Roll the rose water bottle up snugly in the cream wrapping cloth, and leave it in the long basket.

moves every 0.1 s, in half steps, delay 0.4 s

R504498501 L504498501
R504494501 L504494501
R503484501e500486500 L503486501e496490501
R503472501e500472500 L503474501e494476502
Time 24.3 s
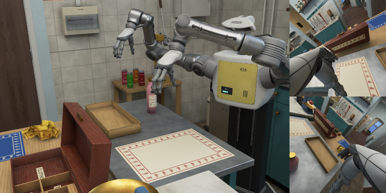C519 R472572661500600500434500425104t509490633i525612635m507613635r489613631e517582738 L517584529500600500567500575104t509510633i525388635m506387635r489387631e615550517

R504460501e500460500 L504460501e496464501
R504452501e499454498 L504452501e497458503
R504440499e498446494 L504440499e496452506
R504444499e499448496 L502446499e496454506
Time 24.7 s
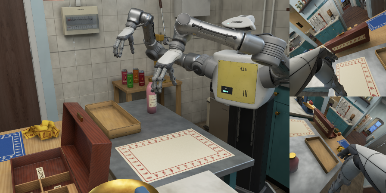C519 R472569661500600500434500425104t509490633i525612635m507613635r489613631e517579738 L517581529500600500567500575104t509510633i525388635m506387635r489387631e615548517

R504454501e499456498 L503456501e494460502
R503456501e500456500 L503456501e496460501
R503456501e500456500 L504454501e496458501
R504454501e500454500 L504454501e496458501
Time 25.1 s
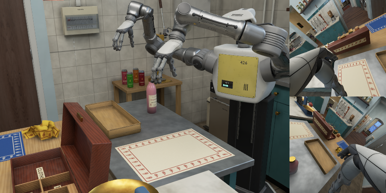C519 R472560661500600500434500425104t509490633i525612635m507613635r489613631e516572737 L517572529500600500567500575104t509510633i525388635m506387635r489387631e615541517

R504454501e500454500 L504456501e496458501
R504454499e500454500 L504454501e496458501
R504454499e500454500 L504454501e496458501
R504452501e500454500 L504452499e496456501
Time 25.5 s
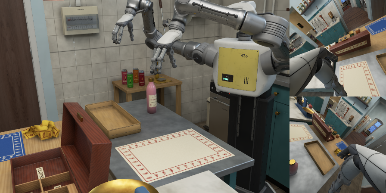C519 R472550661500600500434500425104t509490633i525612635m507613635r489613631e516560737 L517562529500600500567500575104t509510633i525388635m506387635r489387631e615529518

R504452501e500452500 L504452499e494456502
R504452501e500452500 L504452501e494456502
R504450501e499450498 L503450501e495454504
R504452501e500454500 L503454501e495456504
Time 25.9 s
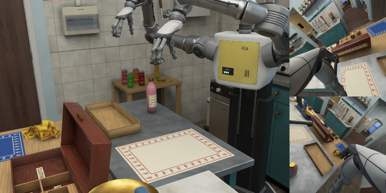C519 R472541661500600500434500425104t509490633i525612635m507613635r489613631e516551737 L517553529500600500567500575104t509510633i525388635m506387635r489387631e615520517

R503462501e501460502 L504462501e496462499
R503474501e501470504 L504476501e497474497
hold
hold
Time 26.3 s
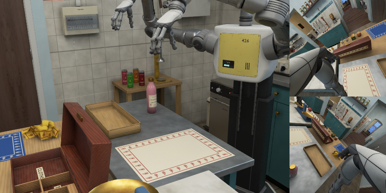C519 R472531661500600500434500425104t509490633i525612635m507613635r489613631e516542737 L517543529500600500567500575104t509510633i525388635m506387635r489387631e615510518

hold
hold
hold
B500501499
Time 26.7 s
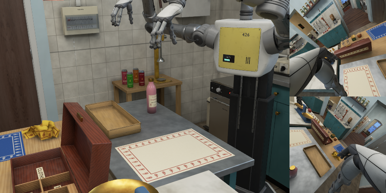C519 R472529661500600500433500425104t509490633i525612635m507613635r489613631e517538738 L517541529500600500567500575104t509510633i525388635m506387635r489387631e615507517

L504496501 B500507493
B501519481
B502534467
R513492493 B503547455
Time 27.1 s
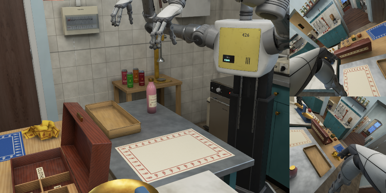C519 R472529661500600500434500425104t509490633i525612635m507613635r489613631e517538738 L517541529500600500567500575104t509510633i525388635m506387635r489387631e615507517

B504556446
B505563439
B506565436
B506564437
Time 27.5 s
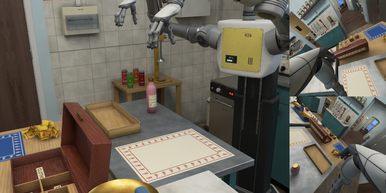C519 R482529667501600500428500431104t509490633i525612635m507613635r489613631e533538739 L516540531501600500573500569104t509510633i525388635m506387635r489387631e614507510

B506559441
B504552448
B503541459
B501529472
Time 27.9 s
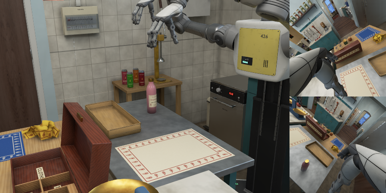C519 R507528674500600500417500445104t509490633i525612635m507613635r489613631e569538737 L517540534500600500583500555104t509510633i525388635m506387635r489387631e608507498

B501514486
hold
hold
hold
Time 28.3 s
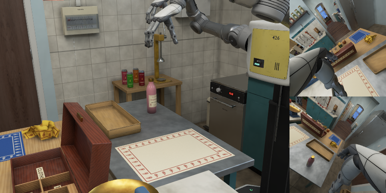C519 R523528677500600500411500455104t509490633i525612635m507613635r489613631e590538733 L516540537500600500589500545104t509510633i525388635m506387635r489387631e603507492

hold
hold
hold
hold
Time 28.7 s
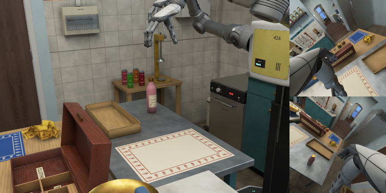C519 R524529678501600500410500456104t509490633i525612635m507613635r489613631e594538731 L515541539501600500590500544104t509510633i525388635m506387635r489387631e602507490

hold
hold
hold
R494524489490502497500 L508520476t500497501i500503501m500503500r500503500
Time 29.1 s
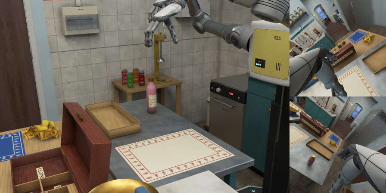C519 R525528677500600500410500456104t509490633i525612635m507613635r489613631e594538731 L516540537500600500590500544104t509510633i525388635m506387635r489387631e602507490

R482554479481504494500 L510542450500502500500t500495501m500501500r500504500
R468582471471506491500 L509564429500504500500t500482504i499509503m500505501
R463594467466508489500 L507572423t500499500i500501500m500502500
R461602467464508487500 L508578421500504500500t499494501i500502500m500503500
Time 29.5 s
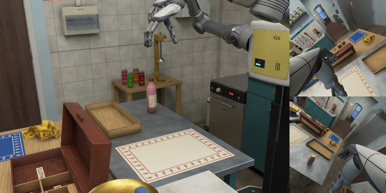C519 R524529678500600499410500456104t509490633i525612635m507613635r489613631e594538731 L516541538500600500590500544104t509510633i525388635m506387635r489387631e602507490

R464604470462508490500e520552508 L510576422t499482501i500507502m500506500
R469606473462508490500 L512576421500504500500t499505498i500498499m500499499
R475606473462510490500 L512574421501504502500m500498500
R477610472462510488500 L510576420503504501500t498515497
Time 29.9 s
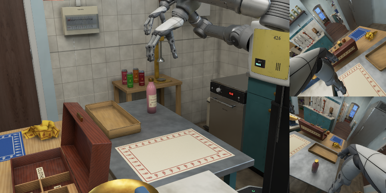C519 R516548670509597476408499461104t509490633i525612635m507613635r489613631e597549733 L517556522500600499591500541093t510502635i525393636m506392636r489391631e607516477

R480608473462510488500 L510576420502504499500
R482610474462510488500 L509578418500504500500
R485610476462508490500 L510576420
R487612477462508490500e510590480 L510576420500504500500
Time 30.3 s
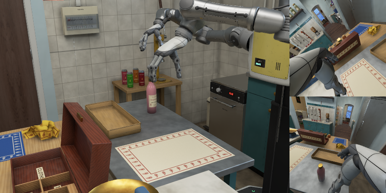C519 R510570663514586451406497467104t509490633i525612635m507613635r489613631e600561734 L518572506500600500592500539097t509505634i525392635m506391635r489391631e614526465

R487610477462510488500 L510576422500504500500
R489610476464510487500 L510576420500504500500
R489608476464508489500 L510576420
R493594479469508490500 L510578420501504502500
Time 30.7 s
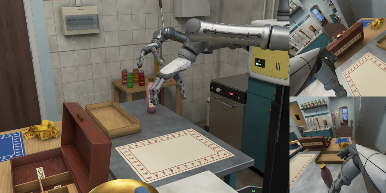C519 R506592658517569430404497473104t509490633i525612635m507613635r489613631e603578731 L519588490500600500593500536099t509506634i525391635m506391636r489391631e621535458

R494572483476506492500 L510578420
R499538490488504496500 L510576420501504502500
L510574422
L509562435498502501500
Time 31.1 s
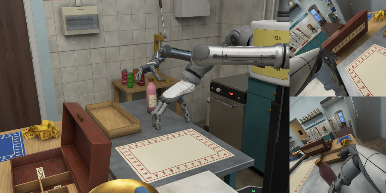C519 R503613652518547414402499479104t509490633i525612635m507613635r489613631e605598723 L520604473501600500594499533099t509506634i525391635m506391636r489391631e627545453

L507550449498502501500
L504526471
hold
hold
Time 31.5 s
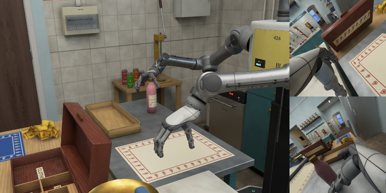C519 R503618651517542411402500481104t509490633i525612635m507613635r489613631e606603720 L522619458500600500595500531099t509506634i525391635m506391636r489391631e631554451

hold
hold
L504500499
R504496499 L504498501
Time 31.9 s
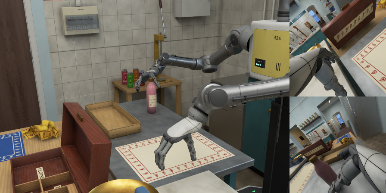C519 R503618651517542411402500481104t509490633i525612635m507613635r489613631e605603720 L522623454500600500595500531099t509506634i525391635m506391636r489391631e631557451

L506498500
R504496501
hold
hold
R505504479t500501500i500499500m500498500r500498500 L502498499
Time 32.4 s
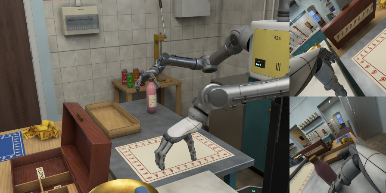C519 R503618651517542411402500481104t509490633i525612635m507613635r489613631e606603720 L522623454500600500595500531099t509506634i525391635m506391636r489391631e631557451

R507512459t501505501i500495501m500495500r500495500
R508520444t501506500i500495500m500495500r500495500
R508522438t501506500i500495500m500495500r500495500
R512524438t501504500i500496500m500495500r500495500
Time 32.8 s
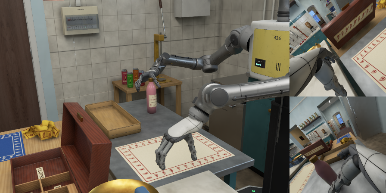C519 R503618651517543411402500481104t509490633i525612635m507613635r489613631e606603720 L522623454500600500595500531099t509506634i525391635m506391636r489391631e632556451

R513522442t501506500i500495500m500495500r500495500
R511518454t501506500i500495500m500495500r500495500
R510516462t501505500i500496500m500495500r500495500
R509512471t501505500i500495500m500495500r500495500
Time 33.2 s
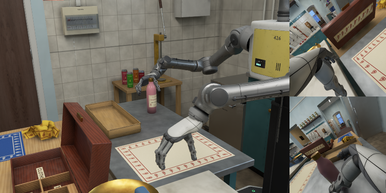C519 R504622640517542411402500481093t510497634i525605635m506606635r489607631e604606717 L522623454500600500595500531099t509506634i525391635m506391636r489391631e632556451

R508508480t501506500i500495500m500495500r500495500
R503502490i500495500m500495500r500495500
Rt501505500i500495500m500495500r500495500
Rt501505500i500495500m500495500r500495500
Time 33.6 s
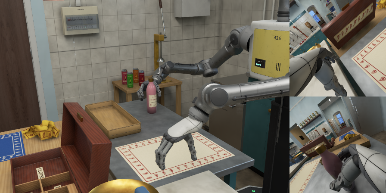C519 R506627630517542411402500481080t511504634i525600635m506600635r489600631e604609715 L522623454500600500595500531099t509506634i525391635m506391636r489391631e632556451

Rt501505500i500495500m500495500r500495500
Rt501505500i500495500m500495500r500495500
Rt501504500i500495500m500495500r500495500
Rt501504500i500495500m500495500r500495500
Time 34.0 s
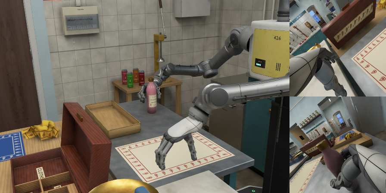C519 R506627629517542411402500481067t512510634i525593635m506594635r489594631e604610714 L522623454500600500595500531099t509506634i525391635m506391636r489391631e632556451

Rt501504500i500495500m500495500r500495500
Rt500499500i500495500m500495500r500495500
Ri500495500m500495500r500495500
Ri500495500m500495500r500501500
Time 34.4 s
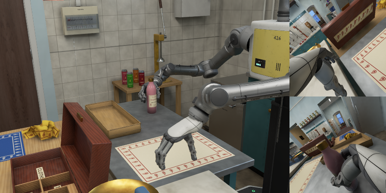C519 R506627629517542411402500481055t513515634i525587635m506587635r489587631e604610714 L522623454500600500595500531099t509506634i525391635m506391636r489391631e632556451

Ri500495500m500495500r500501500
Ri500495500m500499500
Ri500495500
Ri500495500m500501500
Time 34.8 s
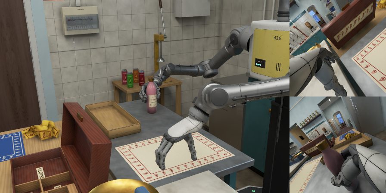C519 R506627629517543411402500481050t513514634i525580635m506581635r489583631e604610714 L522623454500600500595500531099t509506634i525391635m506391636r489391631e632556451

Rt500506500i500497499m500498499r500499500
Rt501519498i499492497m500494498r500498500
Rt502530494i499486495m500491497r500496499
Rt503532492i498483495m500490497r500495499
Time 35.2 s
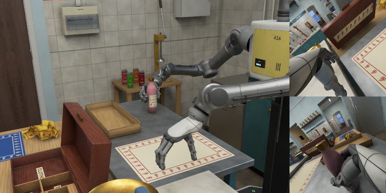C519 R506627629517542411402500481048t513514634i525575636m506580636r489584631e604610714 L522623454500600500595500531099t509506634i525391635m506391636r489391631e632556451

Rt502531492i498483495m500489497
Rt501524494i498485496m500489498r500494499
Rt499519495i499487497m500492499r500493499
Rt499518495i499487497r500493499
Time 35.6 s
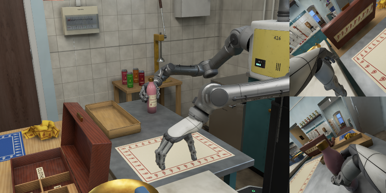C519 R506628628517543411402500481039t514520633i525572634m506579635r489583631e604610714 L522623454500600500595500531099t509506634i525391635m506391636r489391631e632556451

Rt499519495m500496499
Rt498519495r500493499
R504494499500500500500t499515496i500491497m500498499r500495499
Rt500505499i500497499m500499500r500499500
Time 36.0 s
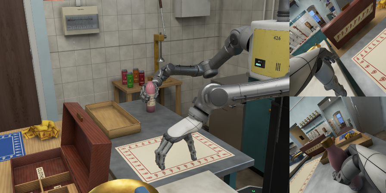C519 R506628629517542411402500481020t516531631i524565633m507569633r489579631e604610714 L522623454500600500595500531099t509506634i525391635m506391636r489391631e632556451

Rt500501500i500501500m500501500r500501500
Rt500501500r500501500
R503496501t500501500i500501500m500501500r500501500
Rt500501500m500501500r500501500
Rt500499500i500502500m500503500r500503500
Rt499492500i500511501m500510500r500507500
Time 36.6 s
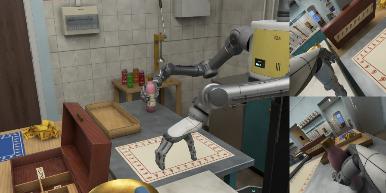C519 R506627628517542411402500481025t515527632i524567633m507569634r489580631e604610714 L522623454500600500595500531099t509506634i525391635m506391636r489391631e632556451

Rt497485501i500520502m500515501r500510500
Rt497483501i501521501m500516501r500511500
Rt498486501i501515501m500514501r500511500
Rt498489501i501510501m500512501r500510500
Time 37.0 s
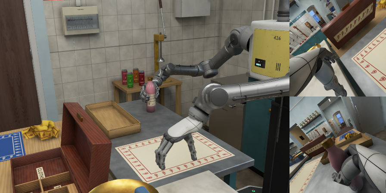C519 R506627629517542411402500481028t515526632i524569633m507571634r489582631e604610714 L522623454500600500595500531099t509506634i525391635m506391636r489391631e632556451

Rt499494500
Rt500498500i500503500r500502500
Rt500502500r500499500
Rr500498500
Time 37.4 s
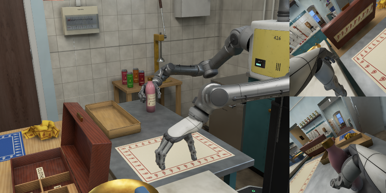C519 R506627629517542411402500481072t511506634i525594636m507593635r489597631e604610714 L522623454500600500595500531099t509506634i525391635m506391636r489391631e632556451

Rr500498500
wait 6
R503498508
R499498515
R498496524
R499496526
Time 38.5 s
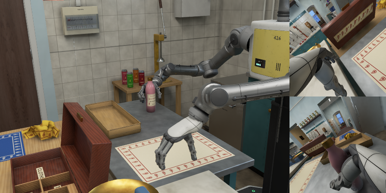C519 R506627629517542411402500481075t511505634i525597636m507596636r489598631e604610714 L522623454500600500595500531099t509506634i525391635m506391636r489391631e632556451

R500498523
R499498520
hold
hold
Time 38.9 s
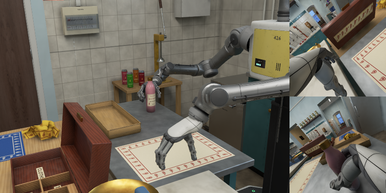C519 R506627633517542411402500481075t511505634i525597636m507596636r489598631e604609715 L522623454500600500595500531099t509506634i525391635m506391636r489391631e632556451

hold
hold
Rt500502500i500499500m500498500r500498500
Rt501505500i500496500m500495500r500495500
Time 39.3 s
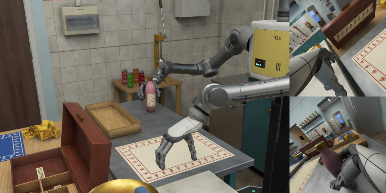C519 R505627635517542411402500481075t511505634i525597636m507596636r489597631e605609715 L522623454500600500595500531099t509506634i525391635m506391636r489391631e632556451

Ri500496500r500495500
Rt501505500i500496500m500495500r500495500
Rt501504500i500496500m500495500r500495500
Rt501504500i500496500m500495500r500495500
Rt501504500i500495500m500495500r500495500
Rt501504500i500495500m500495500r500495500
Rt501504500i500495500m500499500r500495500
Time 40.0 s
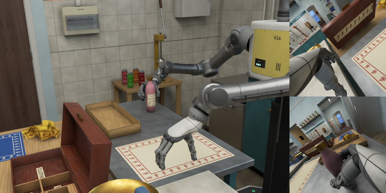C519 R505627635517542411402500481066t512510634i525593636m507591636r489592631e605609715 L522623454500600500595500531099t509506634i525391635m506391636r489391631e632556451

Rt500499500i500495500r500495500
Ri500495500r500501500
Ri500495500r500501500
Rt500506500i500497500m500498500r500499500
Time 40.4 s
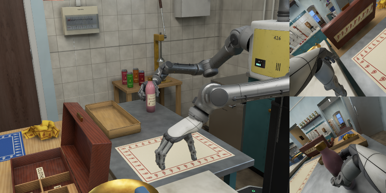C519 R505627635517542411402500481055t513515634i525586636m507585636r489585631e605609715 L522623454500600500595500531099t509506634i525391635m506391636r489391631e632556451

Rt501518498i499491498m500494499
Rt502529495i499485497m499491498r500496500
Rt502532493i498482496m499491498r500495499
Rt503533492i498481495m500489497
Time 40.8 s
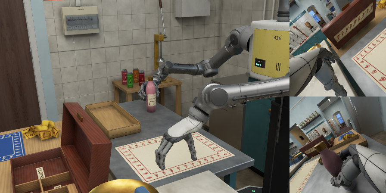C519 R505627635517542411402500481054t513514634i525582636m507586636r489585631e605609715 L522623454500600500595500531099t509506634i525391635m506391636r489391631e632556451

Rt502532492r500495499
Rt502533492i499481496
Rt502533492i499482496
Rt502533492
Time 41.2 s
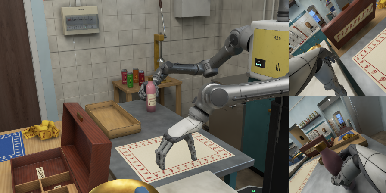C519 R505627635517542411402500481049t513517634i525580635m506583635r489584631e605609715 L522623454500600500595500531099t509506634i525391635m506391636r489391631e632556451

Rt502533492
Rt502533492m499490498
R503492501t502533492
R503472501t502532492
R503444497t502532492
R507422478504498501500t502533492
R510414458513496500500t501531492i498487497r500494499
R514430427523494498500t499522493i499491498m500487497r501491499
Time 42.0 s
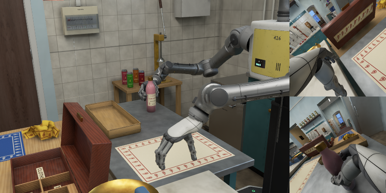C519 R505626635517542411402501481048t513517634i525580635m506583635r489583631e605608716 L522623454500600500595500531099t509506634i525391635m506391636r489391631e632556451

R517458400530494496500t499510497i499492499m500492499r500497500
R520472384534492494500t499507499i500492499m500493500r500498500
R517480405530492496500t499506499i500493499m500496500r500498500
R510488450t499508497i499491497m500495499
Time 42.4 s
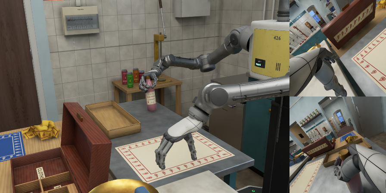C519 R507611628520549415402503479003t519548627i523562631m506572633r489578630e598598720 L522623454500600500595500531099t509506634i525391635m506391636r489391631e632556451

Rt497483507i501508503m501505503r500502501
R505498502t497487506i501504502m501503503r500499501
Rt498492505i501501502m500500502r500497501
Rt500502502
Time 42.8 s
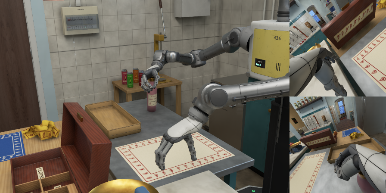C519 R509608610525564428404510475000t519550628i524559633m506564632r489575630e583592716 L522623454500600500595500531099t509506634i525391635m506391636r489391631e631556451

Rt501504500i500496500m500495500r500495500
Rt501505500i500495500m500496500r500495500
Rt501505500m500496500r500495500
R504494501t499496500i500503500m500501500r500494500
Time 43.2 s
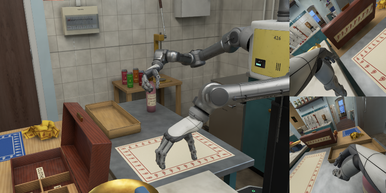C519 R510608610525564427404510475009t517539634i525562635m506565635r489573631e583593716 L522623454500600500595500531099t509506634i525391635m506391636r489391631e632556451

R504486501t499491500i500509500m500506500r500499500
R503474501t498488499i500512500m500509500r500504500
R500468506498500501500t498488499i500512500m500511500r500509500
R499466515496500501500t498489500i500511500m500511500r500510500
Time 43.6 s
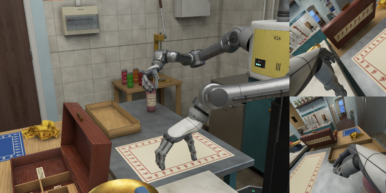C519 R509608610525564427404510475000t517544635i525558635m506561635r489568631e583593716 L522623454500600500595500531099t509506634i525391635m506391636r489391631e632556451

R499476528494502502500t498489500i500511500m500511500r500511500
R498486537492502501500t498489500i500511500m500511500r500511500
R498496541490502501500t498489500i500511500m500511500r500511500
R496498542490502501500t498489500i500511500m500511500r500511500
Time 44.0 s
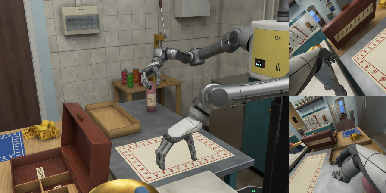C519 R509603611525563426404510475029t515528634i525573635m506574635r489574631e583590717 L522623454500600500595500531099t509506634i525391635m506391636r489391631e632556451

R496500542490504501500t498489500i500510500m500511500r500511500
R496498542490504501500t498489500i500510500m500511500r500511500
R498500541490502501500i500508500
R498500541490502501500
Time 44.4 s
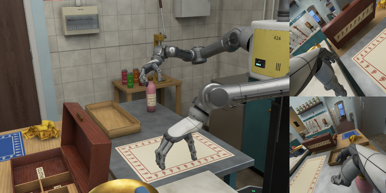C519 R508601619523558422403507476057t513515634i525588635m506588635r489588631e589589721 L522623454500600500595500531099t509506634i525391635m506391636r489391631e632556451

R497506539488502502500
R495514540488504502500
R497526533490502501500
R499536526492502501500
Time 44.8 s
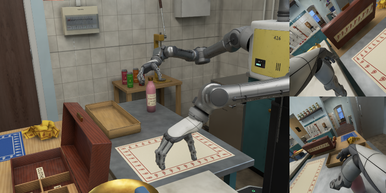C519 R507601627521554418403505478078t511504634i525598635m506598635r489599631e593590723 L522623454500600500595500531099t509506634i525391635m506391636r489391631e632556451

R501544515492502501500
R502548506494502500500
R503550501496502501500
R503550501496500501500
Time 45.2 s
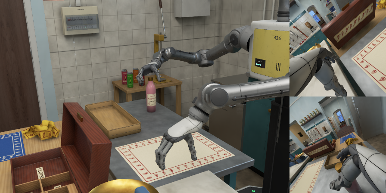C519 R506606634519547414402502480079t511504634i525599635m506599635r489599631e600596723 L522623454500600500595500531099t509506634i525391635m506391636r489391631e632556451

R503548501
R504544499498500501500
R504538499
R504532499
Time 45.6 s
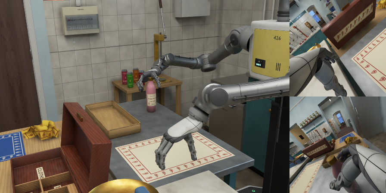C519 R505616635518543412402500481079t511504634i525599635m506599635r489599631e603603719 L522623454500600500595500531099t509506634i525391635m506391636r489391631e632556451

R502524499
R502518499
R502510499
hold
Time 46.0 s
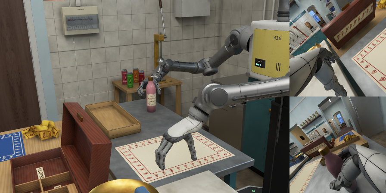C519 R505625635518542411402500481079t511504634i525599635m506599635r489599631e605607716 L522623454500600500595500531099t509506634i525391635m506391636r489391631e632556451

hold
hold
Rt500502500i500496500m500496500r500497500
Rt501504500i500495500m500495500r500495500
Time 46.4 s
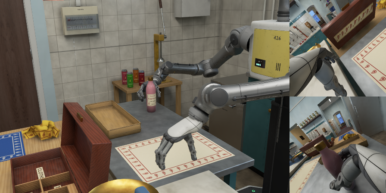C519 R505628635518542411402500481079t511504634i525599635m506599635r489599631e605609715 L522623454500600500595500531099t509506634i525391635m506391636r489391631e632556451

Ri500495500m500495500
Rt501504500i500495500m500495500r500495500
Rt501504500i500495500m500495500r500495500
Rt501504500i500495500m500495500r500495500
Rt501504500i500495500m500495500r500495500
Rt501504500i500495500m500495500r500495500
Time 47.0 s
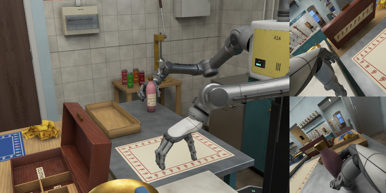C519 R505628635518542411402500481071t511507634i525594635m506594635r489595631e605609715 L522623454500600500595500531099t509506634i525391635m506391636r489391631e632556451

Rt501504500i500495500m500495500r500495500
Rt501504500i500495500m500495500r500495500
Rt500499500i500495500m500501500r500495500
Rt500499500i500495500m500501500r499500500
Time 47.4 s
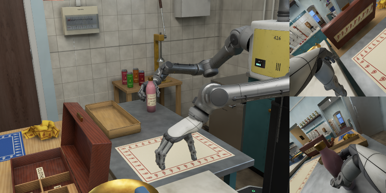C519 R505628635518542411402500481061t512511634i525588635m506588635r489589631e605609715 L522623454500600500595500531099t509506634i525391635m506391636r489391631e632556451

Ri500495500r500501500
Rt501515498i500494499m500495499r500498499
Rt503530494i499487497m500491498r500496499
Rt504541490i498480495m500488498r500495499
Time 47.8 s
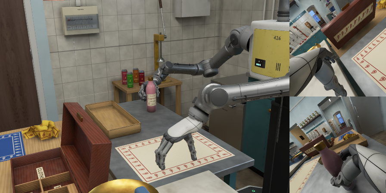C519 R505628635518542411402500481054t512513634i525582635m506584635r489583632e605609715 L522623454500600500595500531099t509506634i525391635m506391636r489391631e632556451

Rt503539490i498480495m500489498r500495499
Rt504540489i498478494m500487497r500494499
Rt504539489
Rt503539489
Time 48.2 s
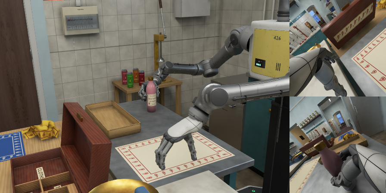C519 R505628635518542411402500481049t513516634i525580635m507583635r489583631e605609715 L522623454500600500595500531099t509506634i525391635m506391636r489391631e632556451

Rt503539489
Rt503539489
Rt503539489
R503492501t503539489
R503482501t503539489
R502470499t503539489
R504460499t503539489
R504458501t503539489
R503464501t503539489
R502474499t503539489
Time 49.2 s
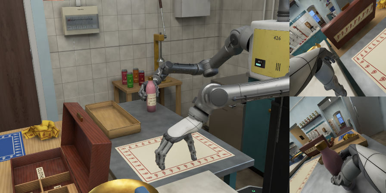C519 R505626636518542411402500481049t513516634i525579635m507583635r488583631e605608716 L522623454500600500595500531099t509506634i525391635m506391636r489391631e632556451

Rt503539489
Rt503539489
Rt503539489
Rt503539489
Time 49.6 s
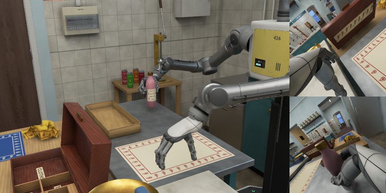C519 R505620636517542411402500481049t513516634i525579635m507583635r488583631e604605718 L522623454500600500595500531099t509506634i525391635m506391636r489391631e632556451

R505482496t503539489
R505458490503498501500t503539489
R509444465510494505500t503539489
R514448427519488510500t503539489
R518462396524482513500t503539489
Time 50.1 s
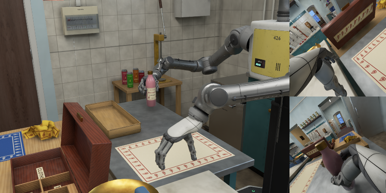C519 R505619635518542411402500481049t513516634i525579635m507583635r488583631e604604718 L522623454500600500595500531099t509506634i525391635m506391636r489391631e632556451

R520470383526478514500t503539489
R522474382527478516500t502539489
R522476384529480515500t502539489
R524478383529482515500t502539489
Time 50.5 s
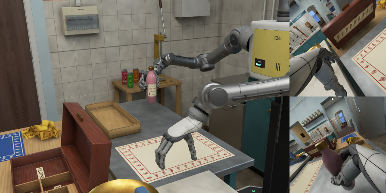C519 R506611629520549415403498476049t513516634i525579635m507583635r488583631e599599720 L522623454500600500595500531099t509506634i525391635m506391636r489391631e632556451

R523484381531484516500t502539489
R522492384534486518500t502539489r501494499
R523498386534488518500t502539489
R522504390534492518500t502539489
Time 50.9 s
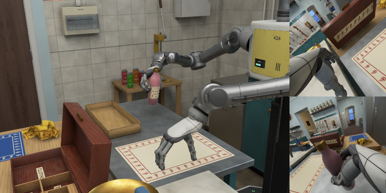C519 R511607602526568432409495460049t513516634i525579635m507583635r488583631e577595710 L522623454500600500595500531099t509506634i525391635m506391636r489391631e632556451

R524510394534496518500t502539489
R523516398536498517500t502539489
R523522403536500519500t502539489
R521526405536500519500t502539489
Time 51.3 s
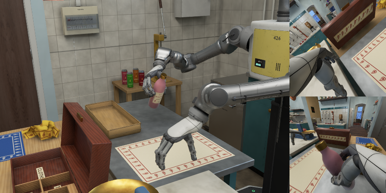C519 R515608579523585453413496450049t513516634i525579635m507583635r489583631e559596690 L522623454500600500595500531099t509506634i525391635m506391636r489391631e632556451

R521528410535502520500t502539489
R520530414534504518500t502539489
R521534416534506518500t502539489
R519536417535506520500t502539489
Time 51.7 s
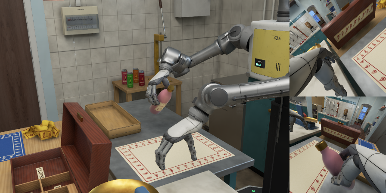C519 R518612562514595473414498448049t513516634i525579635m507583635r489583631e549597671 L522623454500600500595500531099t509506634i525391635m506391636r489391631e632556451

R519536417535506520500t502539489
R519538417535506520500t502539489
R520538419534506518500t502539489
R519542423533504516500t502539489
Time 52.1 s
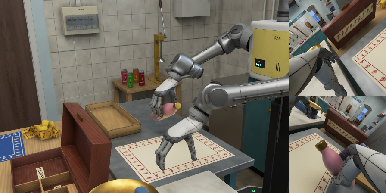C519 R520620544501600498413500451049t513516634i525579635m507583635r489583631e544596644 L522623454500600500595500531099t509506634i525391635m506391636r489391631e632556451

R516548433529504515500t502539489
R513554453521502512500t502539489
R507556478t502539489e526508459
R501548497503500501500t502539489e514512486
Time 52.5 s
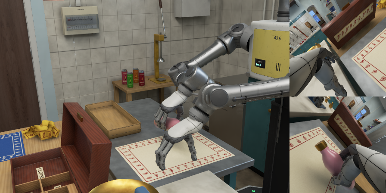C519 R524629526487596526411500455049t513516634i525579635m507583635r489583631e547592610 L522623454500600500595500531099t509506634i525391635m506391636r489391631e632556451

R498536507t502539489e509512497
R501524504t502539489e508510499
R503514501t502539489e506506498
R503508501t502539489e505504496
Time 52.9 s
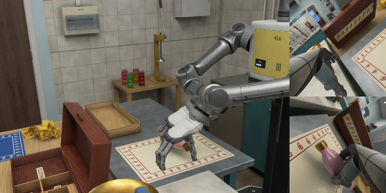C519 R525639517482590538410500456049t513516634i525579635m507583635r489583631e553593599 L522623453500600500595500531099t509506634i525391635m506391636r489391631e632556451

Rt502539489e502500499
Rt502539489
Rt502539489
Rt502539489
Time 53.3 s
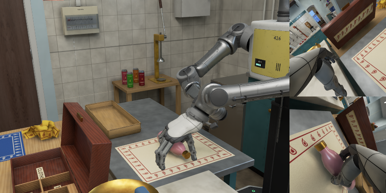C519 R525645518481590538410500456049t513516634i525579635m507583635r489583631e554595599 L522623454500600500595500531099t509506634i525391635m506391636r489391631e632556451

R501504504t500521497i499489498m499493499r500497500
R502502506t500499500i500500501m500500501r500500501 L501494504
R502500506i500501500m500501500r500501500
Ri500501500 L501494504
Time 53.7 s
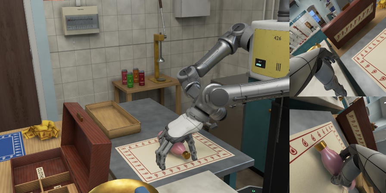C519 R525645518481590538410500456048t513516634i525579635m507583635r489583631e554595599 L522623454500600500595500531099t509506634i525391635m506391636r489391631e632556451

R501492504t500499500m500501500r500501499 L501494504
R501482504i500501500m500502500r500502500 L503492503
R501462504t499496500i500505500m500505500r500505500
R501436502t499494500i500510500m500508500r500508500 L503494503
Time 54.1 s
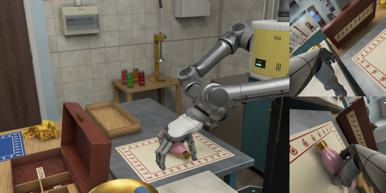C519 R525646518482590538410500456052t513514634i525580636m507584636r489584631e554595599 L522623454500600500595500531099t509506634i525391635m506391636r489391631e632556451

R483426506495498498500t499492499i499514499m500510500r500510500 L498502511
R450436514485496493500t499493500i500512500m500511500r500511500e465468534 L488516526
R415460524476492487500t499493500i500510500m500511500r500511500e458474560 L477532542
R394480529471490483500t499492500i500508500m500511500r500511500 L469542556
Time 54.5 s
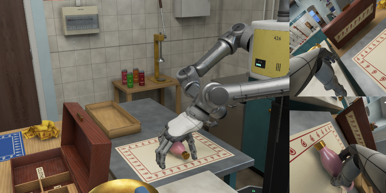C519 R525642518482591538410500456057t512512634i525584636m507586635r489587631e553594599 L522622454500600500595500531099t509506634i525391635m506391636r489391631e632556451

R386496530468488482500t499491500i500509500m500510500r500510500 L468546560
R386504530468488482500t499493500i500507500 L472546559
R399520527471490485500m500502500 L473546556
R419548529477494489500r499500500 L471546557
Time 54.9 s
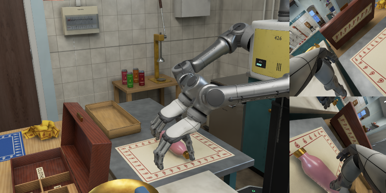C519 R514630520486595527412501453083t511502634i525600636m507602636r489602631e545588610 L519627459500600500595500531099t509506634i525391635m506391636r489391631e627558454

R443566525482496492500r500499500 L473542554
R462564520488496496500 L478534546
R479544512493498498500 L487522530
R494522506 L497510514
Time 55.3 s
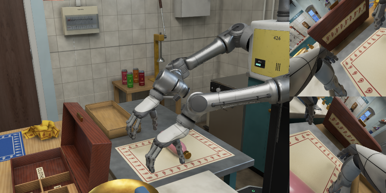C519 R492633524497600507416501446099t509494634i525609635m507609636r489610631e542589621 L513637471500600500595500531099t509506634i525391635m506391636r489391631e619564461

R503504501498500501500
hold
hold
R501498502
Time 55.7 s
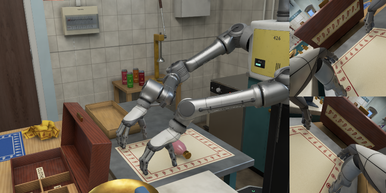C519 R485644527501600500417501444099t509493634i525609636m507609636r489609631e543592623 L509643478500600500595500531099t509506634i525391635m506391636r489391631e614567465

hold
R501498504 L501496504
R501498504
L501496504
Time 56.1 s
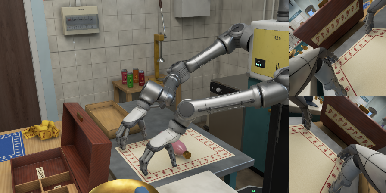C519 R485644528500600500417500444099t509493634i525609636m507609636r489609631e544593623 L508644478500600500595500531099t509506634i525391635m506391636r489391631e614567466

R501498502
hold
R503500501 L503500501
R504504499 L503508501
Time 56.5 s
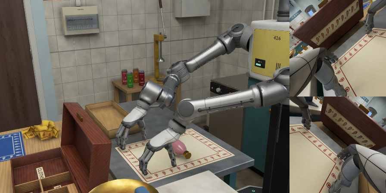C519 R485644528500600500417500444099t509493634i525609636m507609636r489609631e544593624 L508643479500600500595500531099t509506634i525391635m506391636r489391631e614567466

R503510497 L505518502500498500500
R503514497 L504522501
R502514499 L503518501
R501508504 L503510501
R501504504
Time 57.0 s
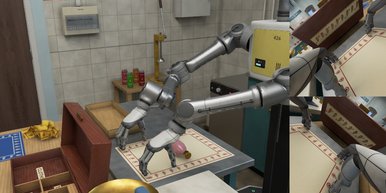C519 R485646527500600500417500444099t509493634i525609636m507609636r489609631e544593623 L508645479500600500595500531099t509506634i525391635m506391636r489391631e614568466

R501506502 L503506501
R501506502502500499500m499499500
hold
hold
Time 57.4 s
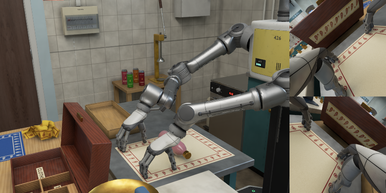C519 R485647527500600499417500444100t509493634i525609636m507609635r489609631e545594622 L509647479499600500595501532099t509506634i525391635m506391635r489391631e614569467

hold
Lm500499501
R499506503
Rm499499501
Rm499499501 L503504501
R501508504
hold
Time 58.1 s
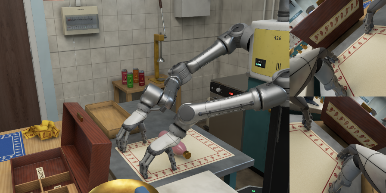C519 R485647527499600499417499444100t509493634i525609636m507609635r489609631e545594622 L508647479499600499595501532099t509506634i525391635m507392635r489391631e614569467

R501508504501500497500
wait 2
Rt501504500i500497500m500496500r500496500 Lt500497500i500504500m500503500r500504500
R501506504t501505500i500495500m500494500r500494500 Lt501496500i500506500m500505500r500505500
Rt501505500 Lt501496500i500505500r500505500
Rt501506500i500496500m500493501r500494500 L503506503t501496500i500505500m500506500r500505500
Rt501506500i500495500m500494501r500494500 Lt501495500i500505500m500506501r500505500
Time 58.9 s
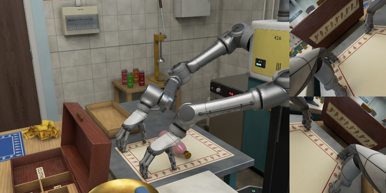C519 R485647527499600499417499444098t509494634i525608636m506609635r489608631e545595622 L508647479499600499595501532097t509506634i525392635m507391635r489392631e614569467

R501508504t501506500m500494501r500494500 Lt501495500i500505500m500507501r500505500
R501508504t501506501i500496500m500494501r500494500 Lt501495500i500505500m500506501r500505500
Rt501507501i500495500r500495500 Lt501495500i500505500m500506500r500505500
Rm500494501r500495500 Lt501494500i500505500m500506500r500505500
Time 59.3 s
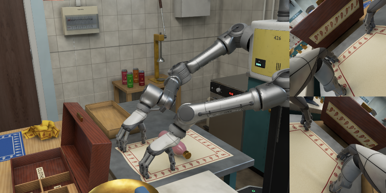C519 R485647527499600499417499444086t510500633i525602636m506604635r489600631e545594622 L508647479499600500595501532088t510501634i525400635m507395634r489399631e614569467

Ri500495500m500495500r500495500 Lt501494500i500506500m500506500r500505500
Ri500495500m500495500r500495500 Lt501494500i500506500m499506501r500505500
Ri500495500m500495500r500495500 L503508501t501494501i500506501m499505501r500505500
R501508504i500495500m500495501r500495500 Lt501494501i500506501m500505501r500505500
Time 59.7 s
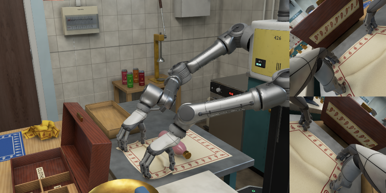C519 R485647527499600500417499444077t511505634i525596635m507600635r489593631e545594622 L508647479499600500595501531077t511496634i525405635m507400634r489405631e613569467

Rt501504500i500495500m500495501r499495500 Li500505500m500505500r500505500
Ri500495500m500495501r499495500 L503508503m500505500r500505500
R501508502t501504500i500495500m500495500r500495500 Li500504500m500505500r500505500
Rt501504500i500495500m500495500r500495500 L503506501i500505500m500505500r500505500
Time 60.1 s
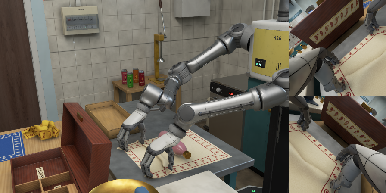C519 R485647527500600500417499444071t511506634i525591635m507595635r489587631e545594622 L508647479499600500595501531067t512492634i525410636m507406635r489411631e613569467

Rt501505500i500495500m500495500r500495500 Lm500505500r500505500
Rt501505500i500495500m500495500r500495500 Lt501497500i500505500m499505500r500505500
Rt501505500i500495500m500495500r500495500 Lt501496500i500505500m500505500r500505500
Rt501506500i500495500m499495500r500495500 Li500505500m500505500r500505500
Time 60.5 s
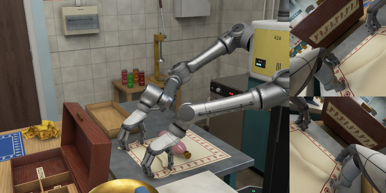C519 R485647527499600500417499444064t512508634i525586635m507591635r489581631e545594622 L508647479499600500595501532062t512490634i525413635m507411635r489417631e613569467

Rt501506500i500495500m499495500r500495500 Lt501495500i500505500m500504500r500505500
Rt501506500i500495500m500496500r500496500 Lt501495500i500505500m500504500r500505500
Rt501506500i500495500m500496500r500496500 Lt501494500i500505500m500504500r500505500
R501508504t501506500i500495500m500496500r500495500 Lt501494500i500505500m500504500r500505500
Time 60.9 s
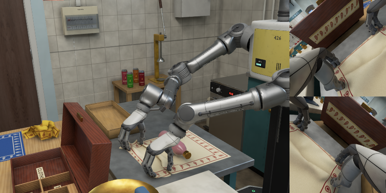C519 R485647527500600499417499444055t512512634i525582635m507585635r489575631e545594622 L508647479499600500595501532054t512488634i525417635m507417635r489423631e613569467

Rt501506500i499495500m500496500 Lt501494500i500505500m500504500r500505500
Rt501506500i499495500m500496500r500495500 L503506501t501493500i500505500m500504500r500505500
Rt501505500i499495500m500496500r500495500 Lt501493500i499505500m500504500r500505500
R501508504t501505500i500495500m500496500r500495500 Lt501493500i499505500m500504500r500505500
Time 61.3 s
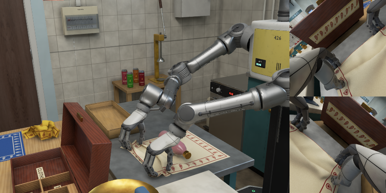C519 R485647527500600499417500444045t513517634i525577635m506579635r489569631e545594622 L508647479500600500595500532046t513484634i525422635m507423635r489430631e613569467

Rt501505500i500495500m500496500r500495500 L503506501t501493500i500505500m500504500r500505500
Rt501505500i500495500m500496500r500495500 Lt501492500i500506500m500504501r500505500
Rt501506500i500495500m500496500r500495500 Lt501492500i500506500m500504501r500505500
Rt501506500i500495500m500496500r500495500 Lt501491500i499506500m500505500r500505500
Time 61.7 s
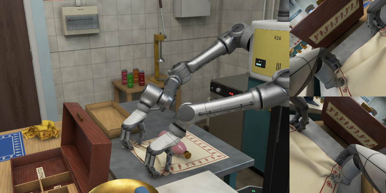C519 R485647527500600499417500444035t514522634i525572635m506574635r489563631e545594622 L508647479500600500595500532035t514479635i525427636m507428635r489436631e613569467

Rt501506500i500495500m500496500r500495500 Lt501491500i500506500m500506500r500505500
Rt501506500i500494500m500496500r500495500 Lt502491499i500506499m500506499r500505500
Rt501506500i500495500m500496500 L500506500t502489499i500506500m500506500r500504500
Rt501506500i500494500m500496500 Lt502490499i500506500m500505500
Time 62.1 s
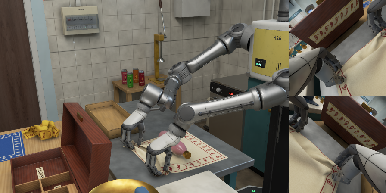C519 R485647527500600500417500444025t515527634i525566636m506569635r489557631e545594622 L509647479500600500595500532024t515473635i525434636m507433636r489442631e613569467

R501508502t501507500i500494500m500496500 Lt501491499i500505500m500505500
Rt501507500i500494500m500496501 L501504502t501493500i500506499m500506500
R501506502t501507500i499494499m500496500 Lt501493500i500505499m500505500
Rt501508500m500495500 Lt501493500m500505500
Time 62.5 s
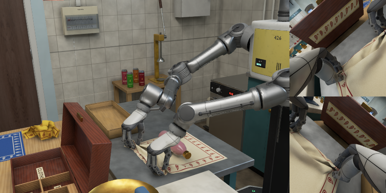C519 R485647527500600500417500444013t515532635i525559636m506564635r489551631e545594622 L509647479500600500595500532006t516464635i525442636m507441636r489448632e613569467

Rt501508499m500494499 L501506502t502491499
R501508502t502509499m500495500 Lt502490499i499500500m500501499
Rm500495500 Lt502488496i499503499m499504498
Rt501507498m500499499 L501506502t502482494i498506498m499506497
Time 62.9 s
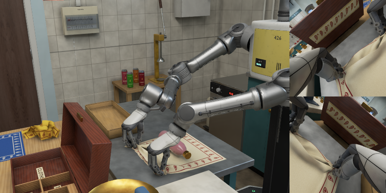C519 R485647527500600500417500444002t516538635i525552635m506559635r489551631e545594622 L509647479500600500595500532000t517461636i525447635m507447636r489449631e613569467

R501508502t502514496i499494498m500497498 Lt503479492i498509496m499508496
Rt502519493i498491496m500496497 Lt502480493
R501506502t502521493i497490496m500495498 Lt502480493i498507497m500507497
Rt502520493 Lt502480493
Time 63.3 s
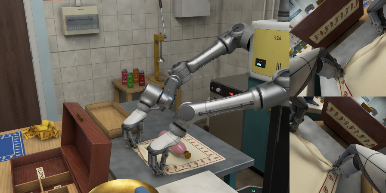C519 R485647527500600500417500444000t517540636i525554636m507555636r489551631e545594622 L509647479500600500595500532000t517458636i525448635m506446636r489449631e613569467

Rt502520493m499495498 Lt502480493
Rt502520494 Lt502480493
Rt502520494 Lt502480493
Rt502520494 Lt502480493
Rt502519493 Lt502480493
Rt502519493 Lt502480493
R503500503t502519493 L503498503t502480493
R508488506499500503500t502519493 L508488504499500503500t502480493
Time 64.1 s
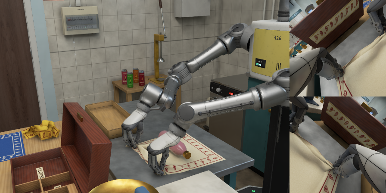C519 R485647527500600500417500444000t517541636i525554636m506555636r489551631e545594622 L509647479500600500595500532000t517458636i525450634m507446636r489449631e613569467

R513474508t502519493 L513474508499502504500t502480493
R519458510498500505500t502519493 L519458510499502504500t502480493
R521456512498500505500t502519493 L521456512499500504500t502480493
R517464511t502519494 L518464508499500503500t502480493
R509478507498500501500t502519494 L510478505t502480493
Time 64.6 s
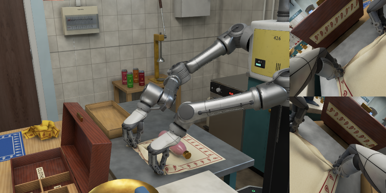C519 R485646527500600500417499444000t517541636i525554636m506555636r489551631e545594623 L509646479499600500595501532000t517458636i525450634m507446636r489449631e614568466

R503490503t502519494 L505490502500500500500t502480493
Rt502519493 Lt502480493
R503496501t502519493 Lt502480493
Rt502519493 Lt502480493
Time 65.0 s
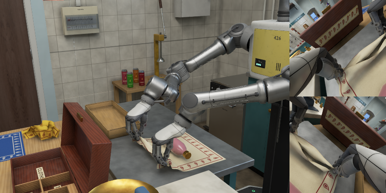C519 R489638529497600498417496444000t517541636i525554636m506555636r489551631e543594628 L513638481497600499595504531000t517458636i525450634m507446636r489449631e618563461

Rt502519493 Lt502480493
Rt502519493 Lt502480493
Rt502519493 L501498502t502480493
Rt502519494 Lt502480493
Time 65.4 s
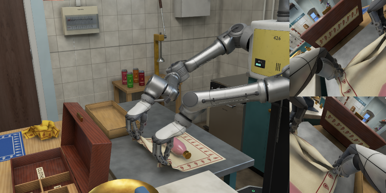C519 R489638529497600498417496444000t517541636i525554636m506555636r489551631e543594628 L513638481497600499595504531000t517458636i525450634m507446636r489449631e618563461

R508494504t502519494 L506492506t502480493
R520478510499500503500t502519494 L521478512499500503500t502480493
R536462517498500505500t502519493 L536464519498500505500t502480493
R549452525496500506500t502519493 L549454525496500508500t502480493
R559454528496500506500t502519493e499504539 L557456529496500508500t502480493
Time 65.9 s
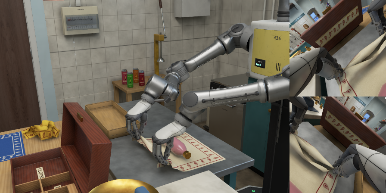C519 R489638529497600498417496444000t517541636i525554636m506555636r489551631e543594629 L513638481497600499595503531000t517458636i525450634m507446636r489449631e618562461

R564462530496500506500t502519493e501506540 L562464531498500507500t502480493
R565474532496500508500t502519493e506514540 L563476533498500507500t502480493
R565488532494500508500t502519493e512522538 L563488533496500508500t502480493
R562500531494500508500t502519494 L559498530497500510500t502480493
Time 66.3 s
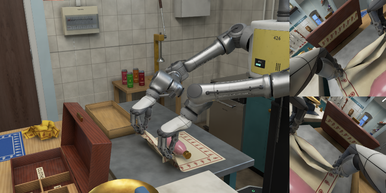C519 R495631532494600496417493444000t517541636i525554636m506555636r489551631e543594634 L518632484493600498595507531000t517458636i525450634m507446636r489449631e623558457

R554512527494500508500t502519494 L552508526497500510500t502480493
R545520524494500508500t502519494 L543518521497500510500t502480493
R531524516494500506500t502519493 L532522518496502508500t502480493
R523524511496500506500t502519493 L524520513496500508500t502480493
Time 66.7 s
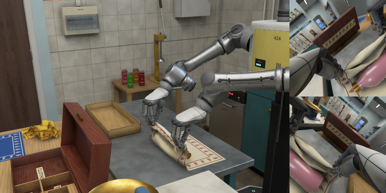C519 R508625538487599492418485445000t517541635i525554636m506555636r489551631e545599645 L532626490486599495594515531000t517458636i525450634m507446636r489449631e633556450

R515520507498500505500t502519493 L516516509498500505500t502480493
R513512506t502519493 L511510507499500503500t502480493
Rt502519493 L506504504t502480493
Rt502519493 Lt502480493
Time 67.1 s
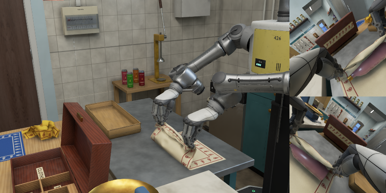C519 R516629542481597487419478446000t517542636i525554636m506555636r489551631e550605650 L540630494479598493593522530000t517458636i525450634m507446636r489449631e637560449

Rt502519494 Lt502480493
Rt502519494 Lt502480493
R503500501t502519494 L504498501t502480493
R506500504t502519493 L508500504t502480493
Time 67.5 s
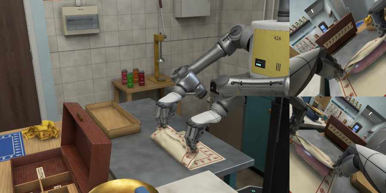C519 R518632543480597487420476446000t517541635i525554636m506555636r489551631e551607651 L541632495477597493592524530000t517458636i525450634m507446636r489449631e638561449

R511502507t502519493 L510502505t502480493
R513502508t502519493 L513502508t502480493
R513502508t502519493 L515502507t502480493
R513502506t502519493 L513502508t502480493
R510502505t502519493 L510500505t502480493
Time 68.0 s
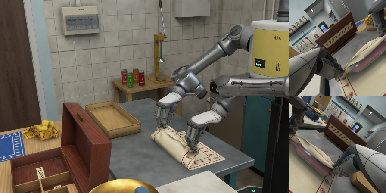C519 R518632543480597487420476446000t517542636i525554636m506555636r489551631e551607651 L542632495477597493592524530000t517458636i525450634m507446636r489449631e638561449

R506500504t502519494 Lt502480493
Rt502519494 Lt502480493
Rt502519494 Lt502480493
Rt502519493 Lt502480493
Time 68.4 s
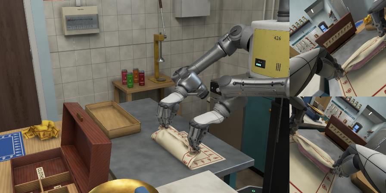C519 R521633545480597487420476446000t517541635i525554636m506555636r489551631e552608652 L544633496477597492592524530000t517458636i525450634m507446636r489449631e639562448

R503498501t502517494i498491497m500496498r500502500 Lt502482494i498505498m499506497r500499500
R505498502t500504497i500502500m500506500r500510501 L503498503t500495497i500494501m500494499r499491501
R507498502t498487499i501517502m500521501r500520501 L506498504t497514499i501479502m500481500r500480501
R508498504t497479499i500523500m500525500r500523501 L508498506t497519499i501474501m500476501r500477500
R508496506i500523500r500521499 L508496506t496522499i499480500m499484499r500478500
R511494507i499515498 L510496505t498513499i499487499m499489499r500488499
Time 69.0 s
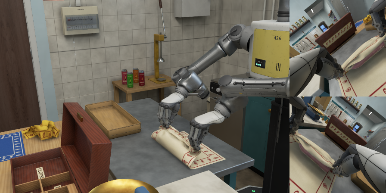C519 R521633545480597487420476446000t517541636i526554636m507555636r489552631e553608653 L545633496477597493592524530000t517458636i525449635m507446636r489448631e639562448

R513492508i499507499 L513494506t499506500m500495499
R520490510m500501500e498496507 L518492508
R524482513 L522486513
R526464514 L526476514
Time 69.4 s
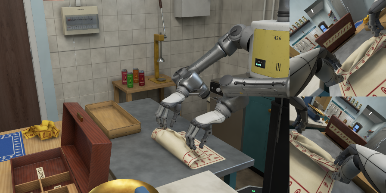C519 R523632545480597487420476446040t514522635i526577636m507580636r489579632e553609653 L546633497477597493592524530036t514476634i525423636m506423635r489421632e639562448

R519448506498500501500 L526460512
R502440489497502503500 L522440503
R483450466496506508500 L523438481501502496500
R465474444495510510500e487490439 L532458448503504490500
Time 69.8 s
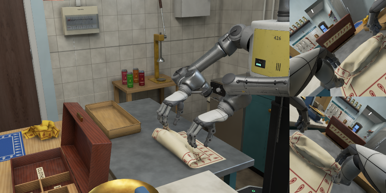C519 R526631547480597487420476446045t514520634i525581635m507581636r489582631e553608654 L549631498477597493592524530045t514480634i525419635m507419635r489419631e641562447

R455498429492510513500e493496432 L541482419505504485500
R452510424492510513500e499502432 L545498407507504483500
R448518425492510513500e505504430 L547502405506504481500
R441528430493510511500e507502436 L547502405507506483500
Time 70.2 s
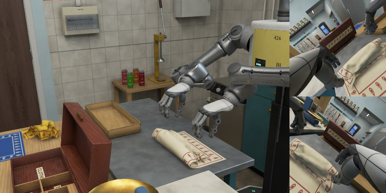C519 R526620545477596485419473448045t514520634i525581635m507581636r489582631e550606650 L554621498478597492593523530045t514480634i525419635m507419635r489419631e644555445

R434538434493506509500e508500440 L542502411505506483500
R430550442496504506500e508498444 L537502425503504486500
R433554450e507496449 L526502448503502490500
R442550461e507496455 L515500476
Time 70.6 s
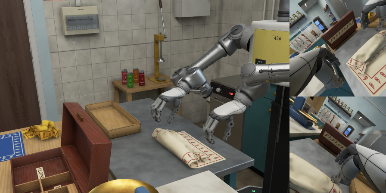C519 R516622530468593483418464455045t514520634i525581635m507581636r489582631e550605636 L562620481489599497596512527045t514480634i525419635m507419635r489419631e660545440

R456536473e507498466 L505498496
R477518489e504500482
R494504500e502500495
R501498504
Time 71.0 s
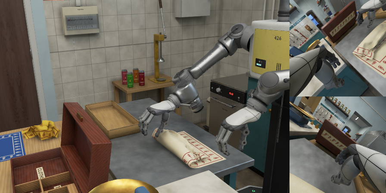C519 R500632516464592483418460459045t514520634i525581635m507581636r489582631e551604622 L570621464499600500597501524045t514480634i525419635m507419635r489419631e671539439

R503498503498500501500
hold
hold
hold
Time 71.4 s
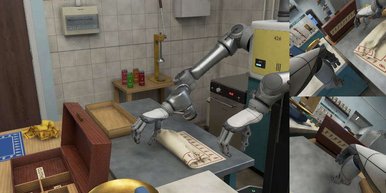C519 R496636513464591482418460459045t514520634i525581635m507581636r489582631e552604620 L571621464499600500597501524045t514480634i525419635m507419635r489419631e672539439

hold
L499498504
hold
L501498504
hold
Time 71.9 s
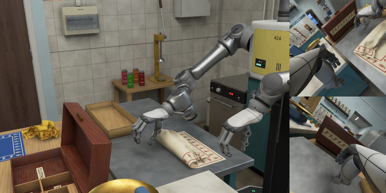C519 R496636513464591482418459459045t514520634i525581635m507581636r489582631e552605620 L571621464499600500597501524045t514480634i525419635m507419635r489419631e671539439

hold
Rt501507500i501508500m500503501
Rt504526499i502525499m500517503r500510501
Rt510553490i503556484m499553497r498530501
Rt514570472i503556476m498571481r495551491
Rt512558468i501539477r493558476
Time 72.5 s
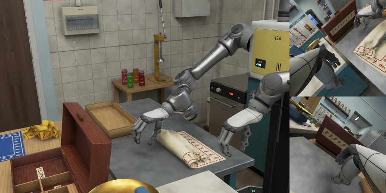C519 R496636513464591482418459459045t514520634i525582635m507581636r489582631e552605620 L571621464499600500597501524045t514480634i525419635m507419635r489419631e671539439

Rt507532478m499530479r495541475
Rt502509492i501509491m500513488
Rt501505495i501506493m500508492r499507493
R501500504
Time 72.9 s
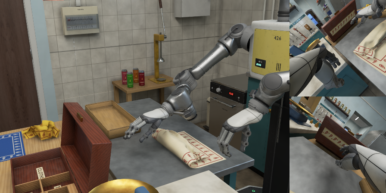C519 R496636513464591482418459459041t527591613i528645614m505652623r484635623e552605620 L571621464499600500597501524045t514480634i525419635m507419635r489419631e671539439

R504512505m500501499
R510530509
R517546513
R520554514
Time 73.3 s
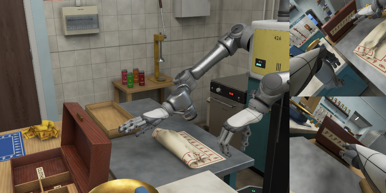C519 R496636513464591482418459459041t530603603i529654605m505666610r481656606e552605620 L571621464499600500597501524045t514480634i525419635m507419635r489419631e671539439

R515554512e518522502
R510550509e514516497
R505542507e511512494
R503534503
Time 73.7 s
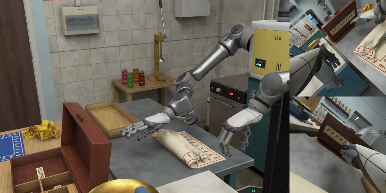C519 R499644515464591482418459459040t530604601i529655604m505666610r481656605e555609622 L571621464499600500597501524045t514480634i525419635m507419635r489419631e671539439

R501522502
R501514502
R496506499
R488504496
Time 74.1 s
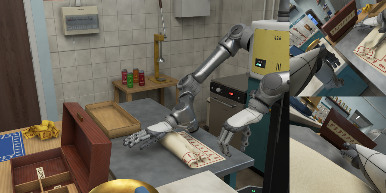C519 R500654516464591482418459459040t530605601i529655604m505666610r481656605e558612622 L571621464499600500597501524045t514480634i525419635m507419635r489419631e671539439

R478504491
R473504489499502503500
R470504487
R470502487
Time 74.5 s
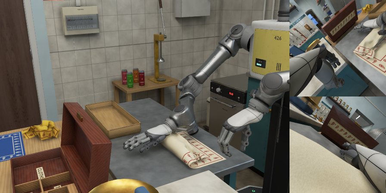C519 R499655515465592482418460459040t530605601i529655604m505666610r481656605e558612621 L571621464499600500597501524045t514480634i525419635m507419635r489419631e671539439

R475500490
R481500494
R499500503
R519500512e501508515
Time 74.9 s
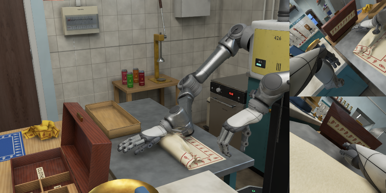C519 R493656512465592483417461459040t530605601i529655604m505666610r481656605e557610616 L571621464499600500597501524045t514480634i525419635m507419635r489419631e671539439

R540500524e503516531
R551500531e507522538 L501498504
R558498530
R556498531 L501500502499500498500
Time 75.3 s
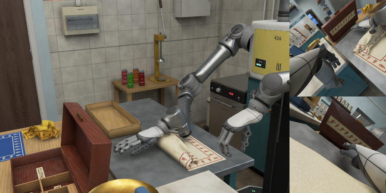C519 R491656511465592483417461459040t530605601i529655604m505666610r481656605e557609614 L571621464499600500597501524045t514480634i525419635m507419635r489419631e671539439

R556492531 L501498502
R556488531
R558488530e509514531
R558490530t500499501
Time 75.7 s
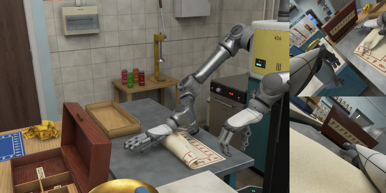C519 R502655516464592483418460459040t530605601i529655604m505666610r481656605e558613622 L571621464499600500597501524045t514480634i525419635m507419635r489419631e671539439

R558492530
R556492531
R556492531t500500499e513514525
R558492530t500500499e511514524
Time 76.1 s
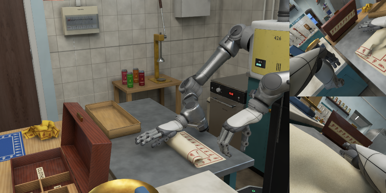C519 R515653523463591482418459460040t530604601i529655604m505666610r481656606e561618631 L571621464500600500597500524045t514480634i525419635m507419635r489419631e671539439

R556492531e514514522
R556494531e518516521
R556494531t499498503e518516521
R558494530e517516519
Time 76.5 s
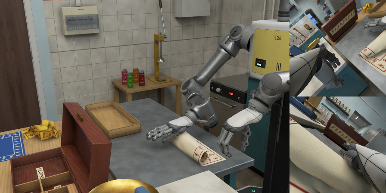C519 R526651528464591482418459460039t531606599i529655604m505666610r481656606e564621637 L571621464500600500597500524045t514480634i525419635m507419635r489419631e671539439

R558494530t499498503e519516519
R558496530t500500501e521516518
R558496530e521516518
R558498530e522516515
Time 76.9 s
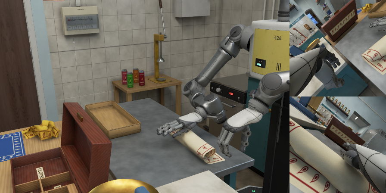C519 R537649534464591482418459460039t531605600i529655604m505666610r481656606e568625641 L571621464500600500597500524045t514480634i525419635m507419635r489419631e671539439

R549498525
R537500521t500499501
R521494512
R508486506
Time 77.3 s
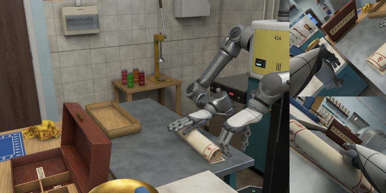C519 R549648540463591482418459460039t531605600i529655604m505666610r481656606e572628645 L571621464500600500597500524045t514480634i525419635m507419635r489419631e671539439

R501466502t499498503
R501442502t500499501e481488481
R499424496502500493500e473482465
R498422488507500485500t500501499e472480446
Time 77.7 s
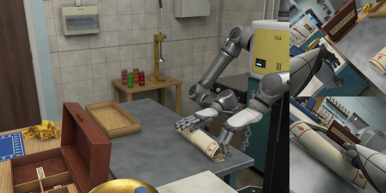C519 R554647542463591482418459460039t531605601i529655604m505666610r481656606e575630646 L571621464500600500597500524045t514480634i525419635m507419635r489419631e671539439

R497440480513500476500
R497462473515500471500
R496480472516500469500
R495486474516500469500
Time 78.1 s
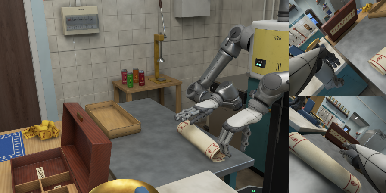C519 R554634541468593484416464459040t530604601i529655604m505666610r481656606e571627640 L571621464500600500597500524045t514480634i525419635m507419635r489419631e671539439

R496488478514500474500
R498490482510500480500
R500494489506500487500
Re493492492
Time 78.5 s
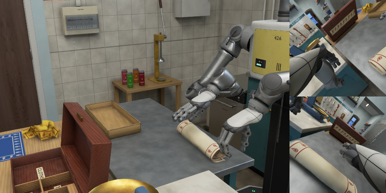C519 R554629536490599495411488456040t530605601i529655604m505666610r481656606e569624626 L571621464500600500597500524045t514480634i525419635m507419635r489419631e671539439

hold
hold
hold
R501498502t498494506i499496504m500498501
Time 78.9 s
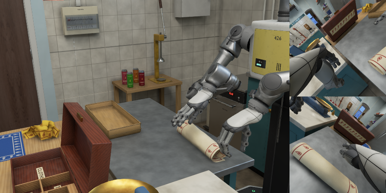C519 R554628533500600500410501456040t530605601i529655604m505666610r481656606e569622620 L571621464500600500597500524045t514480634i525419635m507419635r489419631e671539439

Rt492467525i499489512m500489509r501496504
Rt485431535i497474523m501473519r504486513
Rt482407526i497464525m502460521r506469522
Rt486421509i498474516m501467513r506468519
Ri499483508m501478506r504479510
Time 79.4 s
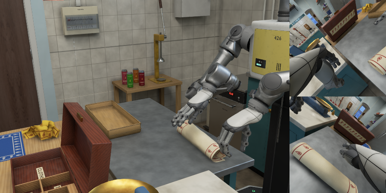C519 R554628533500600500410500456041t530601605i529652607m505664612r481656606e568622620 L571621464500600500597500524045t514480634i525419635m507419635r489419631e671539439

Rt497477496i499493503m500488502r502486504
hold
Rm500496500
R497510499500506500500t500498499
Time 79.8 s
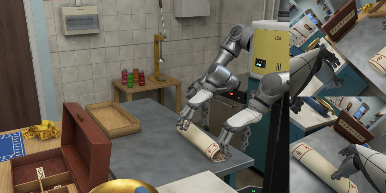C519 R554628533500600500410500456093t512513638i526619632m506625634r487627627e568622620 L571621464500600500597500524045t514480634i525419635m507419635r489419631e671539439

R494524494500512500500e499498496
R493538492500514500500e491494503
R494548496500512500500e493498511
R497552499e503506514
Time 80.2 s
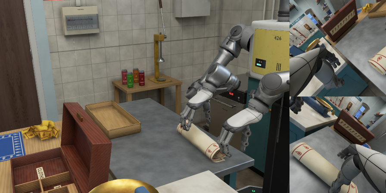C519 R554628533500600500410500456104t509491633i525612635m507613635r489614631e568622620 L571621464500600500597500524045t514480634i525419635m507419635r489419631e671539439

R501550502
R499536504498500501500
R501524504
R501512504
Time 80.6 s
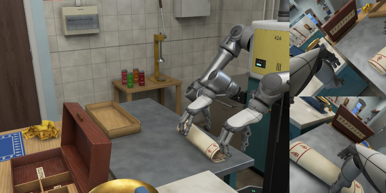C519 R552635531500600500407500464104t509490633i525612635m507612635r489614631e567621621 L571621464500600500597500524045t514480634i525419635m507419635r489419631e671539439

hold
hold
hold
R501498502t501506501i500497501m500497500r500496500
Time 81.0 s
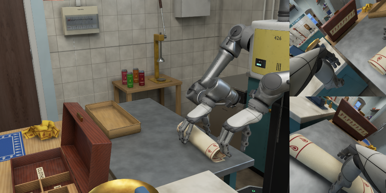C519 R552644531500600500407500464104t509490633i525612635m507612635r489614631e569624624 L571621464500600500597500524045t514480634i525419635m507419635r489419631e671539439

Rt501508501i500494500m500495500r500494500
Rt501507501i500495500m500495500r500494500
Rt501505500i500497499m500495500r500494500
Rt501505500i500496500m500495500r500494500
Rt501504500i500494500m500495500r500494500
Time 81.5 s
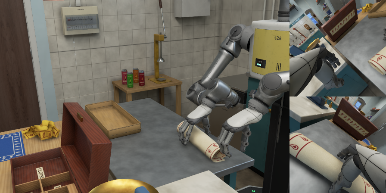C519 R552645531500600500407500464098t510495634i525609636m506610635r489610631e570624624 L571621464500600500597500524045t514480634i525419635m507419635r489419631e671539439

Rt501505500i500494500m500495500r500494500
Rt501505500i500495500m500495500r500494500
Rt501505500i500494500m500495500r500494501
Rt501505500i500494500m500495500r500494501
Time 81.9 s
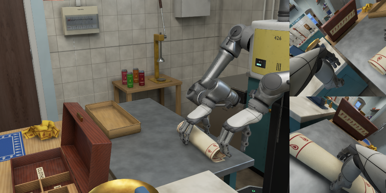C519 R552644531500600500407500464085t511502634i524602635m506603635r489602631e570624624 L571621464500600500597500524045t514480634i525419635m507419635r489419631e671539439

Rt501505500i500494500m500495500r500495500
Rt501505500i500494500m500495500r500495500
Rt501505500i500495500m500495500r500495500
Rt501505500i500495500m500495500r500495500
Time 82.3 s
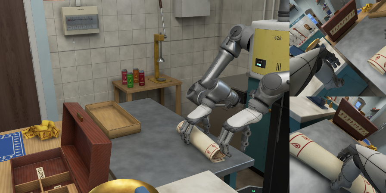C519 R552644531500600500407500464073t511507634i524595635m506597635r489594632e570624624 L571621464500600500597500524045t514480634i525419635m507419635r489419631e671539439

Rt501505500i500495500m500495500r500495500
Rt501504500i500495500m500495500r500495500
Rt501504500i500495500m500495500r500495500
Rm500495500r500495500
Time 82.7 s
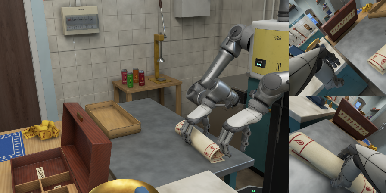C519 R552644531500600500407500464061t512513634i524588635m506591635r489588631e570624624 L571621464500600500597500524045t514480634i525419635m507419635r489419631e671539439

Ri500495500m500495500r500495500
Rt500501500m500495500r500494500
Rt500501500i500495500m500495500
Ri500495500m500495500r500494499
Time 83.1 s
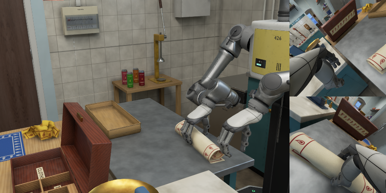C519 R552645531500600500407500464055t513514634i525585635m506585635r489584632e570624624 L571621464500600500597500524045t514480634i525419635m507419635r489419631e671539439

Rt500502500i500495500m500495500r500494499
Ri500494500m500494500r500494499
Rt500503500i500494499m500494499
Rt500502500i500493499m500493499r500494500
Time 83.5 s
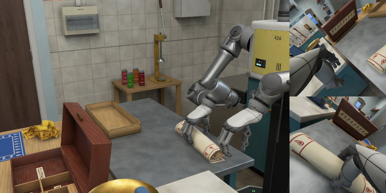C519 R552645531500600500407500464055t512511634i525582636m506581636r489581632e570624624 L571621464500600500597500524045t514480634i525419635m507419635r489419631e671539439

Ri500494500m500493499
Rt500503500r500494500
Ri500494500m500494499r500494499
Rt501504500i500492499m500493499r500493499
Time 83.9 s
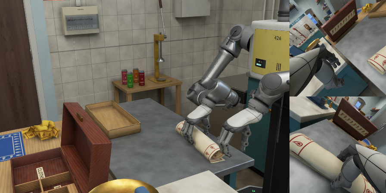C519 R552645531500600500407500464054t511506634i525577635m506576636r489577632e570624624 L571621464500600500597500524045t514480634i525419635m507419635r489419631e671539439

Ri500492499m500493499
Rt501504500i500496499m500496499r500498499
Rt501514500i499492498m500496498r500497499
Rt502525499i498487496m500493497r500496499
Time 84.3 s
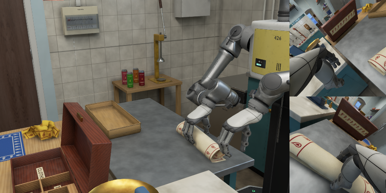C519 R552645531500600500407500464054t511503634i525573636m506573636r489573632e570624624 L571621464500600500597500524045t514480634i525419635m507419635r489419631e671539439

Rt503536497i498481494m500490496r500495499
Rt503535496
Rt503535496
Rt503535496i497481494m499489496
Rt503535496
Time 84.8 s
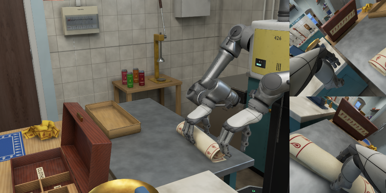C519 R552645531500600500407500464053t511503634i525572636m507572636r489573632e570624624 L571621464500600500597500524045t514480634i525419635m507419635r489419631e671539439

Rt503535496
Rt503535496
Rt503535496
Rt503535496
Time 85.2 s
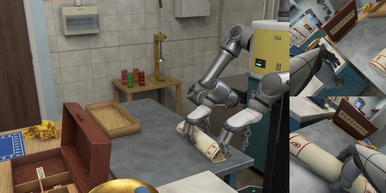C519 R552645531500600500407500464052t511504634i525572636m507572636r489573632e570624624 L571621464500600500597500524045t514480634i525419635m507419635r489419631e671539439

Rt503535496
Rt503535496
R501492504t503535496
Rt503535496
Rt503535496
Rt503535496
Rt503535496
R501492502t503535496
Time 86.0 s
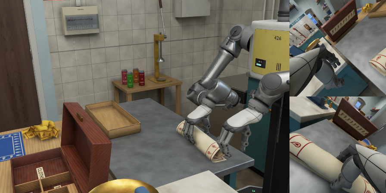C519 R552645531500600500407500464052t511504634i525572636m506572636r489573632e570624624 L571621464500600500597500524045t514480634i525419635m507419635r489419631e671539439

R501474502t503535496
R501448504t503535496
R501424504t503535496
R501406504t503535496e475470466 L501498504
R493402509t503535496e468464469
R478404516t503535496e443442489
R455424535t503535496e429434521
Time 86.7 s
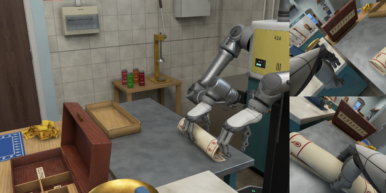C519 R552638531500600500407500464052t511504634i525572636m506572636r489573632e568622621 L571621464500600500597500524045t514480634i525419635m507419635r489419631e671539439

R432446552502498499500t503535496e437448550
R418474563t503535496e458472568
R413488565500498500500t503535496e472482576
R412496568t503535496e478484580
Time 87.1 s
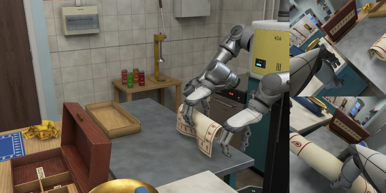C519 R549620533500600499407499464052t511504634i525572636m506572636r489573632e558612620 L571621464500600500597500524045t514480634i525419635m507419635r489419631e671539439

R412498568500498500500t503535496e481484579
R412498568500498500500t503535496e485484576
R411496566500498500500t503535496e487482570
R412498568500498500500t503535496e488478568
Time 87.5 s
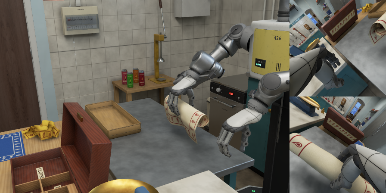C519 R532616545500600500407500463052t511504634i525572636m506573636r489573632e551607635 L570621464500600500597500524045t514480634i525419635m507419635r489419631e671539439

R412498568t503535496e491476563
R412498568501498502500t503535496e493476558
R411496566t503535496e493476551
R411496566500498500500t503535496e493474545
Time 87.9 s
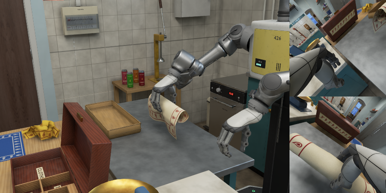C519 R514616558501600500408501461052t511504634i525572636m506573636r489573632e549604650 L571621464500600500597500524045t514480634i525419635m507419635r489419631e671539439

R411496566500498500500t503535496e493474541
R412498568t503535496e493472534
R414498567499498503500t503535496
R413496565t503535496
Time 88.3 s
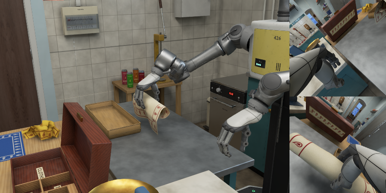C519 R496617572500600500408501460052t511504634i525572636m506573636r489573632e548599661 L570621464500600500597500524045t514480634i525419635m507419635r489419631e671539439

R413496565500498500500t503535496
R413496565500498500500t503535496
R413496565501498502500t503535496r500494498
R423496557501498502500t503535496
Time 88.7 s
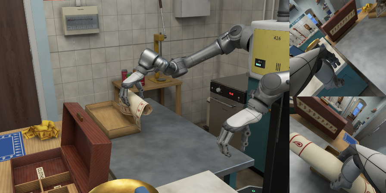C519 R477618585500600500409500458052t511504634i525572636m506572636r489573632e546593668 L570621464500600500597500524045t514480634i525419635m507419635r489419631e671539439

R440494545t503535496
R465494527t503535496
Rt503535496
R503494501t503535496
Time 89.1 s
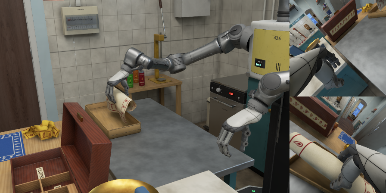C519 R459618598501600500410501457052t511504634i525572636m506572636r489573632e544588669 L570621464500600500597500524045t514480634i525419635m507419635r489419631e671539439

Rt503535496
Rt503535496
R503494501t503535496
Rt503535496
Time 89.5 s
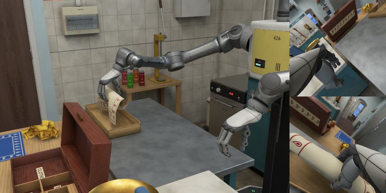C519 R452619603501600500410501457052t511504634i525572636m506572636r489573632e543586668 L570621464500600500597500524045t514480634i525419635m507419635r489419631e671539439

R504494499t503535496
Rt503535496
Rt503535496
Rt503535496
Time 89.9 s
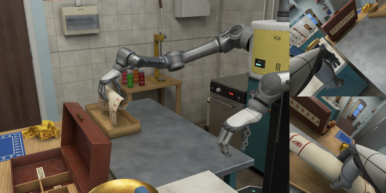C519 R452619603500600500410500457052t511504634i525572636m506572636r489573632e543586668 L570621464500600500597500524045t514480634i525419635m507419635r489419631e671539439

Rt503535496
Rt503535496
Rt503535496
Rt503535496
R508502504t503535496
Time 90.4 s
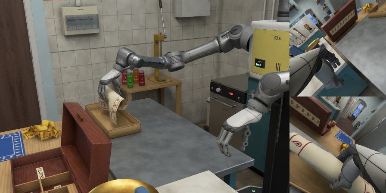C519 R452619603500600500410500457052t511504634i525572636m506572636r489573632e543586668 L570621464500600500597500524045t514480634i525419635m507419635r489419631e671539439

R513516508500498500500t503535496
R519530510t503535496
R519538510t503535496
R511540507t503535496
R500538500t503535496
R492534494t503535496
R488530491t503535496
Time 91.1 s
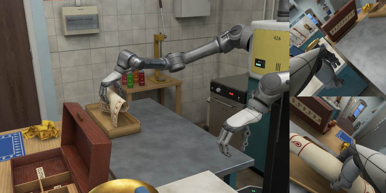C519 R454624604500600500410500456052t511504634i525572636m506572636r489573632e546590671 L570621464500600500597500524045t514480634i525419635m507419635r489419631e671539439

R484528491t503535496
R484526491t503535496
R486524490t503535496
R487520494t503535496
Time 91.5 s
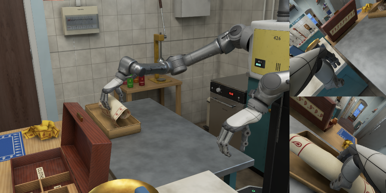C519 R454632604500600500410500456052t511504634i525572636m506572636r489573632e546593668 L570621464500600500597500524045t514480634i525419635m507419635r489419631e671539439

R489518493t503535496
R492516496t503535496
R495512498t503535496
R500508500t503535496
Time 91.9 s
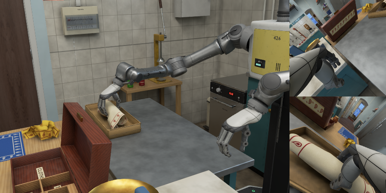C519 R450639602501600500410501456052t511504634i525572636m506572636r489573632e545594663 L570621464500600500597500524045t514480634i525419635m507419635r489419631e671539439

R502502499t503535496
Rt503535496
Rt503535496i498480494r500495499
Rt503535496
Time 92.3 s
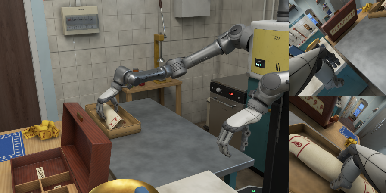C519 R448643601501600500410501456052t511504634i525572636m506572636r489573632e545595660 L570621464500600500597500524045t514480634i525419635m507419635r489419631e671539439

Rt503535496
Rt503535496m500488496
R503496501t503535496
R503500501t503535496
R502502499t503535496
R502504499t503535496
R500504500t503535496r499494498
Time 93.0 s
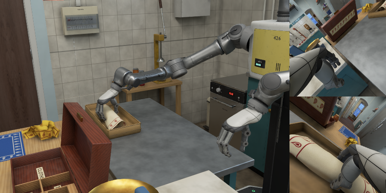C519 R448644601500600500410500456051t511505634i525572636m507572636r489573632e545595660 L570621464500600500597500524045t514480634i525419635m507419635r489419631e671539439

Rt503535496i498480494m499488496
Rt503535495i498480493
R503500501t503535495r500495499
Rt503535495m500488495
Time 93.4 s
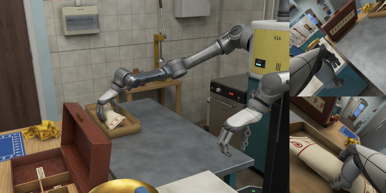C519 R447645601500600500410500456048t511506634i525570636m507571636r489573632e545595659 L571621464500600500597500524045t514480634i525419635m507419635r489419631e671539439

R503494501t503535495
Rt503535495i497480493
Rt503535495
Rt503535495
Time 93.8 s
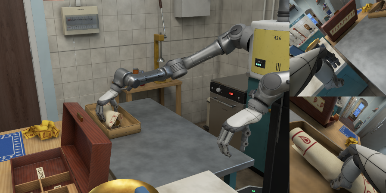C519 R447645601500600500410500456047t511507633i526570636m507570636r489573632e545595659 L571621464500600500597500524045t514480634i525419635m507419635r489419631e671539439

Rt503535495
Rt503535495
Rt503535495
Rt502530497i498484495m499492497r500498499
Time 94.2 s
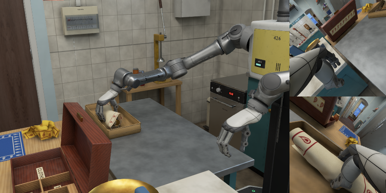C519 R447645601500600500410501456047t511507633i525570636m507570636r489573632e545595659 L570621464500600500597500524045t514480634i525419635m507419635r489419631e671539439

Rt498489500i499507500m500507500r500507500
Rt498487500i498507500m500506499
Rt498485499i497506499m500506499r500508500
Rt498486497i500507500m500508500r500508500
R503504501t499495499i501508500m500508500r500508499
Rt500501500i502508500m500508500
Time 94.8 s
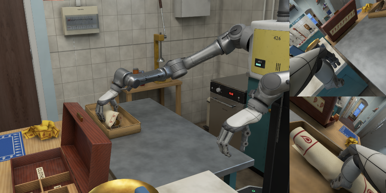C519 R447645601500600500410500456049t511506634i525571636m507572636r489574632e545595659 L570621464500600500597500524045t514480634i525419635m507419635r489419631e671539439

Rt501505502i501506500
Rt501504501
Rt500503501
Rm500501500
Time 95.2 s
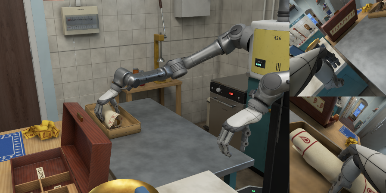C519 R447645601500600500410500456078t509489632i524582636m507583635r489586631e545595659 L570621464500600500597500524045t514480634i525419635m507419635r489419631e671539439

hold
hold
R503488501
R503476501
R503460501
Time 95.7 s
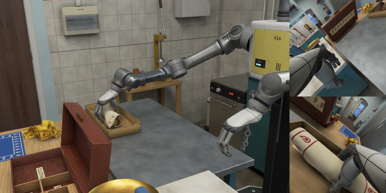C519 R447645601500600500410500456076t509495634i524587636m507587635r489588631e545595659 L570621464500600500597500524045t514480634i525419635m507419635r489419631e671539439

R503450501
R503436501
R505428502
R513420508
R526416512
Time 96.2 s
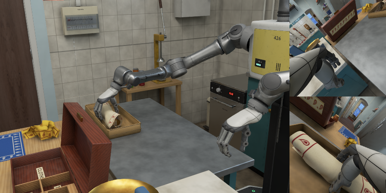C519 R447641601500600500410500456076t509495634i524587636m507587635r489588631e545594660 L570621464500600500597500524045t514480634i525419635m507419635r489419631e671539439

R544414522
R557418529
R557432529500500500500
R545444524
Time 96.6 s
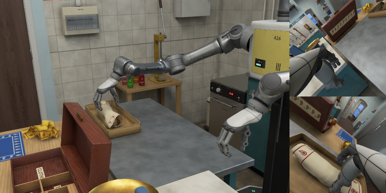C519 R449625602500600500410500456076t509495634i524587636m507587635r489588631e543588665 L570621464500600500597500524045t514480634i525419635m507419635r489419631e671539439

R526470514
R510488505
hold
hold
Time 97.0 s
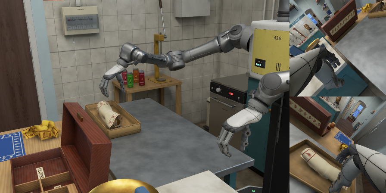C519 R459610607499600500410499456076t509495634i524587636m507587635r489588631e545585676 L571621464500600500597500524045t514480634i525419635m507419635r489419631e671539439

hold
hold
hold
hold
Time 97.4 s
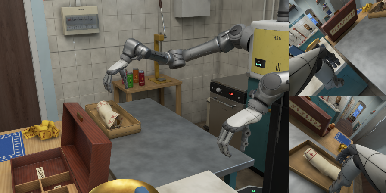C519 R461608608500600500410500456076t509495634i524587636m507587635r489588631e546585677 L570621464500600500597500524045t514480634i525419635m507419635r489419631e671539439

hold
hold
hold
hold
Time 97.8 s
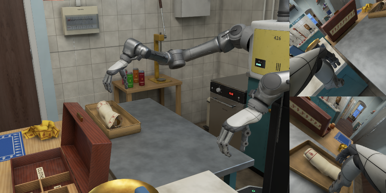C519 R461608608500600500410500456076t509495634i524587636m507587635r489588631e546585677 L571621464500600500597500524045t514480634i525419635m507419635r489419631e671539439

hold
hold
hold
hold
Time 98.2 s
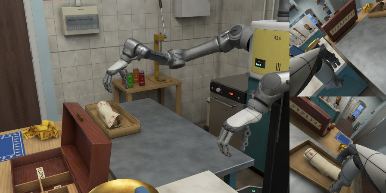C519 R461608608500600500410500456076t509495634i524587636m507587635r489588631e546585677 L570621464500600500597500524045t514480634i525419635m507419635r489419631e671539439

hold
hold
hold
hold
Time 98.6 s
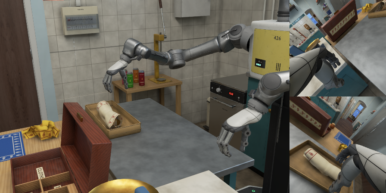C519 R461608608500600500410500456076t509495634i524587636m507587635r489588631e546585677 L570621464500600500597500524045t514480634i525419635m507419635r489419631e671539439

done
